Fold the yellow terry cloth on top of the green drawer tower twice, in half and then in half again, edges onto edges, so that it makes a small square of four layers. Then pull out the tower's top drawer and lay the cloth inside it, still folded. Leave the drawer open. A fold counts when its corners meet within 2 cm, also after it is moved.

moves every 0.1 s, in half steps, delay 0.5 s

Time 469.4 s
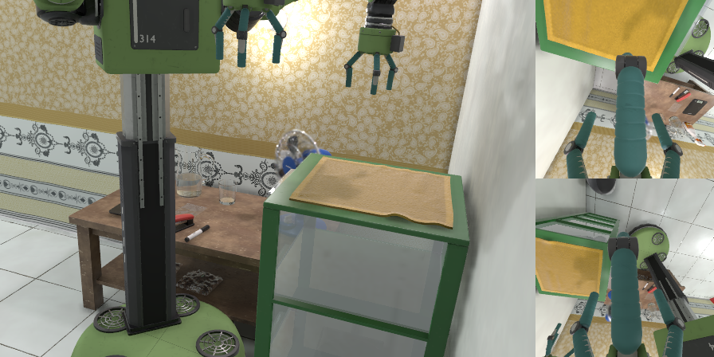C520 R489526456500600500410500457102e420479456 L563547537500600500410500457102e542476603

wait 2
L495502497500502500500
L490504490502508502500
L483508483502514502500
L475510474503518504500e518512478
L468514469503524504500e520514474
L461516464503528504500e525522469
L455520464503532506500e527532471
L448522463501534506500e528540466
L443524464499536508500e528548466
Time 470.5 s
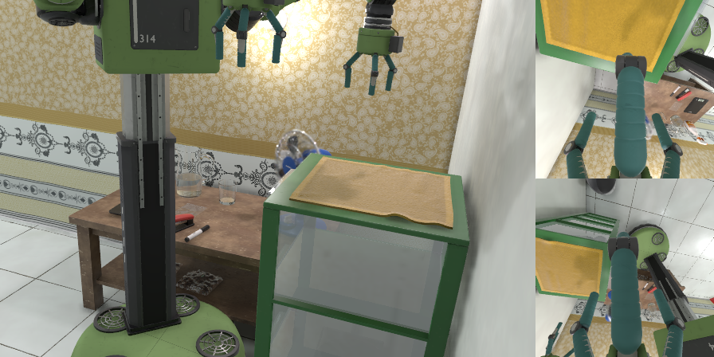C520 R489526456500600500410500457102e420479456 L561547536500600501408500460102e543477602

L439524464498538509500
L437522469496536509500e524562475
L440522474494534509500e520570478
L446520481494530509500e516574487
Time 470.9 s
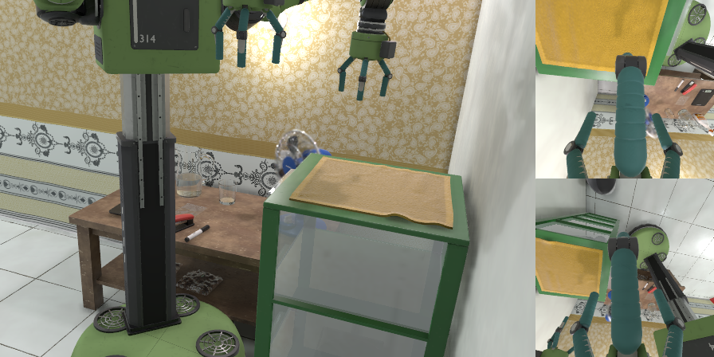C520 R489526456500600500410500457102e420479456 L555550530498600503403499475102e547481597

L452518491492526510500e508576499
Re500506500 L459516499489522508500e502578510
L469512506489516506500e493580520
L479510516489512504500e487576527
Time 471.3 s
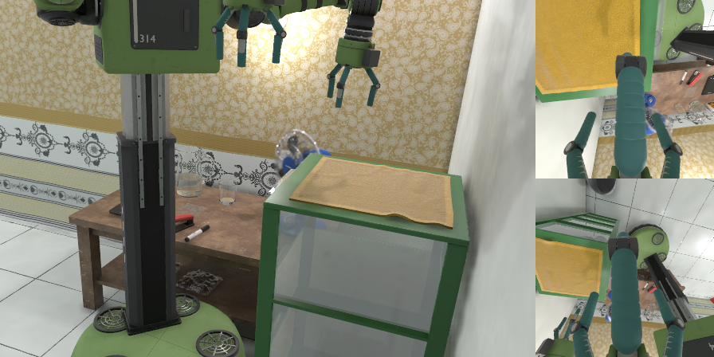C520 R489526456500600500410500457102e420479456 L545554524494600503400494496102e552490592

L488510525490506502500e481570538
L496508531492502499500e476558545
L505506538493498497500e471546544
L512504543495494495500e468538547
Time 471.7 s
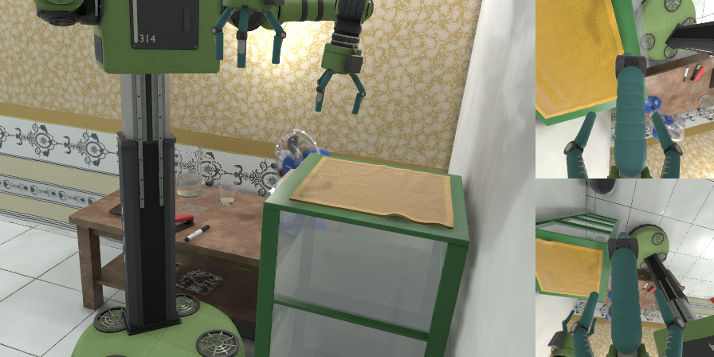C520 R489526456500600500410500457102e420479456 L537557522490599501401489512102e554502591

L517502550499492492500e466530549
L520500551501490492500e466524547
L520500551502490489500e466516549
L519500549502490489500e467508543
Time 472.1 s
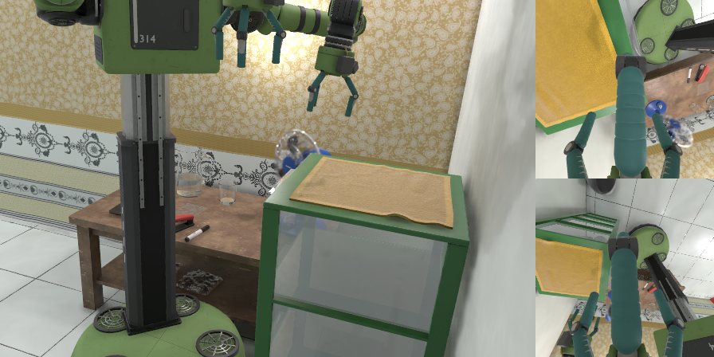C520 R489526456500600500410500457102e420480456 L534559525487599495403489519102e551514596

L518498545504490491500e472502538
L515496540504492491500e477500531
L512496530505494493500e484498523
L508498521503496495500e488498514
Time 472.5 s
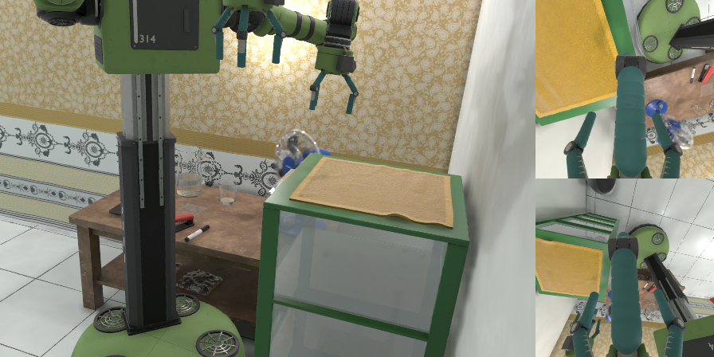C520 R489526456500600500410500457102e420480456 L536559533491599492401493515102e545520605

L506500513
L503500506
hold
hold
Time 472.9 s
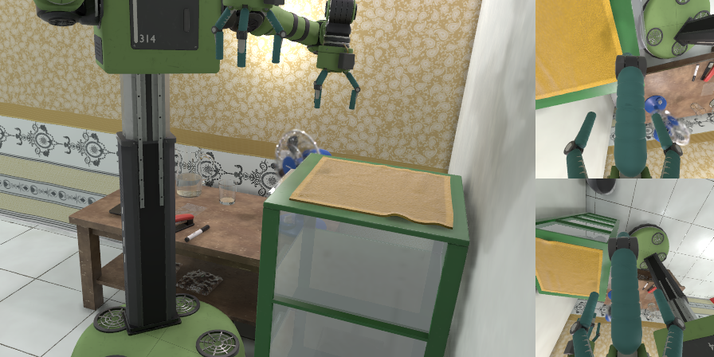C520 R489526456500600500410500457102e420480456 L539559541497600493400498510102e540522612

R521530512502518498460 L500508500500498500460
R543562525503536495460 L500518500500498500460
R564594539503554495460 L500528502500500500460e491518504
R575608543505562493460 L500532502500500500460e490522502
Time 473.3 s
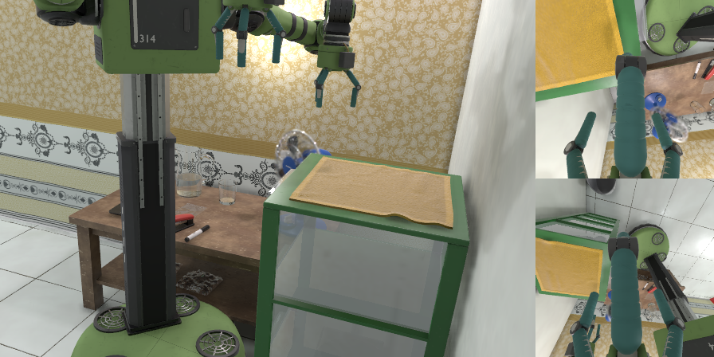C520 R489526456500600500410500457102e420479456 L540558544499600495400500508102e538522614

R577610545505568493460 L502534500500500500467
R573608544507570493475 L500536500
R564600537509572492500 L500538498
R555598533509570492500 L498542500e487516508
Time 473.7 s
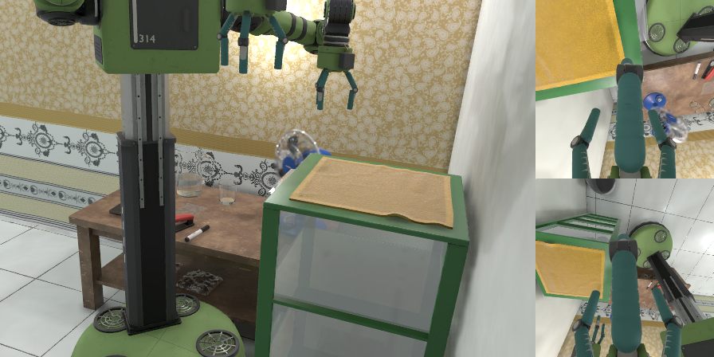C520 R491528457501600500408501462097e422481456 L540559544499600495400500507089e538522614

R548608528509564492500 L500548500e485526505
R541620523507556495500 L500556500e483528505
R528620517508548497500 L500558500
R516606509508540497500 L500554500e487520504
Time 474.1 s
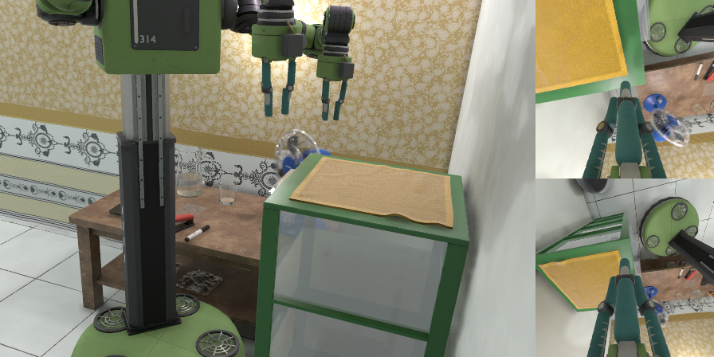C520 R503546464504600502400504497028e431490460 L540564544499600495400500507024e537525615

R507570503504526497500 L500536500e489518504
R500536500 L498518500
R500510500500504498500
hold
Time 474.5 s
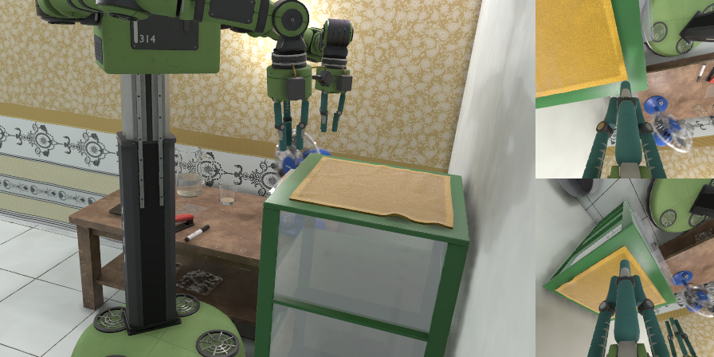C520 R513566470510599505409507540024e438501464 L540573544499600495400500507024e534528615

L500500500
hold
R500514500 L502514500
R502540500 L504540499
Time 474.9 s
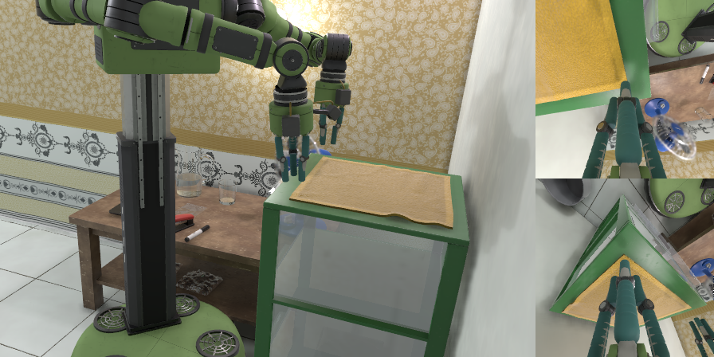C520 R515580472512599506418507556024e440509466 L540580544499600495400500507024e533531616

R502558500 L504558501e484526501
R504560499 L502560502e480534500
R502544502 L500544500
L500524500
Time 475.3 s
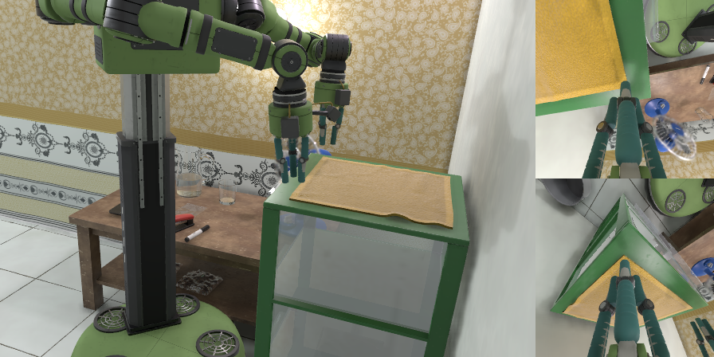C520 R515581472513599506418507556024e440509465 L540580544499600495400500507024e532531616

R500510500
L500506500
hold
hold
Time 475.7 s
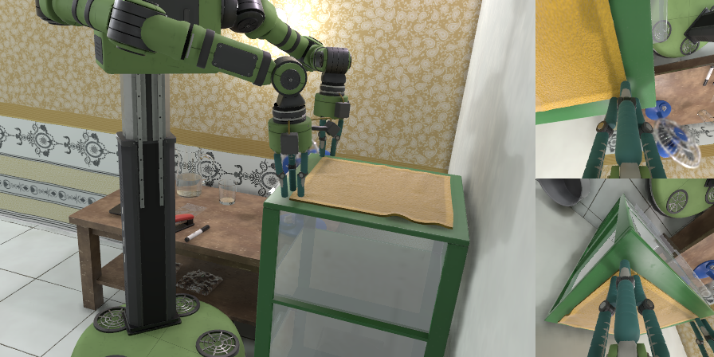C520 R515589472512599506418507556024e441514467 L541589544499600495400499507024e531534616

R502508500502500500490 L502506498500500502490
R504510501502500500490 L501508496500500502490
R509510504502500500491 L503510493500500502490
R511510504500500500493 L505510495502500500493
R509510504500500500495 L505510495502500500494
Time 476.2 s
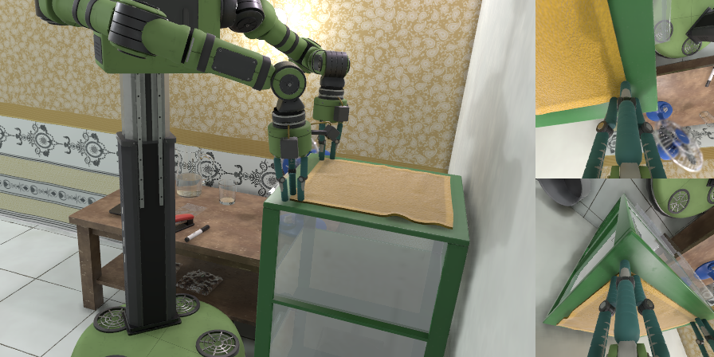C520 R515590472513599505418507556023e441515468 L541591544500600494400500507024e530535616

hold
L502508498500500502500
L502508500
R502508500500500502490
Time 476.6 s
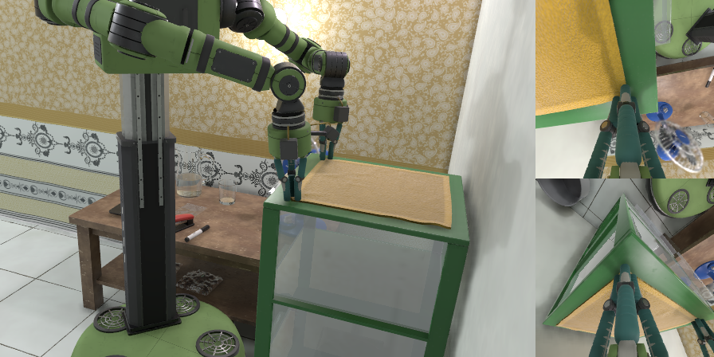C520 R515591472513599506418507557010e441516468 L541591543500600494400500507013e530536616

hold
hold
hold
R498490500500500498500 L500492500502500510500
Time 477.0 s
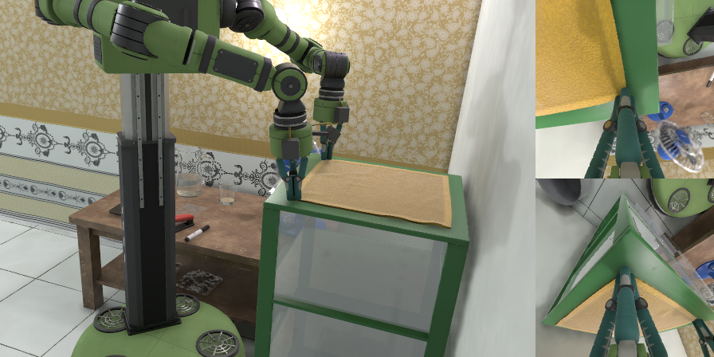C520 R516591472513599506418508556005e442516469 L541591543501600495400501507005e531535615

R494472503497500494500 L496472503504500520500
R487446504496500491500e466448459 L491446504505502530500
R477424508496500489500 L481422506506502535500
R466412512496500487500 L469410510507502537500
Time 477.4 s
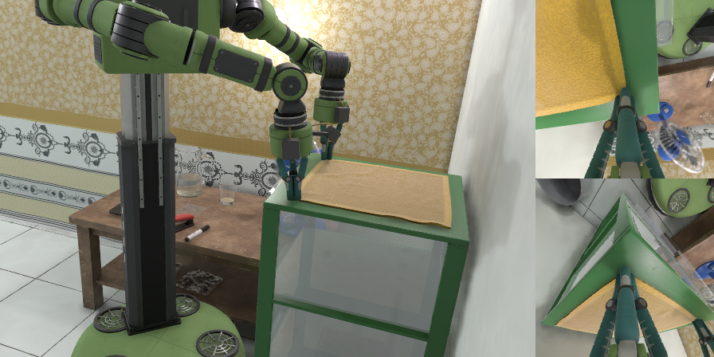C520 R516591472513599506418507556004e442516469 L541591543500600494400501507005e531535615

R458410516496502487500 L462408513509502539500e528472487
R455412518494502487500 L456412514509502539500e527464491
R451416519494502489500 L452414515509500537500e521468494
R447420522496500491500 L448418518506500533500e511480496
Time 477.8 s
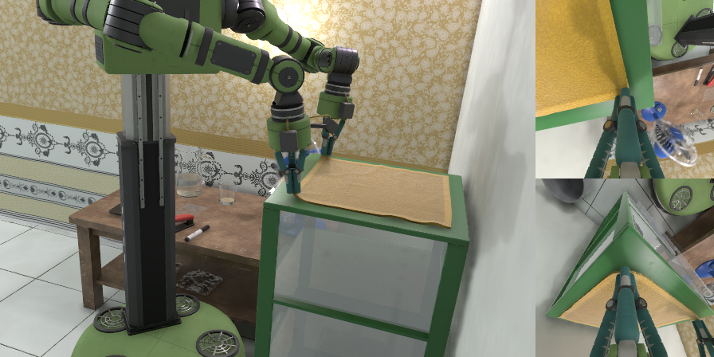C520 R516587473515599504418510556003e439512466 L541587543491600496401491507005e532535614

R445422522497500492500 L447420520505500530500
R445426522497500492500 L446424518505502526500
R451432519497500494500 L452430515504502522500
R468454512 L467454510503502516500
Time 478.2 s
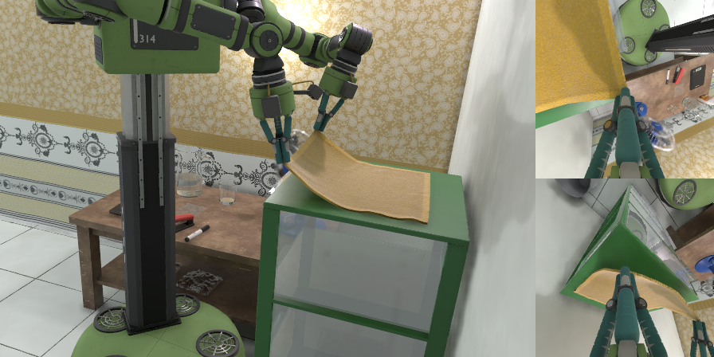C520 R508571475524597500420520556003e430500458 L534570545467594501406467508005e536531612

L485476505
R496494503500500500500 L496494503
hold
hold
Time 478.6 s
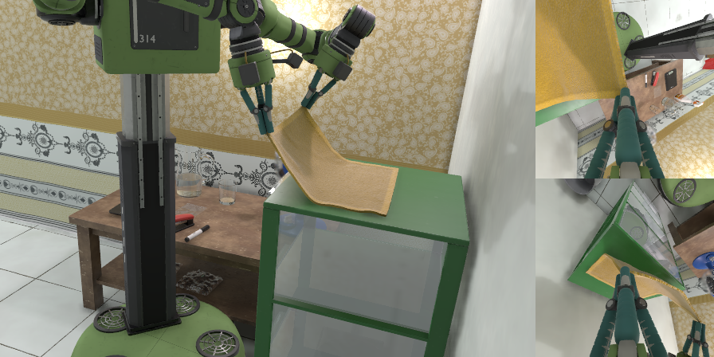C520 R499557479530595498421526556003e420489453 L525557548452588503413452506005e538529611

hold
hold
hold
hold
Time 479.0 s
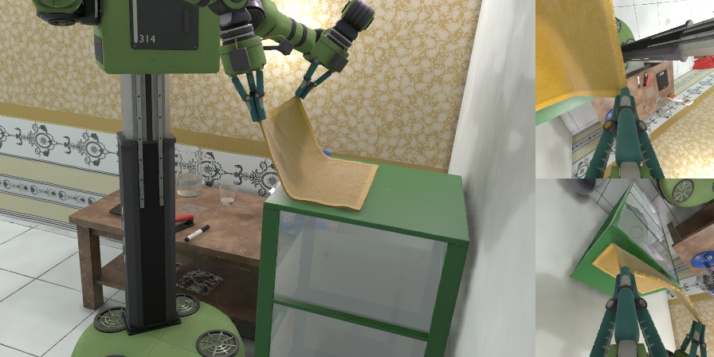C520 R496553480531595498421527556003e416485452 L522552549447585504415447507005e538528611

hold
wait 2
R514504497499500496500 L513504496501500492500e505488503
R530508495499500494500 L529510493498500480500e507474505
R549514489498500490500 L549518489499500470500
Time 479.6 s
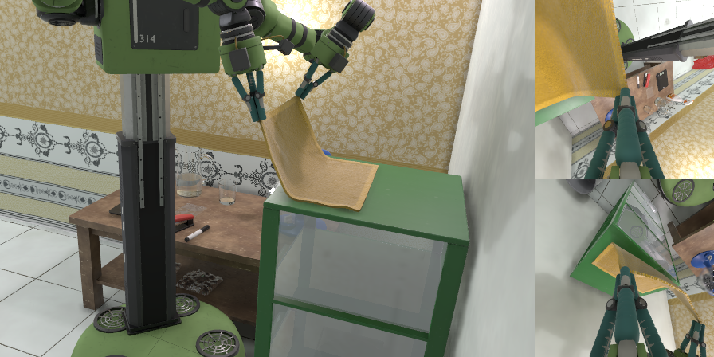C520 R496553480531595497422527556003e416485452 L522552549447585504415447506005e538528611

R561518487499500486500 L561522487497500462500
R565520486499500484500 L566526484496500458500
R566524484499500484500 L566530482496500458500
R570532481498500480500 L569538479497500462500
R575542476498500476500 L575546476496500468500
R575552474497500474500 L579556475497500472500
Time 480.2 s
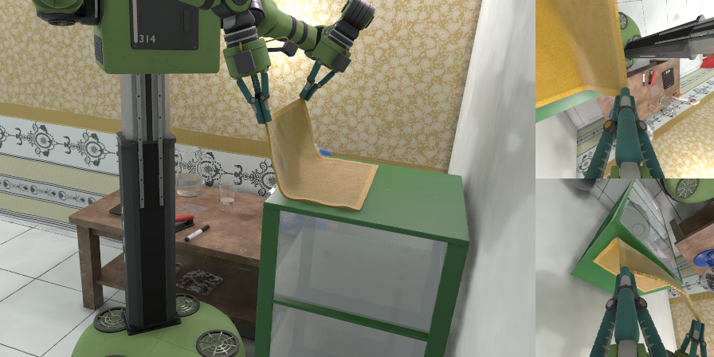C520 R500554479533594497422529556003e418487453 L526554548455589504411455507005e539525611

R574558470497500474500 L579564475498500476500
R568564471498500476500 L575570476498500478500
R562568472496500478500 L569570479498500480500
R553562476496500480500 L558564483497500484500
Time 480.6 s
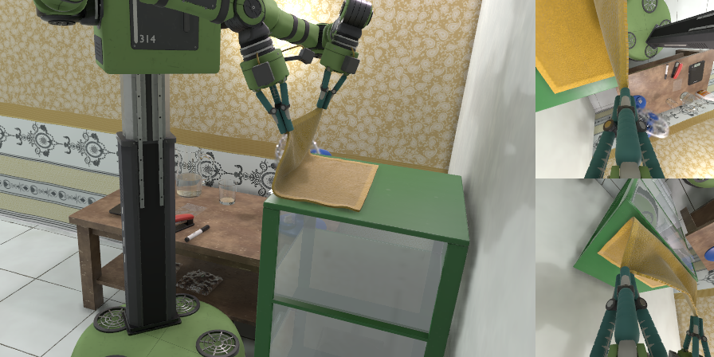C520 R510557477541591497425535556003e423492454 L536558546474597502404474507005e540524610

R541552480497500484500 L545552490498500488500e504504491
R524534487 L526534495499500492500e500508498
L512516498e498508500
R502504500
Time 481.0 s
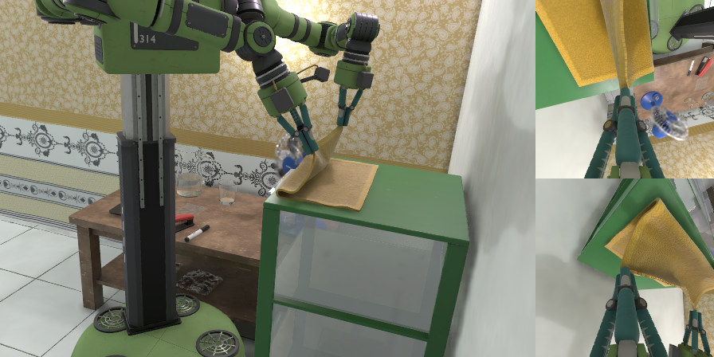C520 R522566473553585496431546555003e428502456 L549567542490599501401490507005e542522609

R500500502500500498500
hold
R500500500
hold
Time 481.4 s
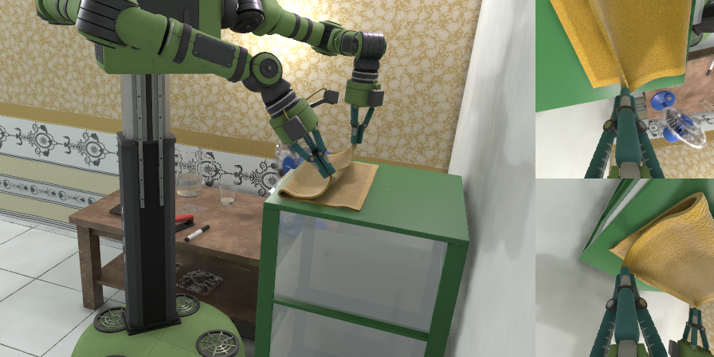C520 R532577469562579495436554554003e431511458 L559578539499600500400499508005e543522607

hold
hold
R515500495 L515502495
R531502490 L530502488
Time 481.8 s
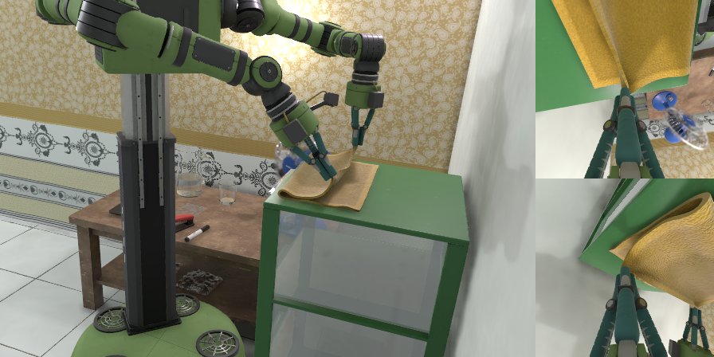C520 R532577469563578495436555554003e431512458 L559579539500600500400500508005e543522607

R544504486 L544504484
R548508483 L548506483
R538516487 L540518487
R527528491 L527528491
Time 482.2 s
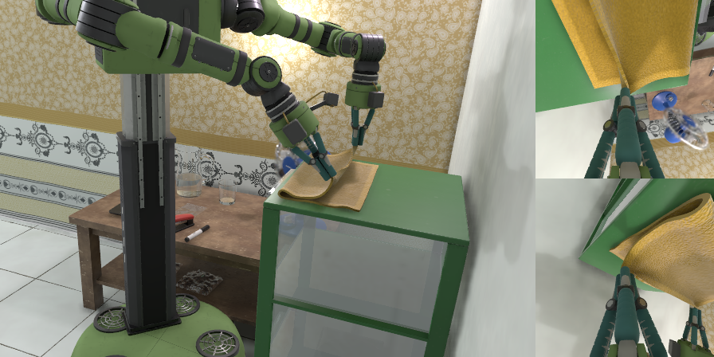C520 R532577469563578495437555554003e431512458 L559579539500600500400500507005e543522607

R513538496 L513538496
R506542497 L506540497
R502530500 L502530500
R500516498
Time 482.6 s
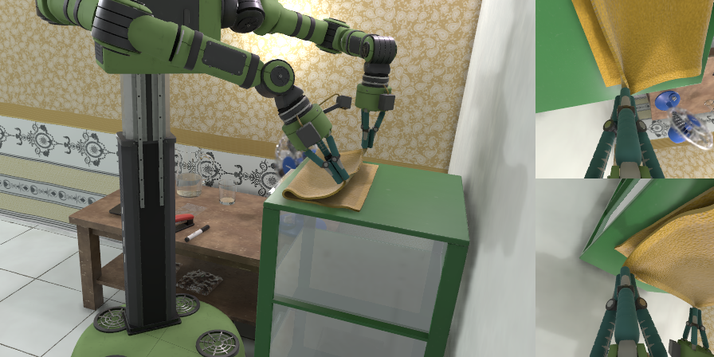C520 R539578466563578495436555554003e435513462 L566580537500600500400500507005e546520604

hold
hold
L500500500
hold
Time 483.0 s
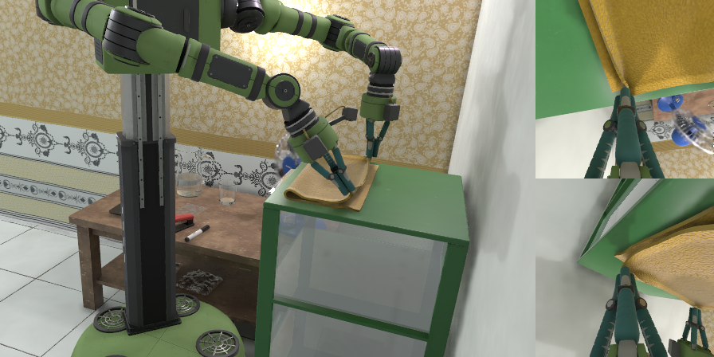C520 R541583466563578495436555554003e439518466 L568585536500600500400500508005e548517601

R500502500500500500519 L500500500500500500539
L500500500
R500500500
hold
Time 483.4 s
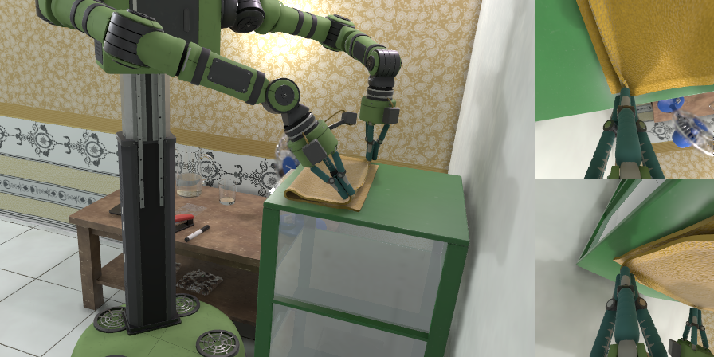C520 R541585466563578495437555554003e439519467 L569587536500600500400500507005e548517601

hold
hold
hold
hold
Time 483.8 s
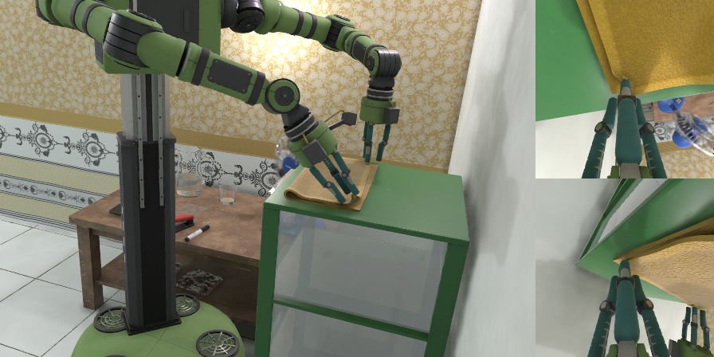C520 R541586466563578495437555554022e439520467 L569587536500600500400500507029e548517601

hold
Le496516501
Le491532504
Le487546504
Le484552503
Le484556499
Le481560495
Le478564492
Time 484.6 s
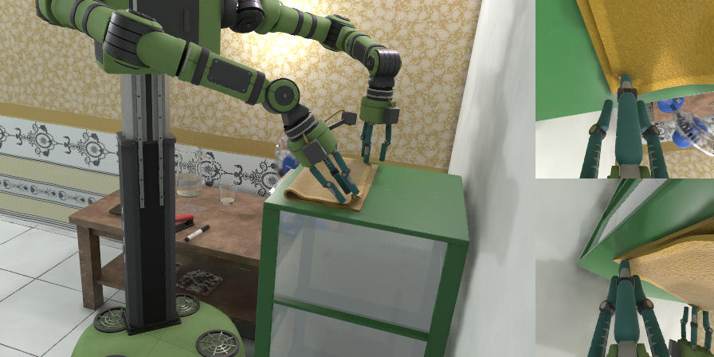C520 R541586466563578495437555554022e439519467 L569587536500600500400500507044e548518601

Le477564488
R511494496 L511494496
R533480490 L532480488
R541456489 L542456476
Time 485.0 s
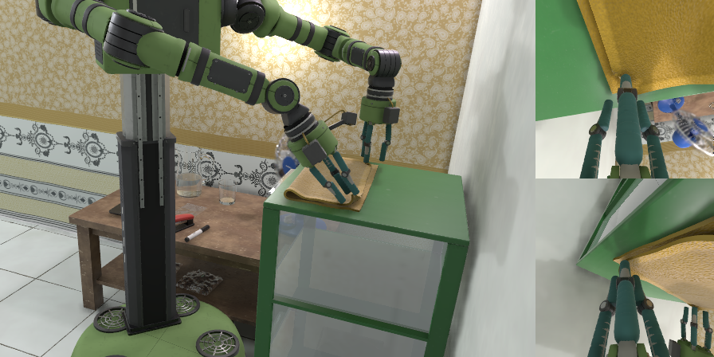C520 R541586466563578495437555554022e439520467 L569587536500600500400500507044e546526602

R529430493500500502500 L538430461
R506428497501500506500 L514426445500510500500
R482446503502500512500 L485444428500526500500
R465472508503500518500 L463470417502538500500
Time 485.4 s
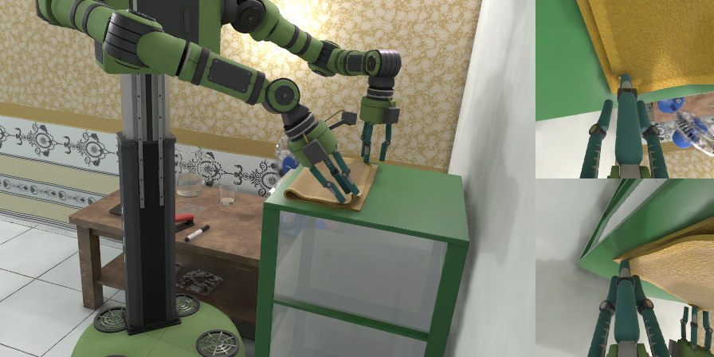C520 R541585465563578495437555554022e439520467 L569587536500600500400500507044e542536600

R454486513502500520500 L452484405500544502500
R446492516502500520500 L448488394500546502500e512536398
R438492519502500522500 L442488383500548502500e508534387
R430492519502500524500 L437484375500550502500e508514377
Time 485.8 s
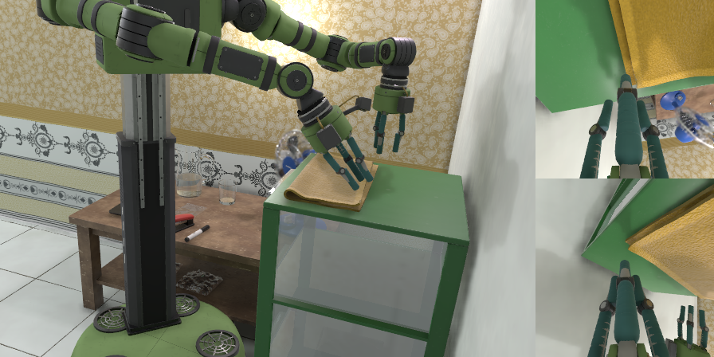C520 R547576464562578495436554554022e443516470 L575578530500600500400500509044e548529594

R429490521502500524500e478458478 L432482370500552502500e505496373
R427490522502500524500e478460480 L432482370500552502500e501482372
R429490523502500524500 L433484370500552502500e493474373
R431490523502500524500 L434484372500552502500e485468375
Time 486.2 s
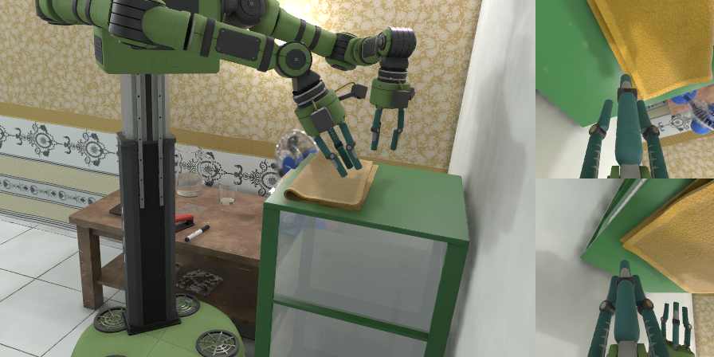C520 R541572465555584496431548555022e441510467 L569574517499600501404499528044e553529581

R435498520503500528500 L439492379500552502500e476472382
R438510517503500530500 L444504392500552502500e468482394
R454538513504500532500 L460534424498548502500
R471564509503500530500 L478562457498540502500
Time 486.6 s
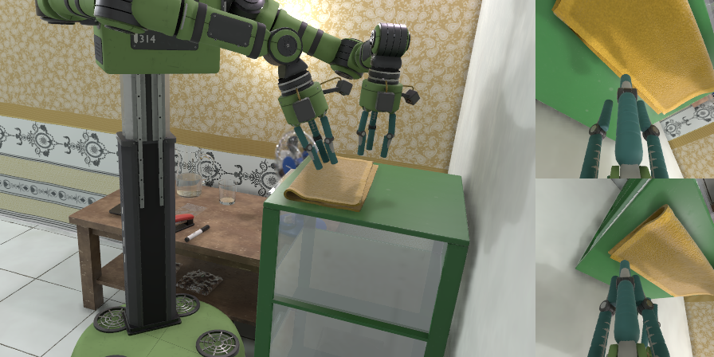C520 R528570469542591496425537555022e436504462 L557571493498600503419497558044e554531560

R487562506502500522500 L493562485498526502500
R497536505500500512500
R500512502
L498502500
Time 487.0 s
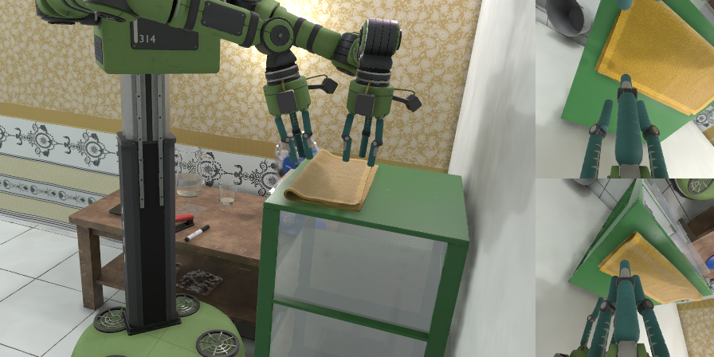C520 R517570472528596498421524556022e434499460 L547570473498600505440495580044e550526539

hold
L500500500500500500500
R502510500 L502512500
R504536497 L500536498
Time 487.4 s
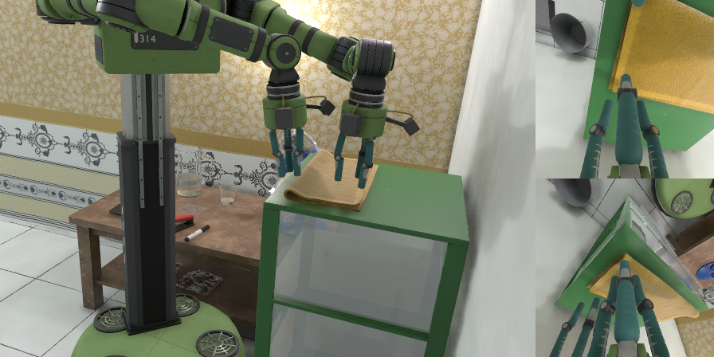C520 R513579474514599499418512556022e438504464 L544578467498600505456494590044e547529534

R501558496 L498558498
R501564494 L498562498
R501552496 L500552498
R502530498 L500530498
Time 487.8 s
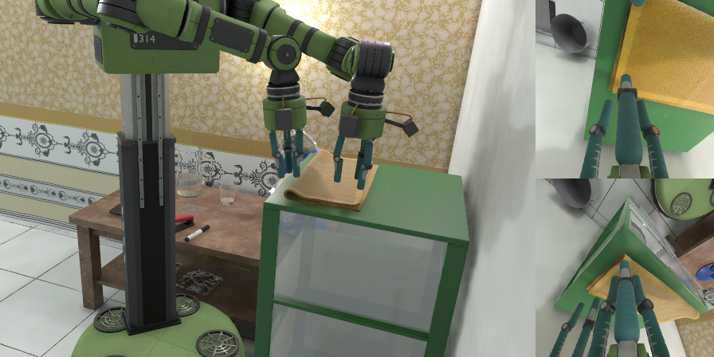C520 R513579474514599499418512556022e438504464 L544579467498600505457495590044e547529534

hold
hold
hold
hold
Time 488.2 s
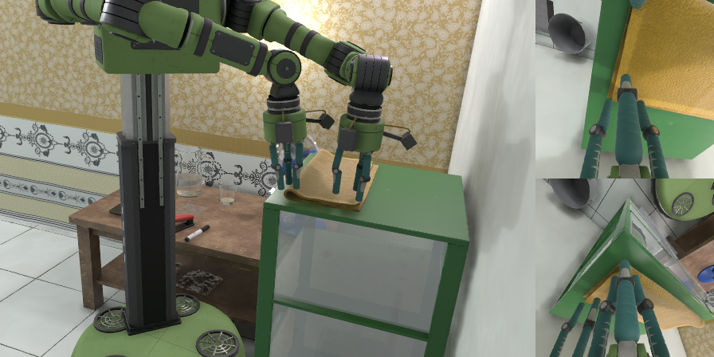C520 R513586473514599499418512556022e439509465 L544586467497600505457494590044e546532534

R502504500500500500490 L500506500500500500490
R502506500500500500490 L500508500500500500490
R504508501500500500490 L500510500500500500490
R504510499500500502494 L500512500500500500490
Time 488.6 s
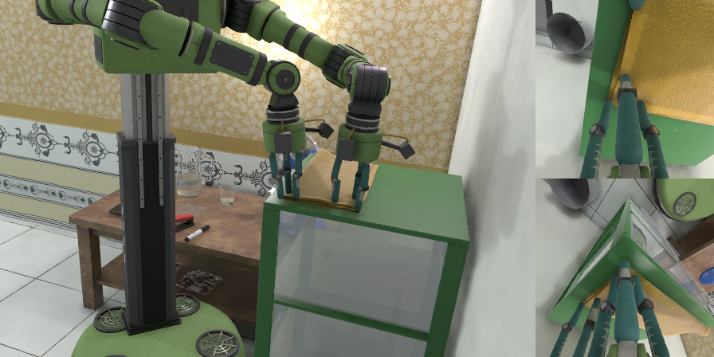C520 R513590473514599499418512556022e439511466 L544589467498600505457495590044e545533534

R504508499500500502494 L502512500500500500490
R502508500500500502495 L502512500500500500490
L504512501502500500490
L506510501502500500492
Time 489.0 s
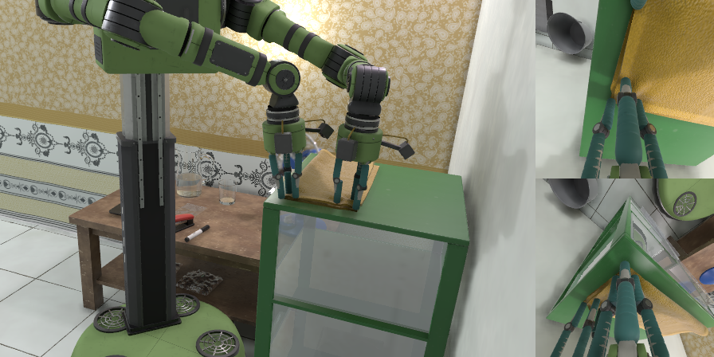C520 R513590473514599499418512556013e439511466 L543590467498600504457495590034e545533534

L506510501502500500493
L508510499500500500494
L508510499500500500494
L508510499500500500495
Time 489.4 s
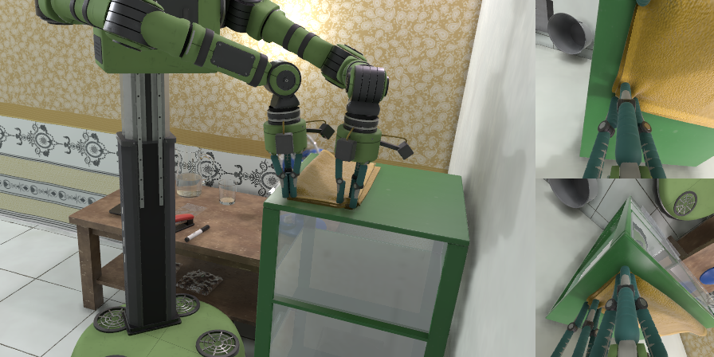C520 R514590473514599499418513556005e440512466 L543590467498600504457495590020e545533534

hold
hold
R497488496500500500500 L506490499
R497464492501500496500 L503468495
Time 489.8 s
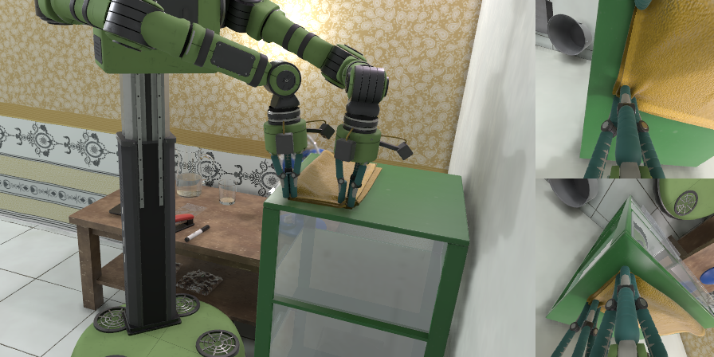C520 R514590473515599499418513556004e440512466 L543590467497600505457495590011e545533534

R495434485501500492500 L498438488
R492412477500500488500 L493414483
R487398472499500486500 L485398474
R485396464499500486500 L482396469
R486398458500500488500 L481398461e491440451
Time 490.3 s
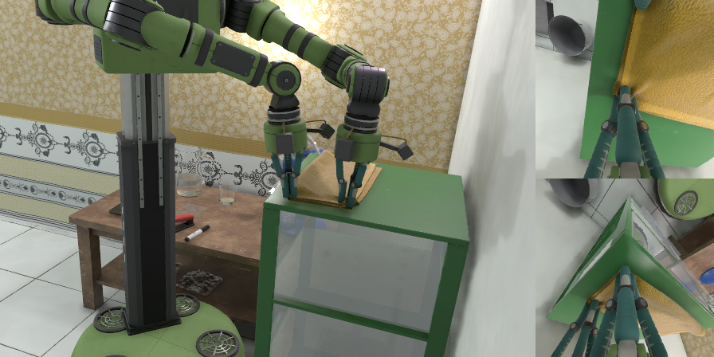C520 R514590473515599498418513556004e440512466 L543590467497600505458495590011e545533534

R487402454500500490500 L480402455e491424451
R487406454498500490500 L480408455e489416453
R489414459498500490500 L479416461e486422458
R491442473 L485442474e489444472
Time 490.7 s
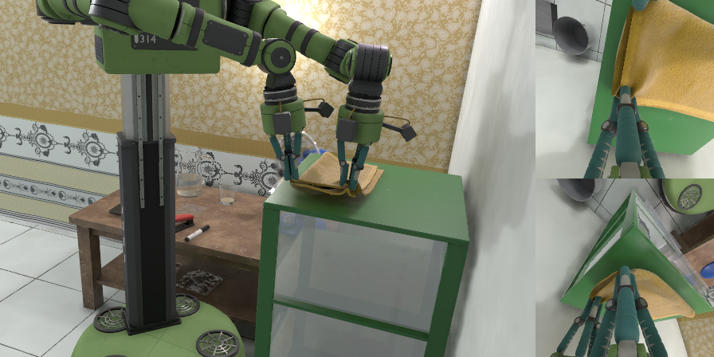C520 R514580471520598498419518556004e434504460 L542580465497600504457495590011e546529531

R496470487 L492470487
L499492496
hold
hold
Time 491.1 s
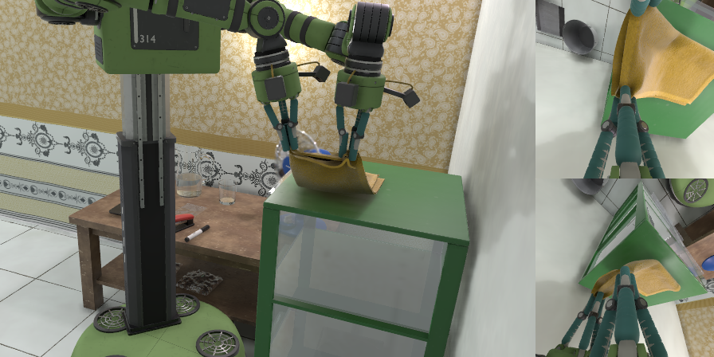C520 R511560462528596498421524556004e426495456 L538561457497600505457495590010e544518523

hold
hold
hold
hold
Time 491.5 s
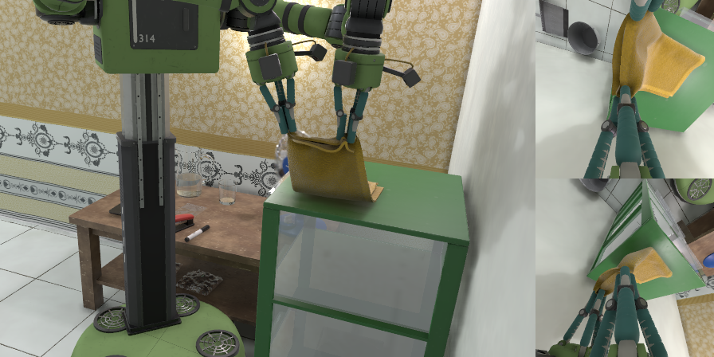C520 R510553459531595498422527556004e423492454 L536554454498600505457495590010e543511520

hold
R513506516 L512506512500500498500
R527512536 L525512524497500496500
R541520560 L538522542495500497500
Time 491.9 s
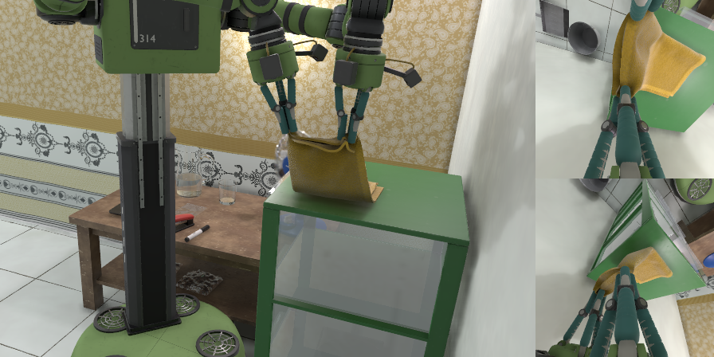C520 R510553459531595497422527556004e423491454 L536554454497600504457495590010e543511520

R552524572 L546528553493500497500
R553530580506500497500 L548534564494500499500
R549536578511498494500 L546538571
R538546574517498493500 L540546574
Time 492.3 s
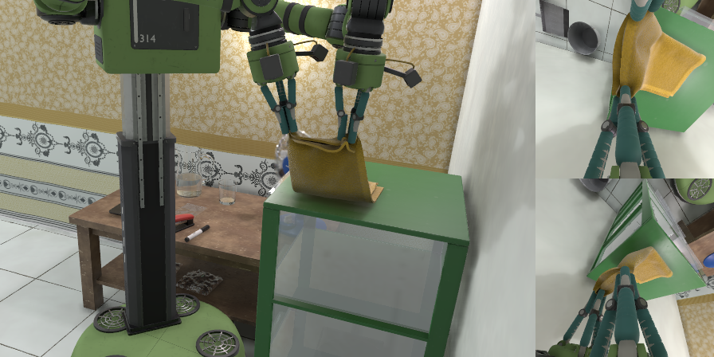C520 R510553459531595498422527556004e423492454 L537554454498600504457495590010e543511520

R529552570521496490500 L536554575
R524560567521496490500 L533562569
R522564563521498490500 L532566563500500500500
R518560556517498493500 L528560552
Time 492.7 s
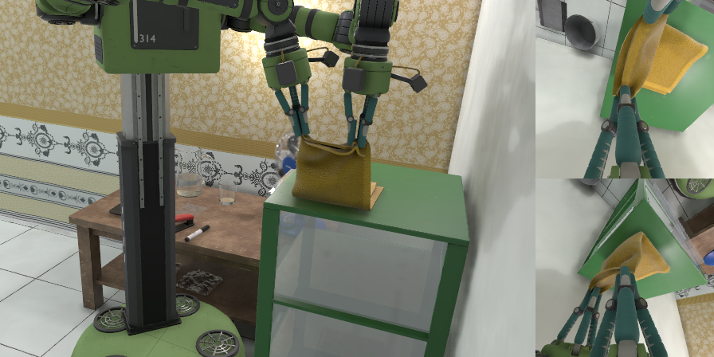C520 R517556469530595498421526556004e432494460 L543557461500600502457498590010e549514530

R514550542515498493500 L522550541
R507532525 L515532524
L506516511
R499504504
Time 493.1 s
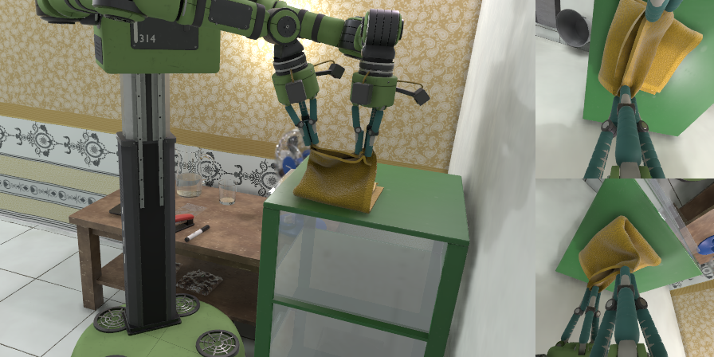C520 R524565483535593509422524557004e436501462 L550567475500600500457500590010e554517544

hold
hold
hold
R504512509 L504512509
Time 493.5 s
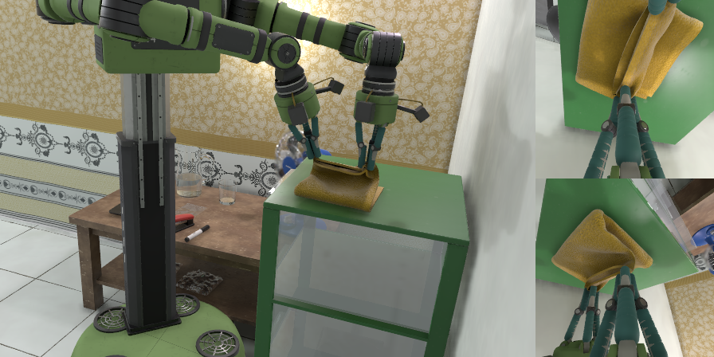C520 R526574491538591517422522558004e438509464 L554576482499600500457500590010e556520552

R508526519 L504526520
R508542519 L504544520
R504548513 L503548514
R502538502 L501538504
hold
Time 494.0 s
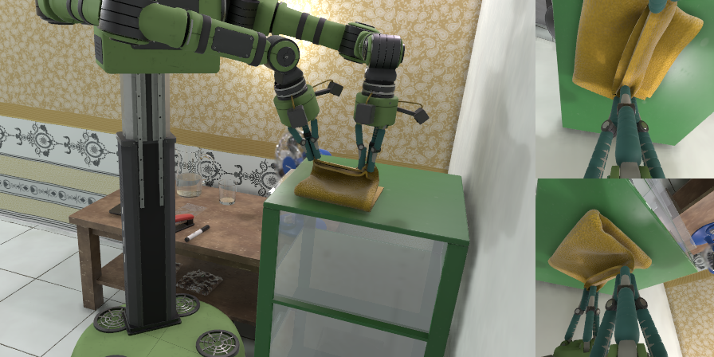C520 R526575491539590518422522559004e438509464 L554577483499600500457500590010e556520553

R500506498
hold
hold
hold
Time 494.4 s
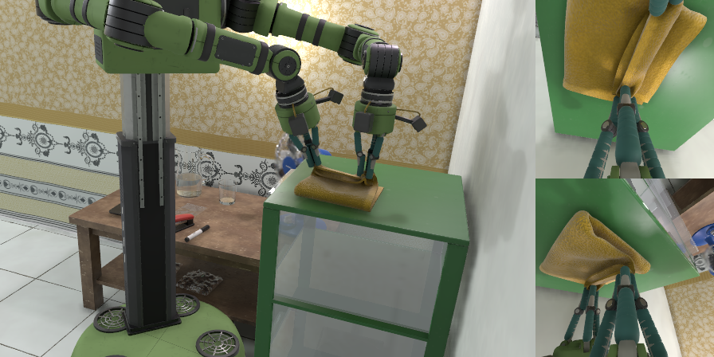C520 R527580494538591518422522558004e440513466 L555582486500600500457500590010e556522555

hold
hold
hold
R500500500500500502520 L500500500500500500524
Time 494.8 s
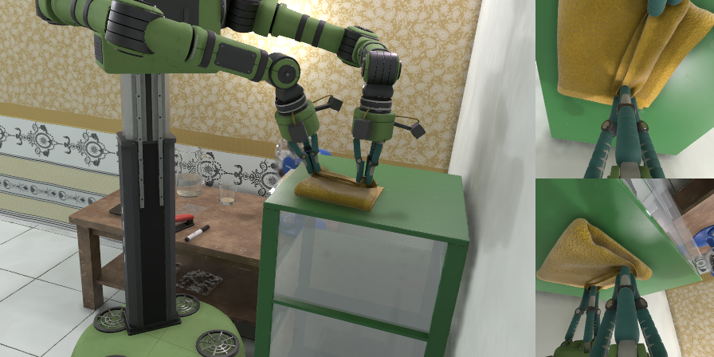C520 R527583494539591518422522558004e440514466 L555585485500600500457500590010e556523555

hold
hold
hold
hold
hold
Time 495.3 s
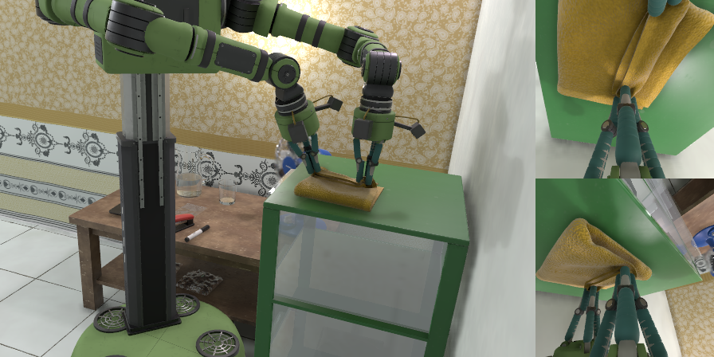C520 R527583494538591518422522558004e440514466 L555585485500600500457500590010e556523555

R504496509 L504498509
R511492526 L511494526
R518480541 L518482541
R522464545 L521464547
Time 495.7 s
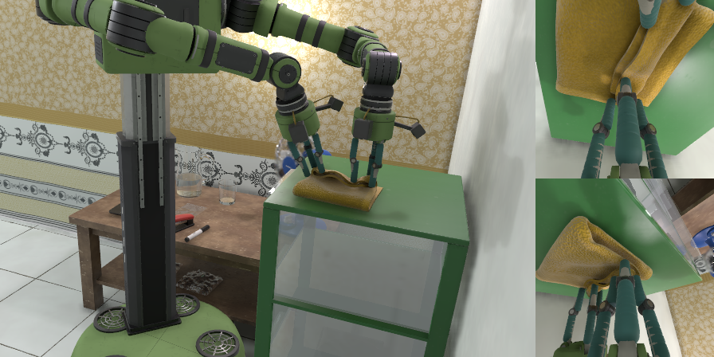C520 R527583494538591518422521559024e440514467 L555585485500600500457500590034e556523555

R522448541 L518448541
R518438529 L514438530
R512446520 L508446519
hold
L501488504
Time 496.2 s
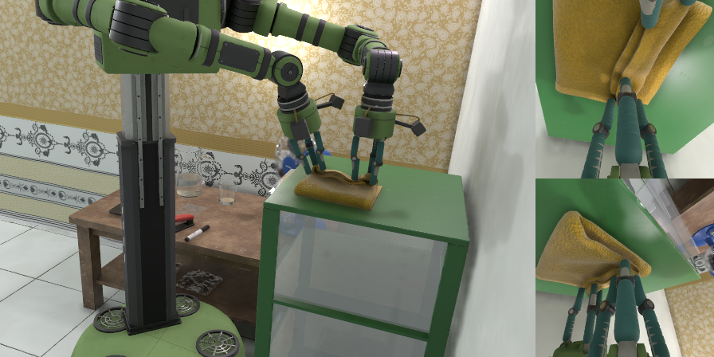C520 R528582496538591518422521559024e442514468 L555584488500600500457500590035e556521559

R502498500
hold
hold
L500500500
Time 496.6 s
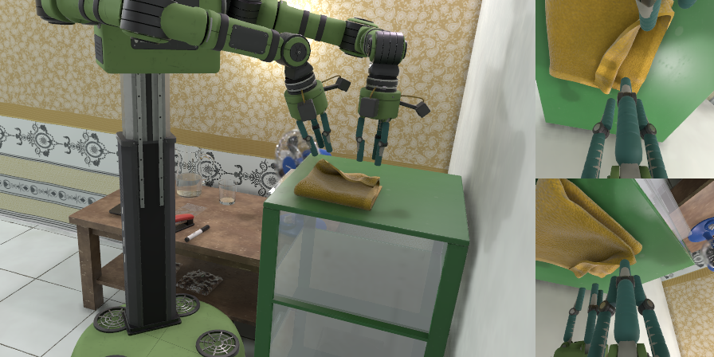C520 R532573503538591518422521559024e445508471 L559574495500600500457500590035e557517565

R496500501499500496540 L500500500500498498540
R475500498493494483540 L498498498500494500500
R448498495488490468540 L493494495500488500500
R422496494484484456500 L486492492500482500500
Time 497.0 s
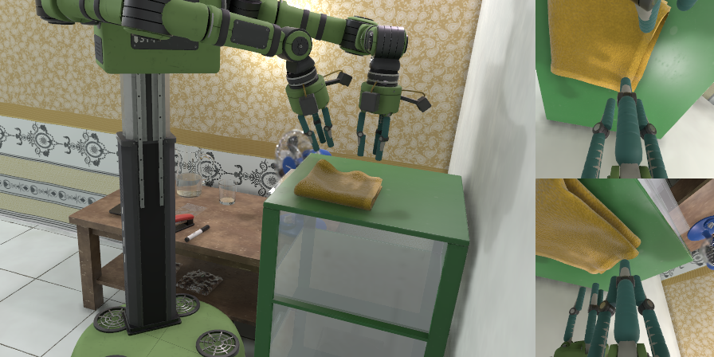C520 R532571503538591518422521559024e445508472 L559573495500600500457500590035e557517565

R406494497481482451500 L482490489500480500500
R403494502478480449500 L482492489500480500500e501496492
R408494507478480447500 L484494491500480500500e501496492
R426496507481484453500 L486498492500482500500e501496492
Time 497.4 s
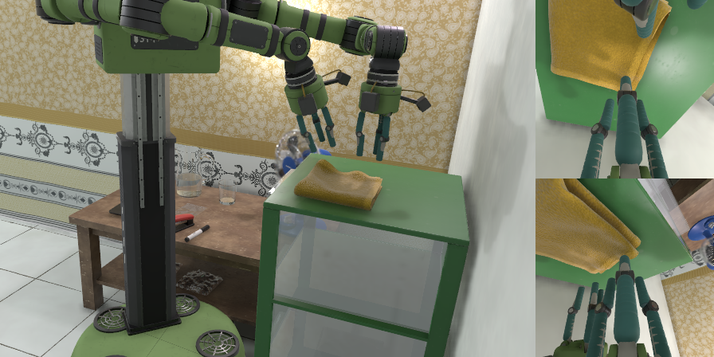C520 R532571503540590517422524558048e444507470 L559573495500600500456500590047e557517565

R444500504483488462500 L491500494500484500500
R460502501484492470500 L493500495500488500500
R468504504487492474500e430596497 L495500497500490500500
R470504505487494476500e408650519 L495502497500490500500
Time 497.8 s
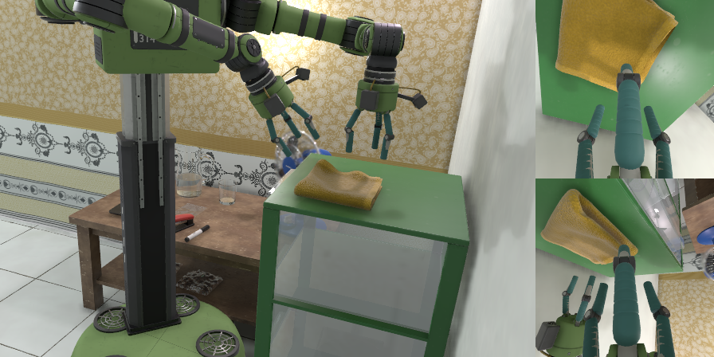C520 R517570502562578512427550546068e428504456 L556571494500600500447500585075e557517564

R474506505490494477500e392694552 L493502497500492500500
R473512497489496482500e386702588 L493502497500492500500
R475516496487496484500e395686617 L494502499500492500500
R475520494487498484500e405662637 L496502499500492500500
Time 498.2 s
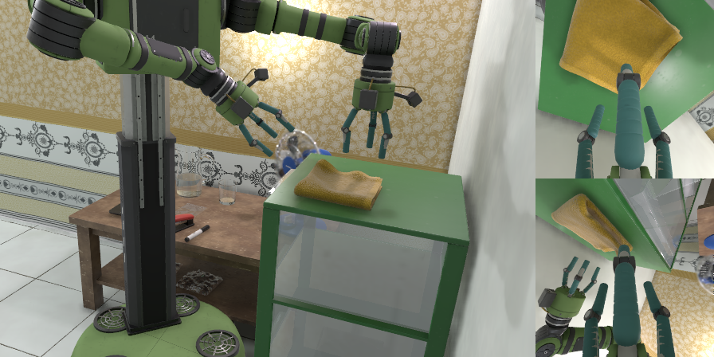C520 R506570502578562511439571535068e413516449 L554571492500600500439500579075e558516562

R475522494487498484500e417626637 L498504498500492500500
R475522494489498484500e427590621 L498504498500492500500
R471526495484498479500e424566618 L495504495500490500500
R463536497478496469500e409550622 L491508494500486500500
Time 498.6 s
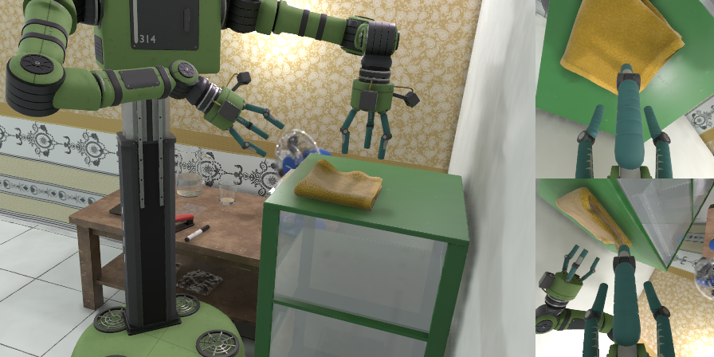C520 R502571503585552511448581528068e397544455 L553571492500600500435500576075e557516562

R459552497470496461500e400532612 L486510492500480500500
R463566499468496459500e416514586 L487512494500480500500
R479580498471498465500e451506556 L489510494500482500500
R509596494482500477500e500510533 L493508495
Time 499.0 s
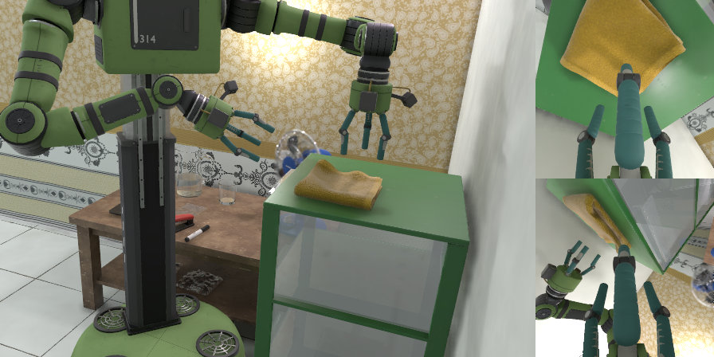C520 R497574502589545509455587521068e382567477 L553572492500600500431500572075e557517561

R542600494e543516514 L497506496
R570590495e576520506 L500504498
R581568499
R575542500
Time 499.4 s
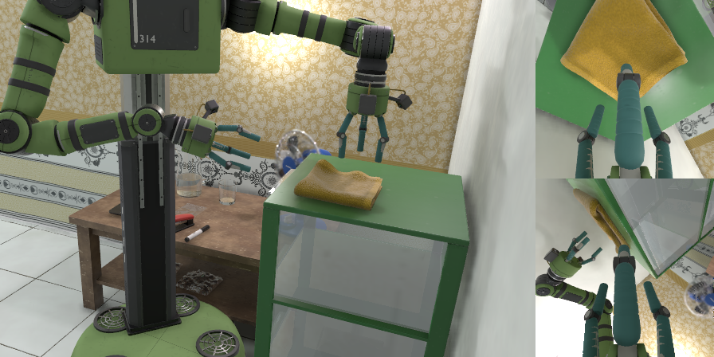C520 R491582502596527506472596507068e367573494 L551573490500600500424500565075e557518560

R559522501
R535508500
hold
hold
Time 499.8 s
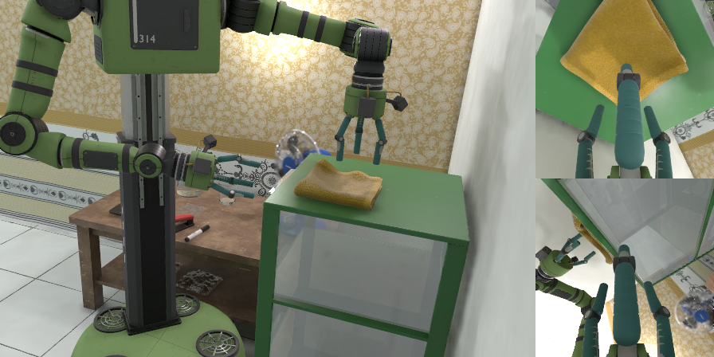C520 R496598501598517505483598499068e371576498 L550574490500600500421500562075e557518560

hold
R500500500500500500460
R500500502500500500460
R500500502500500500460
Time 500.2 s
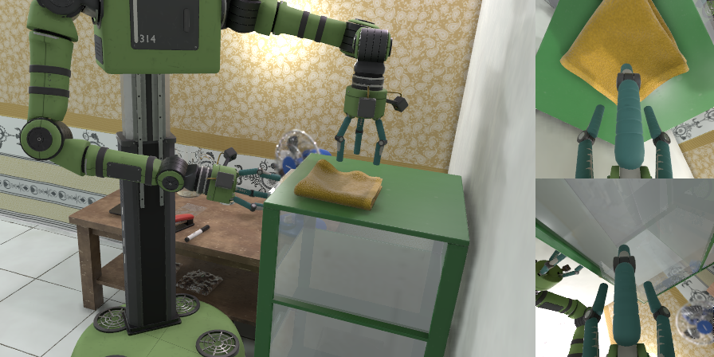C520 R507603501598517505483599499068e382577498 L550574490500600500421500562075e557518559

R500498502500500500460
R500498502498500500490
R500498502496500503490
R500498502496500503490
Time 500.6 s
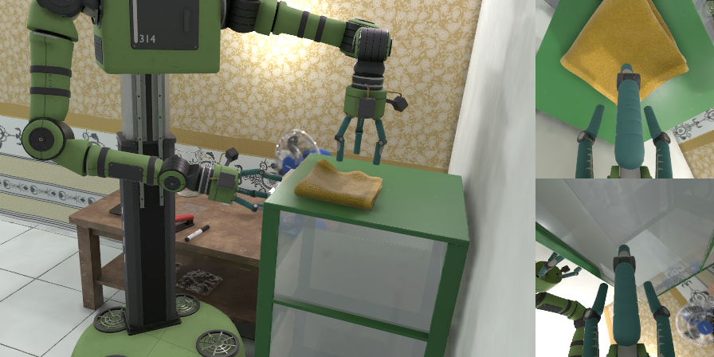C520 R507604501598518504482598499065e383577498 L550574490500600500421500562075e557518559

hold
R500498502495500505500
hold
hold
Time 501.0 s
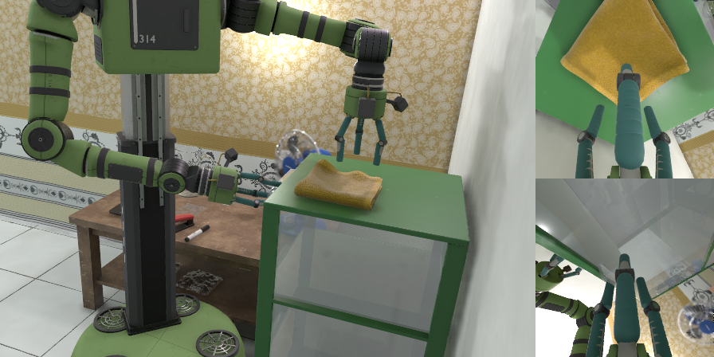C520 R507604501599516505484599501041e383577498 L550574490500600500421500562075e557518559

hold
hold
hold
R485500509
R466500516
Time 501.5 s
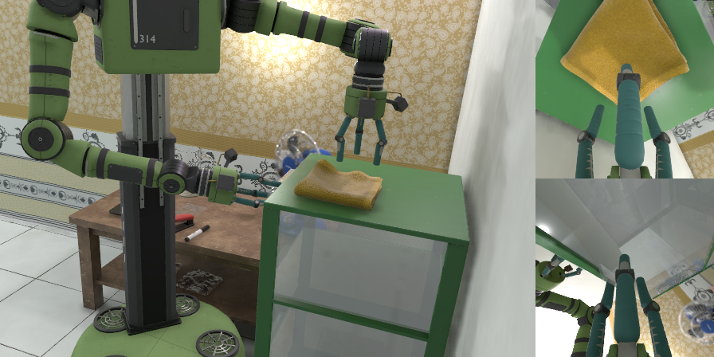C520 R507604501599515505485599502040e383577497 L550574490500600500421500562075e557518559

R440500525
R419500533
R403500538
R397500539
R397500539
R396500541
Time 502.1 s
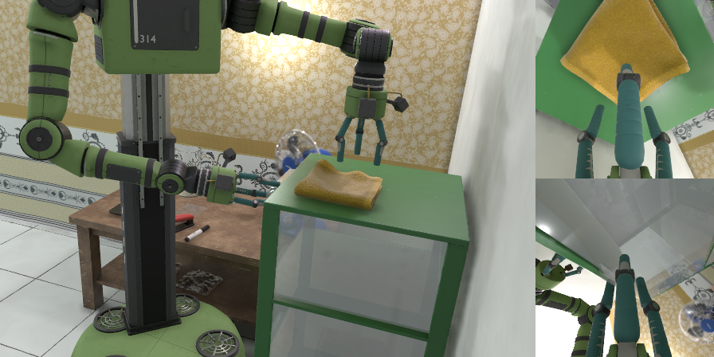C520 R505604502599515505485599502040e381577497 L550575489500600500421500562075e557518559

R396498541e405464527
R394498542e408458519
R394498542e413452512
R395498539e418450517
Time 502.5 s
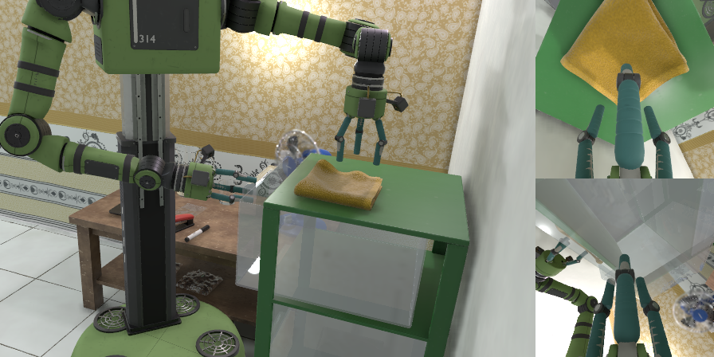C520 R491604507599515505485599502040e367576502 L550574490500600500421500562075e557518559

R401498538
R409498535
R424498530
R441498523
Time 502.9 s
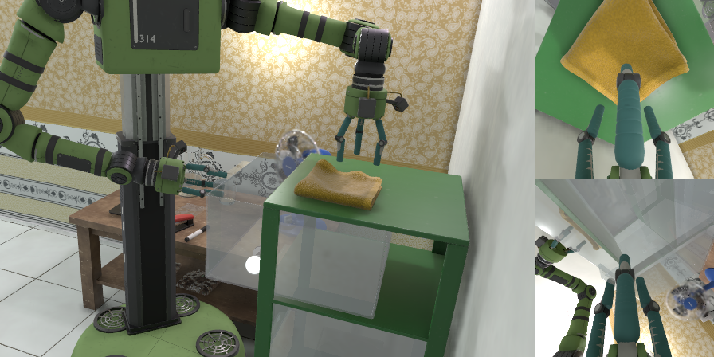C520 R475604512599515505485599502040e352570504 L550574490500600500421500562075e557518559

R464498515
hold
hold
R498498502
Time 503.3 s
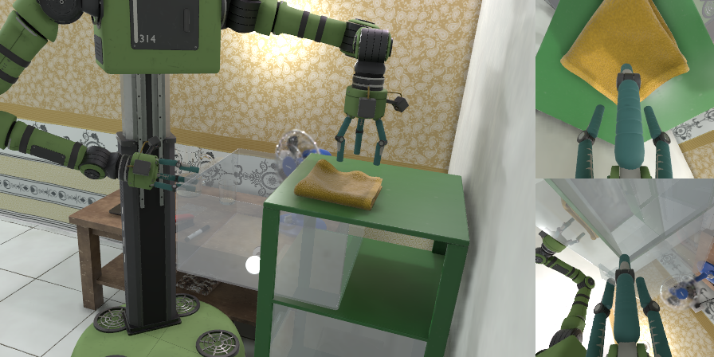C520 R456604519599515505485599502040e339562503 L550574490500600500421500562075e557518559

hold
hold
R498498502493500505534
hold
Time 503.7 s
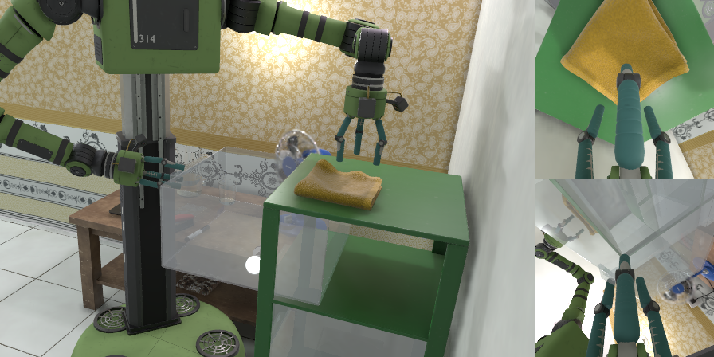C520 R448604522599515505485599502040e335558503 L550574490500600500421500562075e557518559

hold
hold
hold
R500502498498500502500
hold
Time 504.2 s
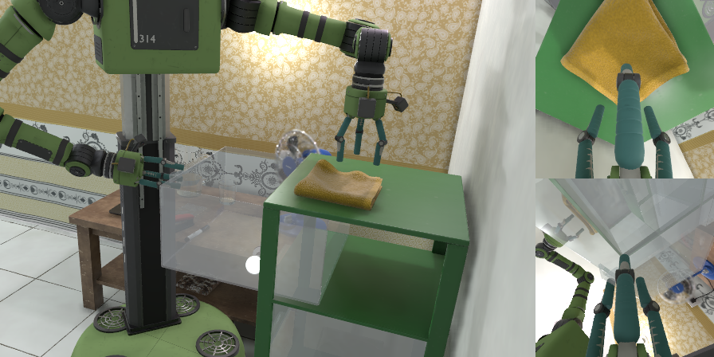C520 R448603522599515506485599502044e335558503 L550574490500600500421500562075e557518559

hold
R490500500
R469498499
R446494496
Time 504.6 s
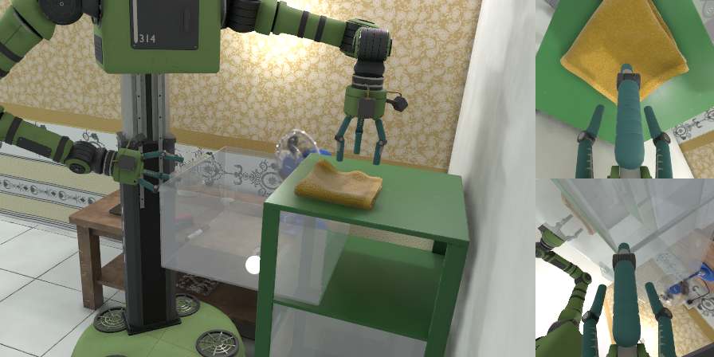C520 R448603522598517505483599500074e334557504 L550574490500600500421500562075e557518559

R423492490
R409492482
R402492477
R403492471
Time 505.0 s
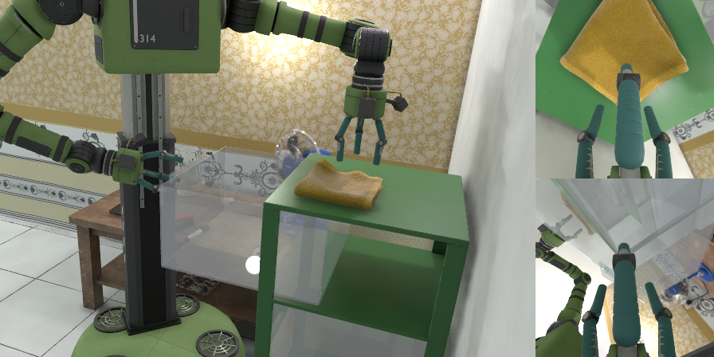C520 R448603522598518505482598499074e334557505 L550574490500600500421500562075e557518559

R405494469
R411494471
R424496475
R446496483
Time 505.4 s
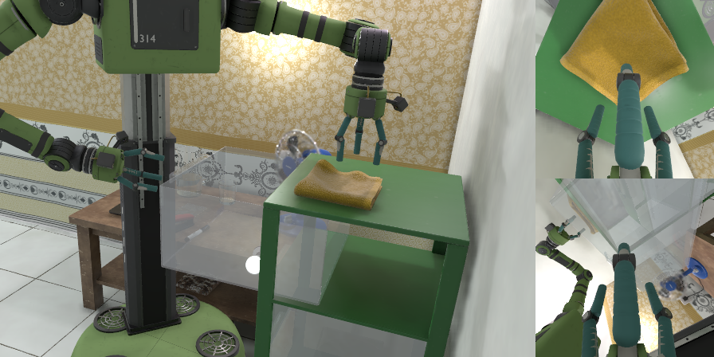C520 R437602521598518505482598499074e328549500 L550574490500600500421500562075e557518559

R470498491
hold
R498500498
hold
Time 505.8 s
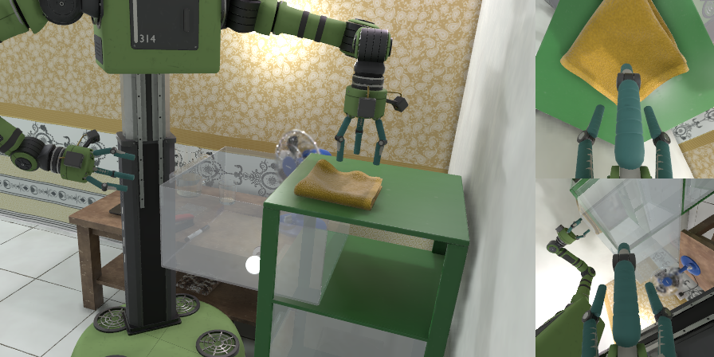C520 R419601515598518505482598499074e323537495 L550574490500600500421500562075e557518559

hold
L500524500
L500548502
L500568502
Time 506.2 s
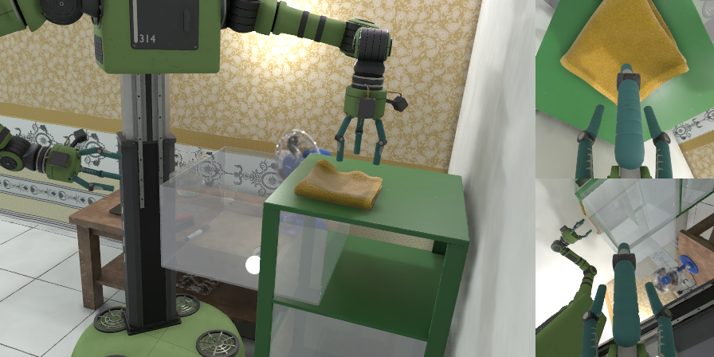C520 R413601513598518505482598499074e321533493 L550574490500600500421500562075e557518559

L500570502
L500560500
L500548500
L500528500
L500514500
hold
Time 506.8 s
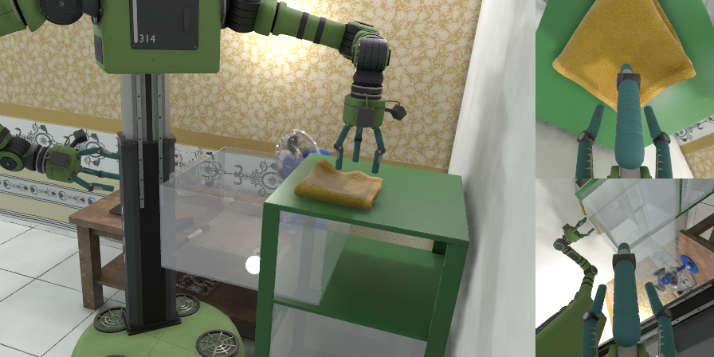C520 R413601513598518505482598499074e321533493 L550580490500600500421500562075e557520560

hold
L500506500500500500490
L500504500500500500490
L500504500500500500490
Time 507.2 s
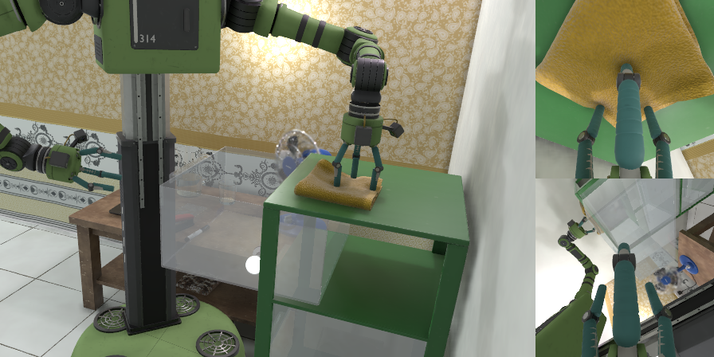C520 R413601513598518505482598499074e321533493 L550589490500600500421500562075e556523559

L500506502502500500490
L502506502502500500490
L500506502502500500490
L500508502500500500490
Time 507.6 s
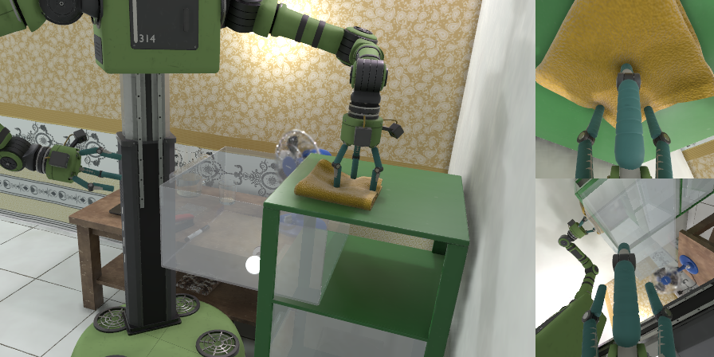C520 R413601513598518505483598499074e321533493 L550589490500600500421500562075e556523559

L500508502500500500490
L500508502500500500490
L502510502502500500490
L502510502502500500490
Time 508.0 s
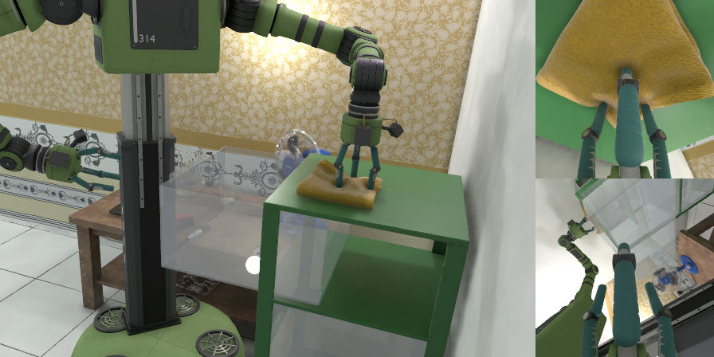C520 R413601513598517505483598499074e321533493 L550589490500600500421500562064e556523559

L502510502502500500490
L502510502502500500490
L502510502502500502490
L500510502502500502490
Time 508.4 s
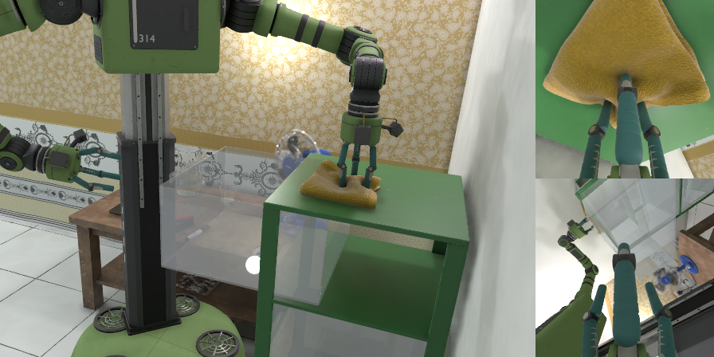C520 R413601513598517505483598499074e321533493 L550588490500600499421501562046e556523559

L500510502500500500490
L500510502500500500490
L500510502500500500490
L500510502502500500490
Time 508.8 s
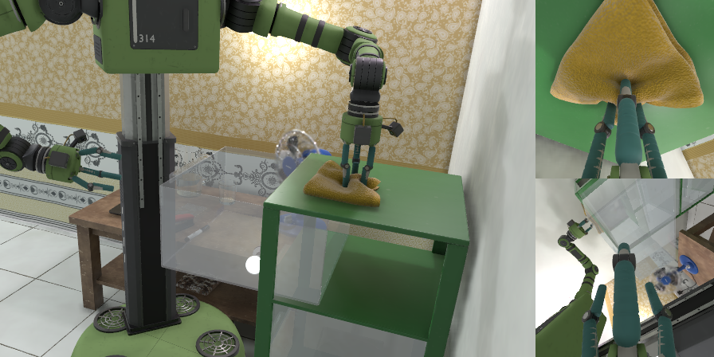C520 R413601513598517505483598499074e321533493 L550588490500600499421501562029e556523559

L502508502502500500490
L502508502502500500490
L502506502
hold
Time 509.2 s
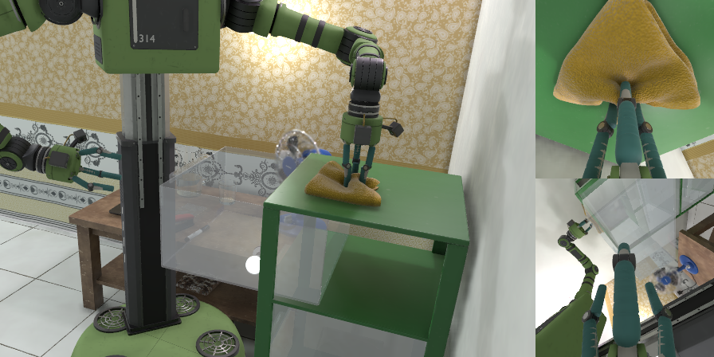C520 R413601513598517505483598499074e321533493 L550588490500600499421501562023e556523559

hold
L498484502
L496460501
L491428498502498500500
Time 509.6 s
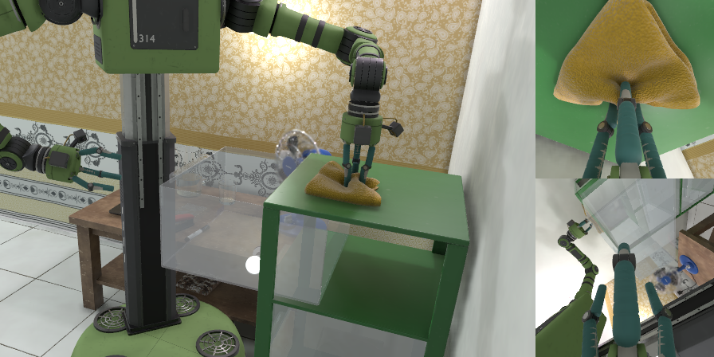C520 R413601513598517505483598499074e321533493 L550588490500600500421500562022e556523559

L487404494502496502500
L480388493506490501500
L473386495511484502500
L457394498513482502500
L438410505512478500500e499468462
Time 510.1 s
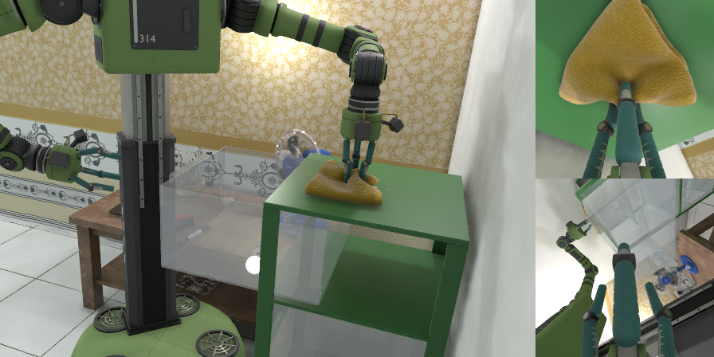C520 R413601513598518505482598499074e321533493 L550586490500600500421500562022e556522559

L415436515514468499500e497468464
L399462525516456497500e498464466
L390482530516452497500e495468464
L388494531514454497500e493472463
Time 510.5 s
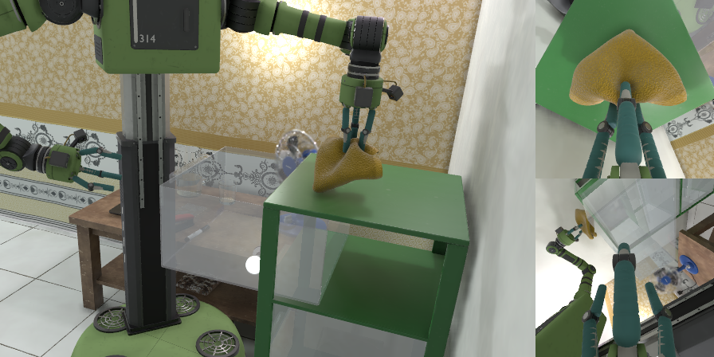C520 R413601513598518505482598499074e321533493 L546566489500600503418498557021e557518557

L386498533514456497500e490478459
L386498533514456497500e487488454
L386500533515454495500e481496442
L386506533515452493500e476502435
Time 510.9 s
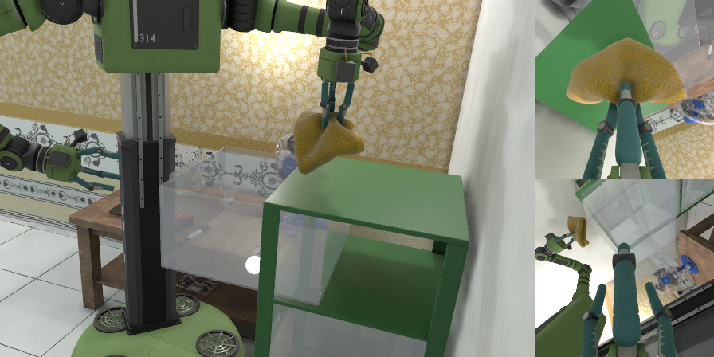C520 R413601513598518505482598499074e321533493 L534556491499600509410495543021e557512550

L392522530511456494500e475508440
L399544527505464495500e474520446
L415568522499472496500e476534458
L428586519497478496500e475550466
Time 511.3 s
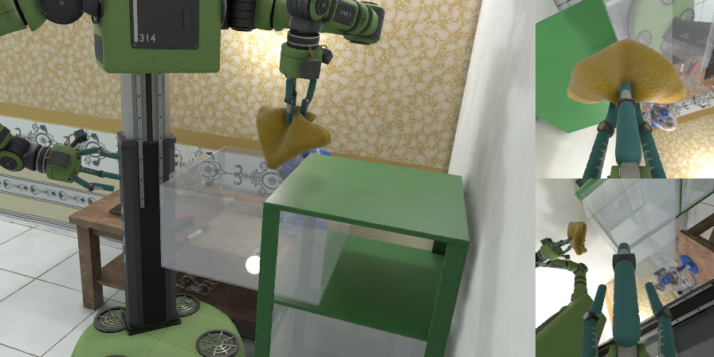C520 R413601513598518505482598499074e321533493 L513555497498598518401495516021e555508543

L442590515495482497500
L454582513495484497500
L469556508496488499500
hold
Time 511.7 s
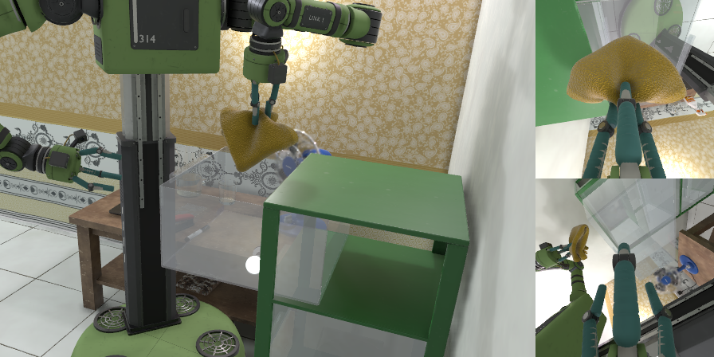C520 R413601513598518505482598499074e321533493 L494560501497597523400499494021e551509533

hold
L500502500
L500500498500496500500
L500500498
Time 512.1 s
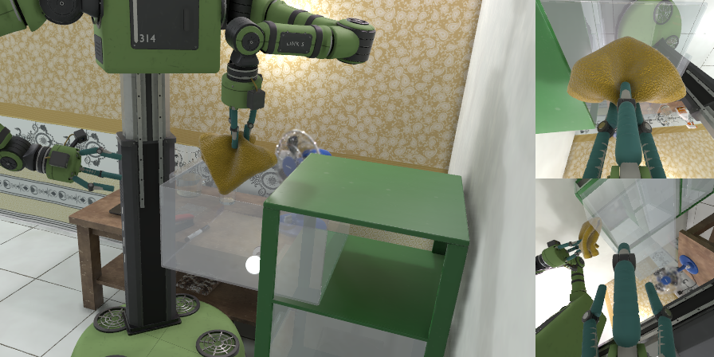C520 R413601513598518505482598499074e321533493 L485573504497598521401501485021e547518527

hold
hold
L500500500500496498500
hold
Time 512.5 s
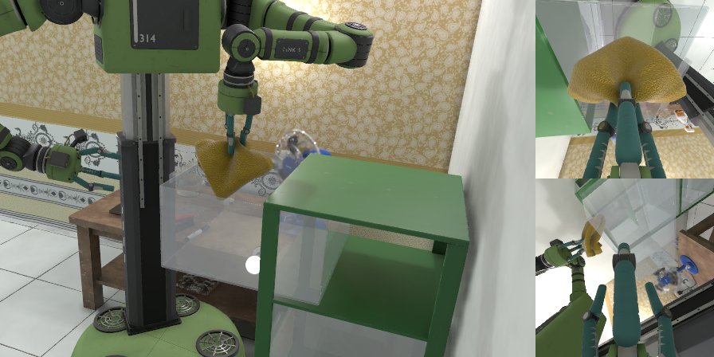C520 R413601513598518505482598499074e321533493 L483576504497598519401500483021e546520527

hold
L500528500496498499500
L500556502492498499500
L500582502487498498500
L502590502486498499500
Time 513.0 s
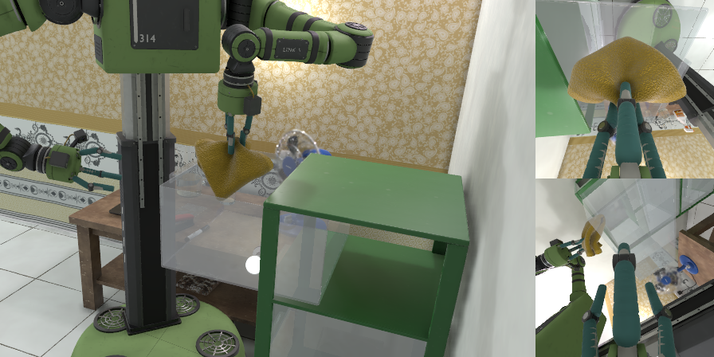C520 R413601513598518505482598499074e321533493 L483576504497598519402500482021e546520527

L500592502486498499500
L500592502486498499500
L500590502485498497500
L500590502485498497500
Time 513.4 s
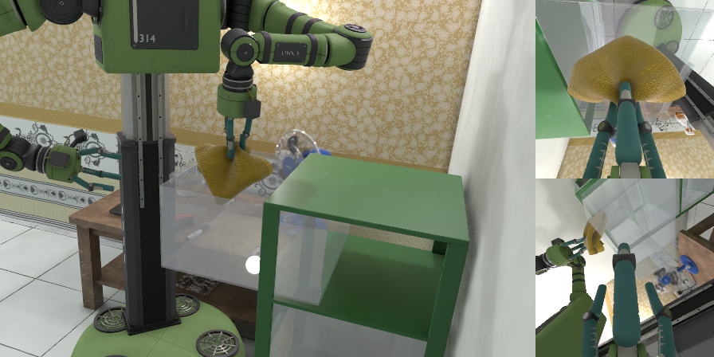C520 R413601513598518505482598499074e321533493 L483580504498598518402501482021e546522527

L503590508486498499500e494538523
L505588515486498499500
L512580530
L517572546
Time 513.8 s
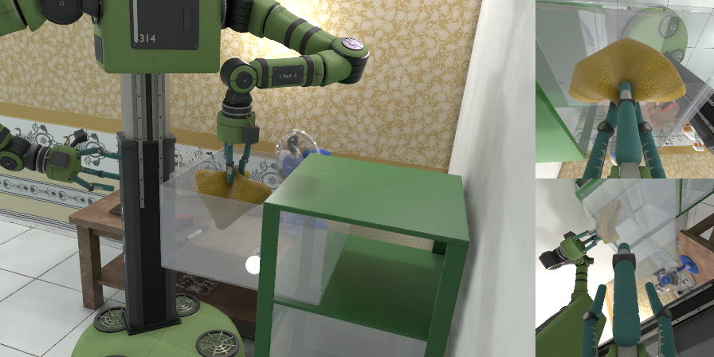C520 R413601513598518505482598499074e321533493 L483594504498599511402500482021e545530531

L521564559
L524558567
L525552573
L525548569
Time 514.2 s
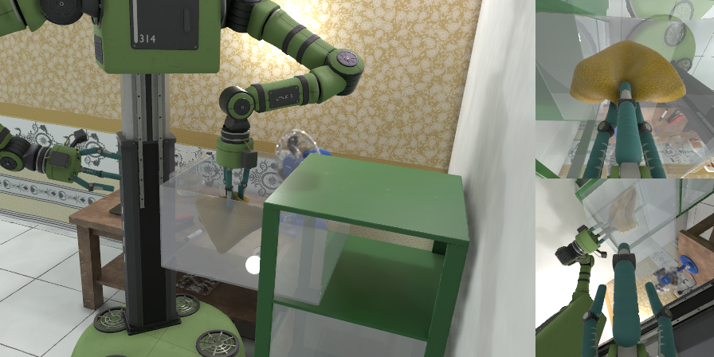C520 R413601513598518505482598499074e321533493 L484611505500600503402500481021e544537535

L514556542
L504566509e486524501
L493568483
L491558471
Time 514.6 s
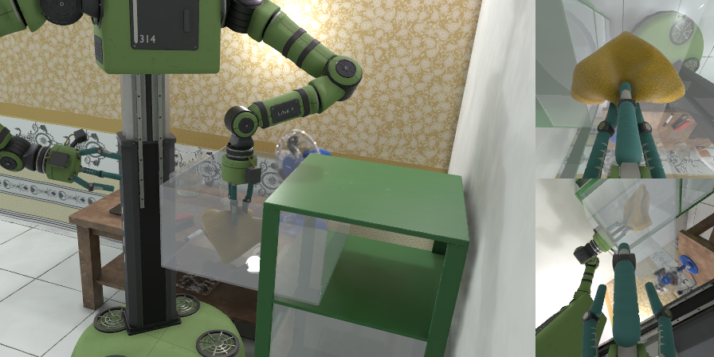C520 R413601513598518505482598499074e321533493 L487623514500600501402500481021e545541543

L492536479
L496518489498500500500
hold
hold
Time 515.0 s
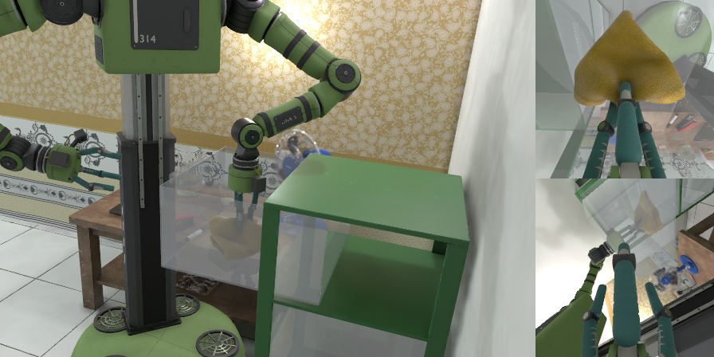C520 R413601513598518505482598499074e321533493 L490631523500600500402500481021e546544550

hold
hold
L500500500
hold
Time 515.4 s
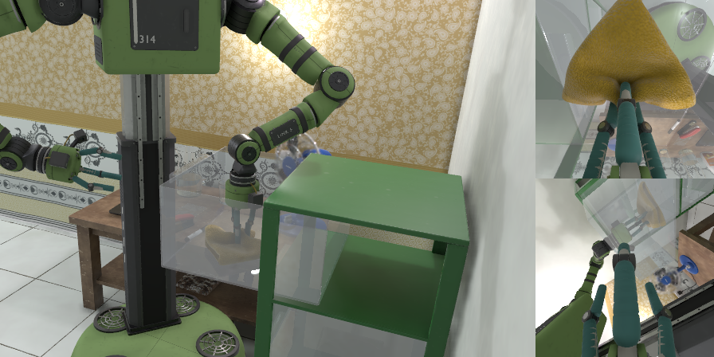C520 R413601513598518505482598499074e321533493 L488640519500600501402500481021e542548546

hold
L500504500500500500540
R500500500 L500506500500500500540
L500510500500500500540
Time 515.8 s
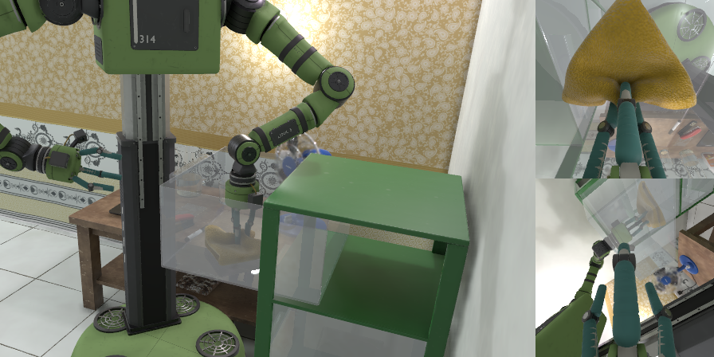C520 R413601513598518505482598499074e321533493 L488640519500600500402500482021e542548546

L500514500500500500534
L500514500
L500512500
L500508500
L500502500
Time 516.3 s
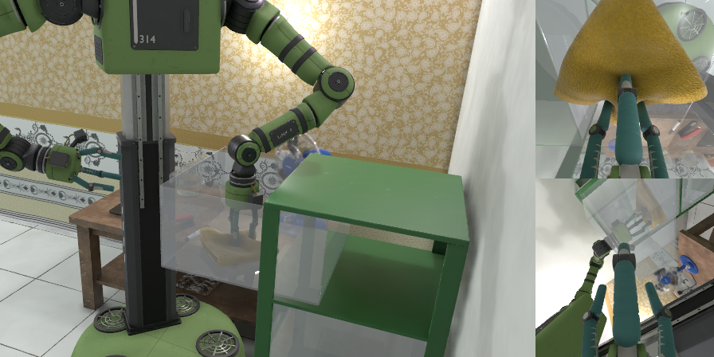C520 R413601513598518505482598499074e321533493 L488641519500600500402500482056e542548546

L500484500
L500460500
L500430498
L499408494e526458497
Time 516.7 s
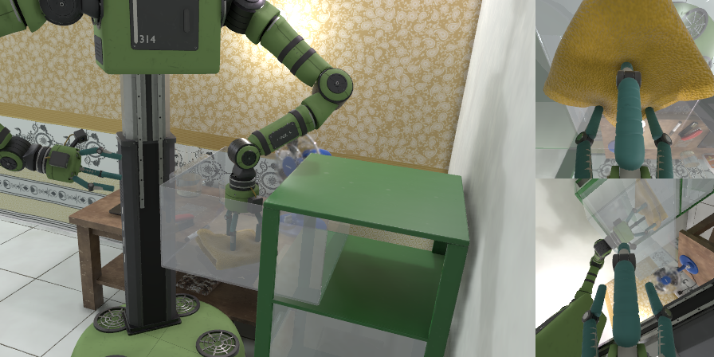C520 R413601513598518505482598499074e321533493 L488643519500600500402500482079e541549546

L498392488502498500500e526450487
L494386481506500501500
L491384473511500502500
L488382470514500501500
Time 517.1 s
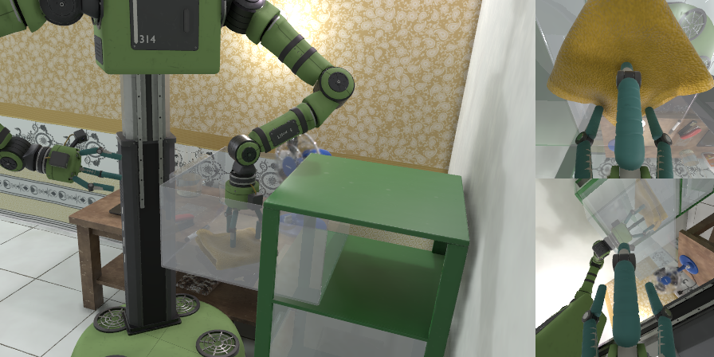C520 R413601513598518505482598499074e321533493 L488639519500600500402500482079e542548547

L488382468514500501500
L488384468514500501500
L489394472513500502500
L491408475511500502500
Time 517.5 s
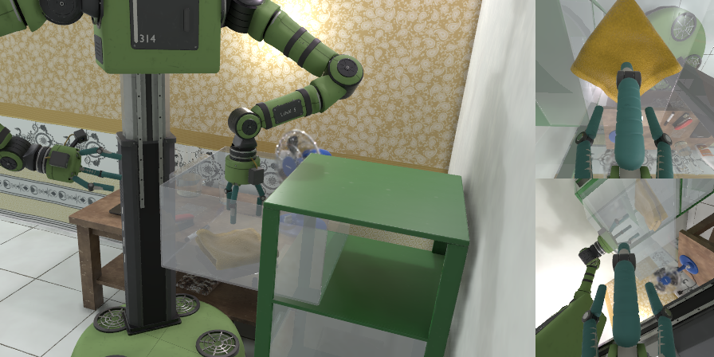C520 R413601513598518505482598499074e321533493 L488621517500600502402500482079e546541545

L493440483e499468472
hold
hold
L500498500
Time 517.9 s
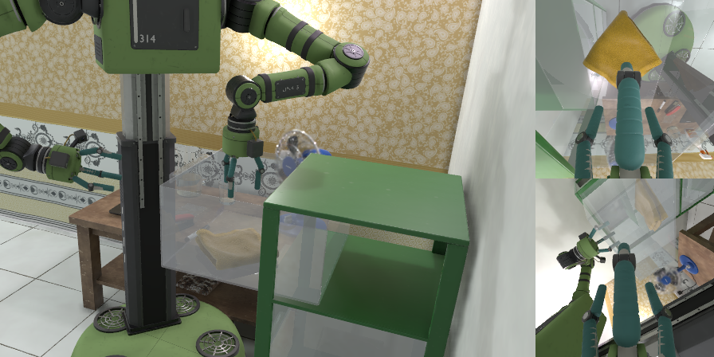C520 R413601513598518505483598499074e321533493 L486601511499600509402500481079e548533539

hold
hold
R500530500
R500562500
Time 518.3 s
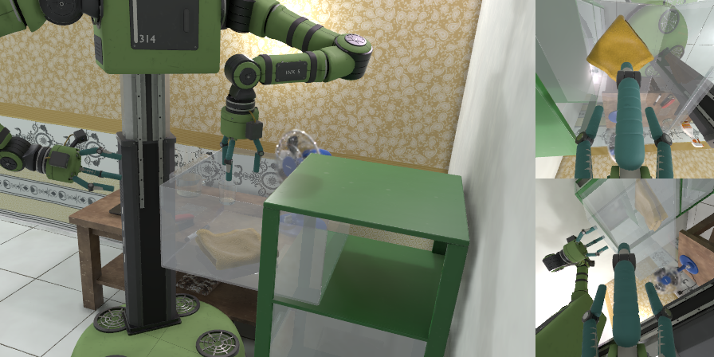C520 R413601513598518505483598499074e321533493 L485592508498599513402500481079e548527533

R500598500
R500618500
R500632500e565598510
R500636502e582600501
R500636500e596600501
R500636498e606600511
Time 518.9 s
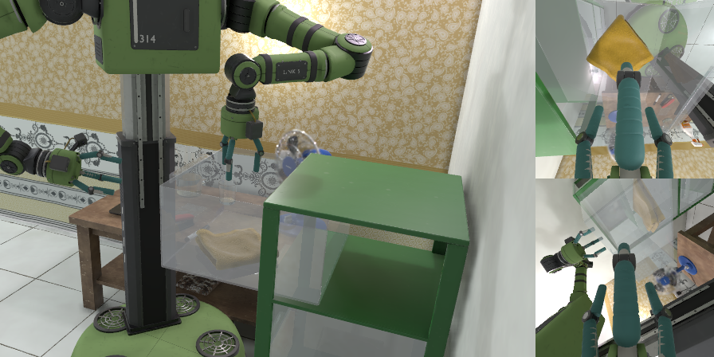C520 R413605513598518505482598499074e322536494 L485592508498599513402500481079e548527533

R500622498e605590528
R500604498e600578537
R500566498e571550530
hold
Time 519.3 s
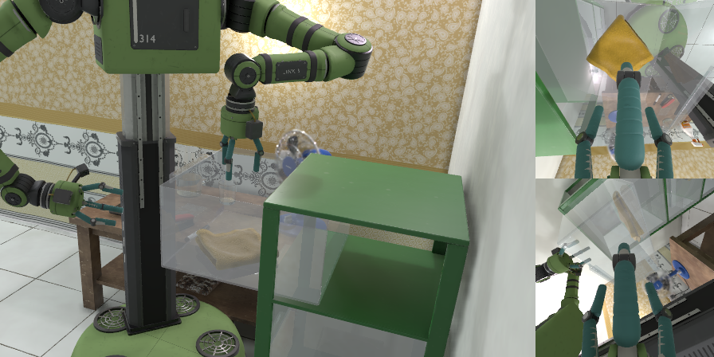C520 R413626513598517505483599500074e332552497 L485591509498599513402500481079e548527533

R498512498
hold
hold
hold
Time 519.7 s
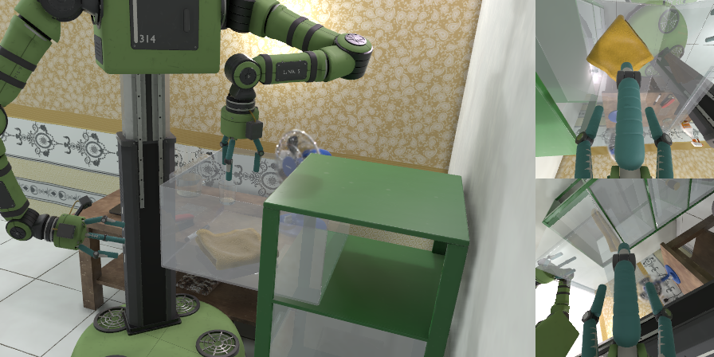C520 R413646513599516505484599500074e350568501 L485592508498599513402500481079e548527533

hold
R500500502498486502500
R501500504499472504500e509492458
R498500502499460504500e521492439
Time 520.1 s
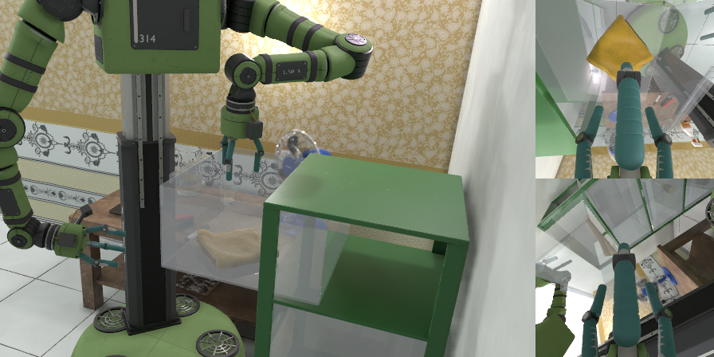C520 R413651513598517505483599499074e355571503 L485592508498599513402500481079e548527533

R499500504500456502500
R498500502502460498500
R499500504501466496500
R499500504502478498500
hold
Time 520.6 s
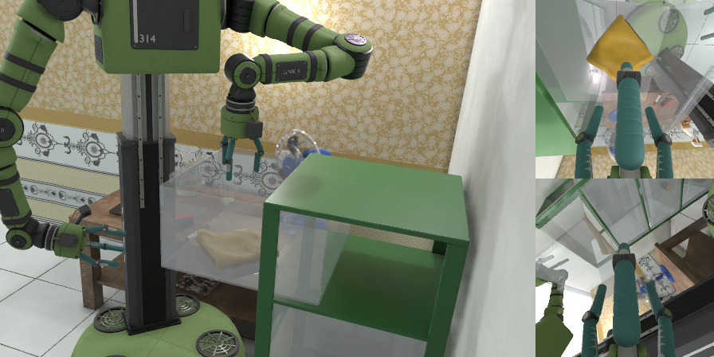C520 R413651513598518511482598497074e355571500 L485592509498599513402500481079e548527533

hold
hold
hold
hold
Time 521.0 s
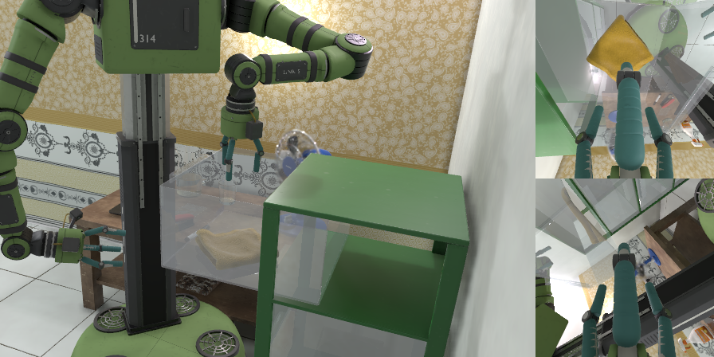C520 R413651514593518533483598494074e360570493 L485592508498599513402500481079e548527533

hold
hold
hold
hold
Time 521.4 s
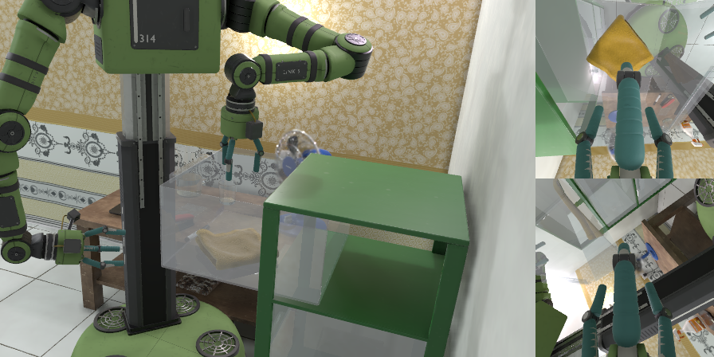C520 R413651514591518538484598494074e362571492 L485592508498599513402500481079e548527533

hold
hold
hold
hold
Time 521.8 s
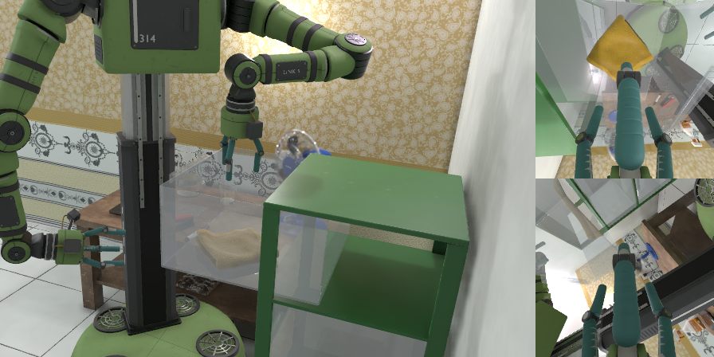C520 R413651514591518538484598493074e362571492 L485592508498599513402500481079e548527533

hold
hold
hold
hold
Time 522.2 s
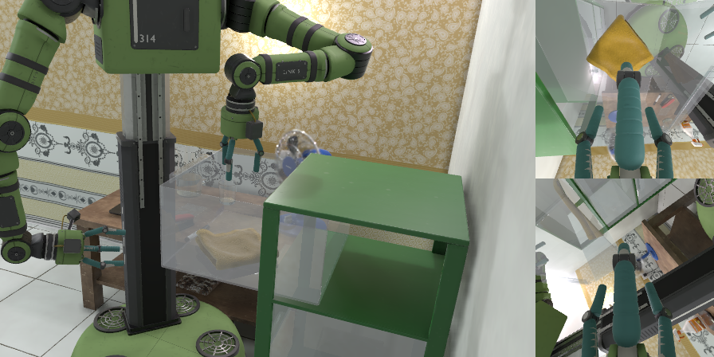C520 R413651514591518538484598493074e362571492 L485592508498599513402500481079e548527533

done
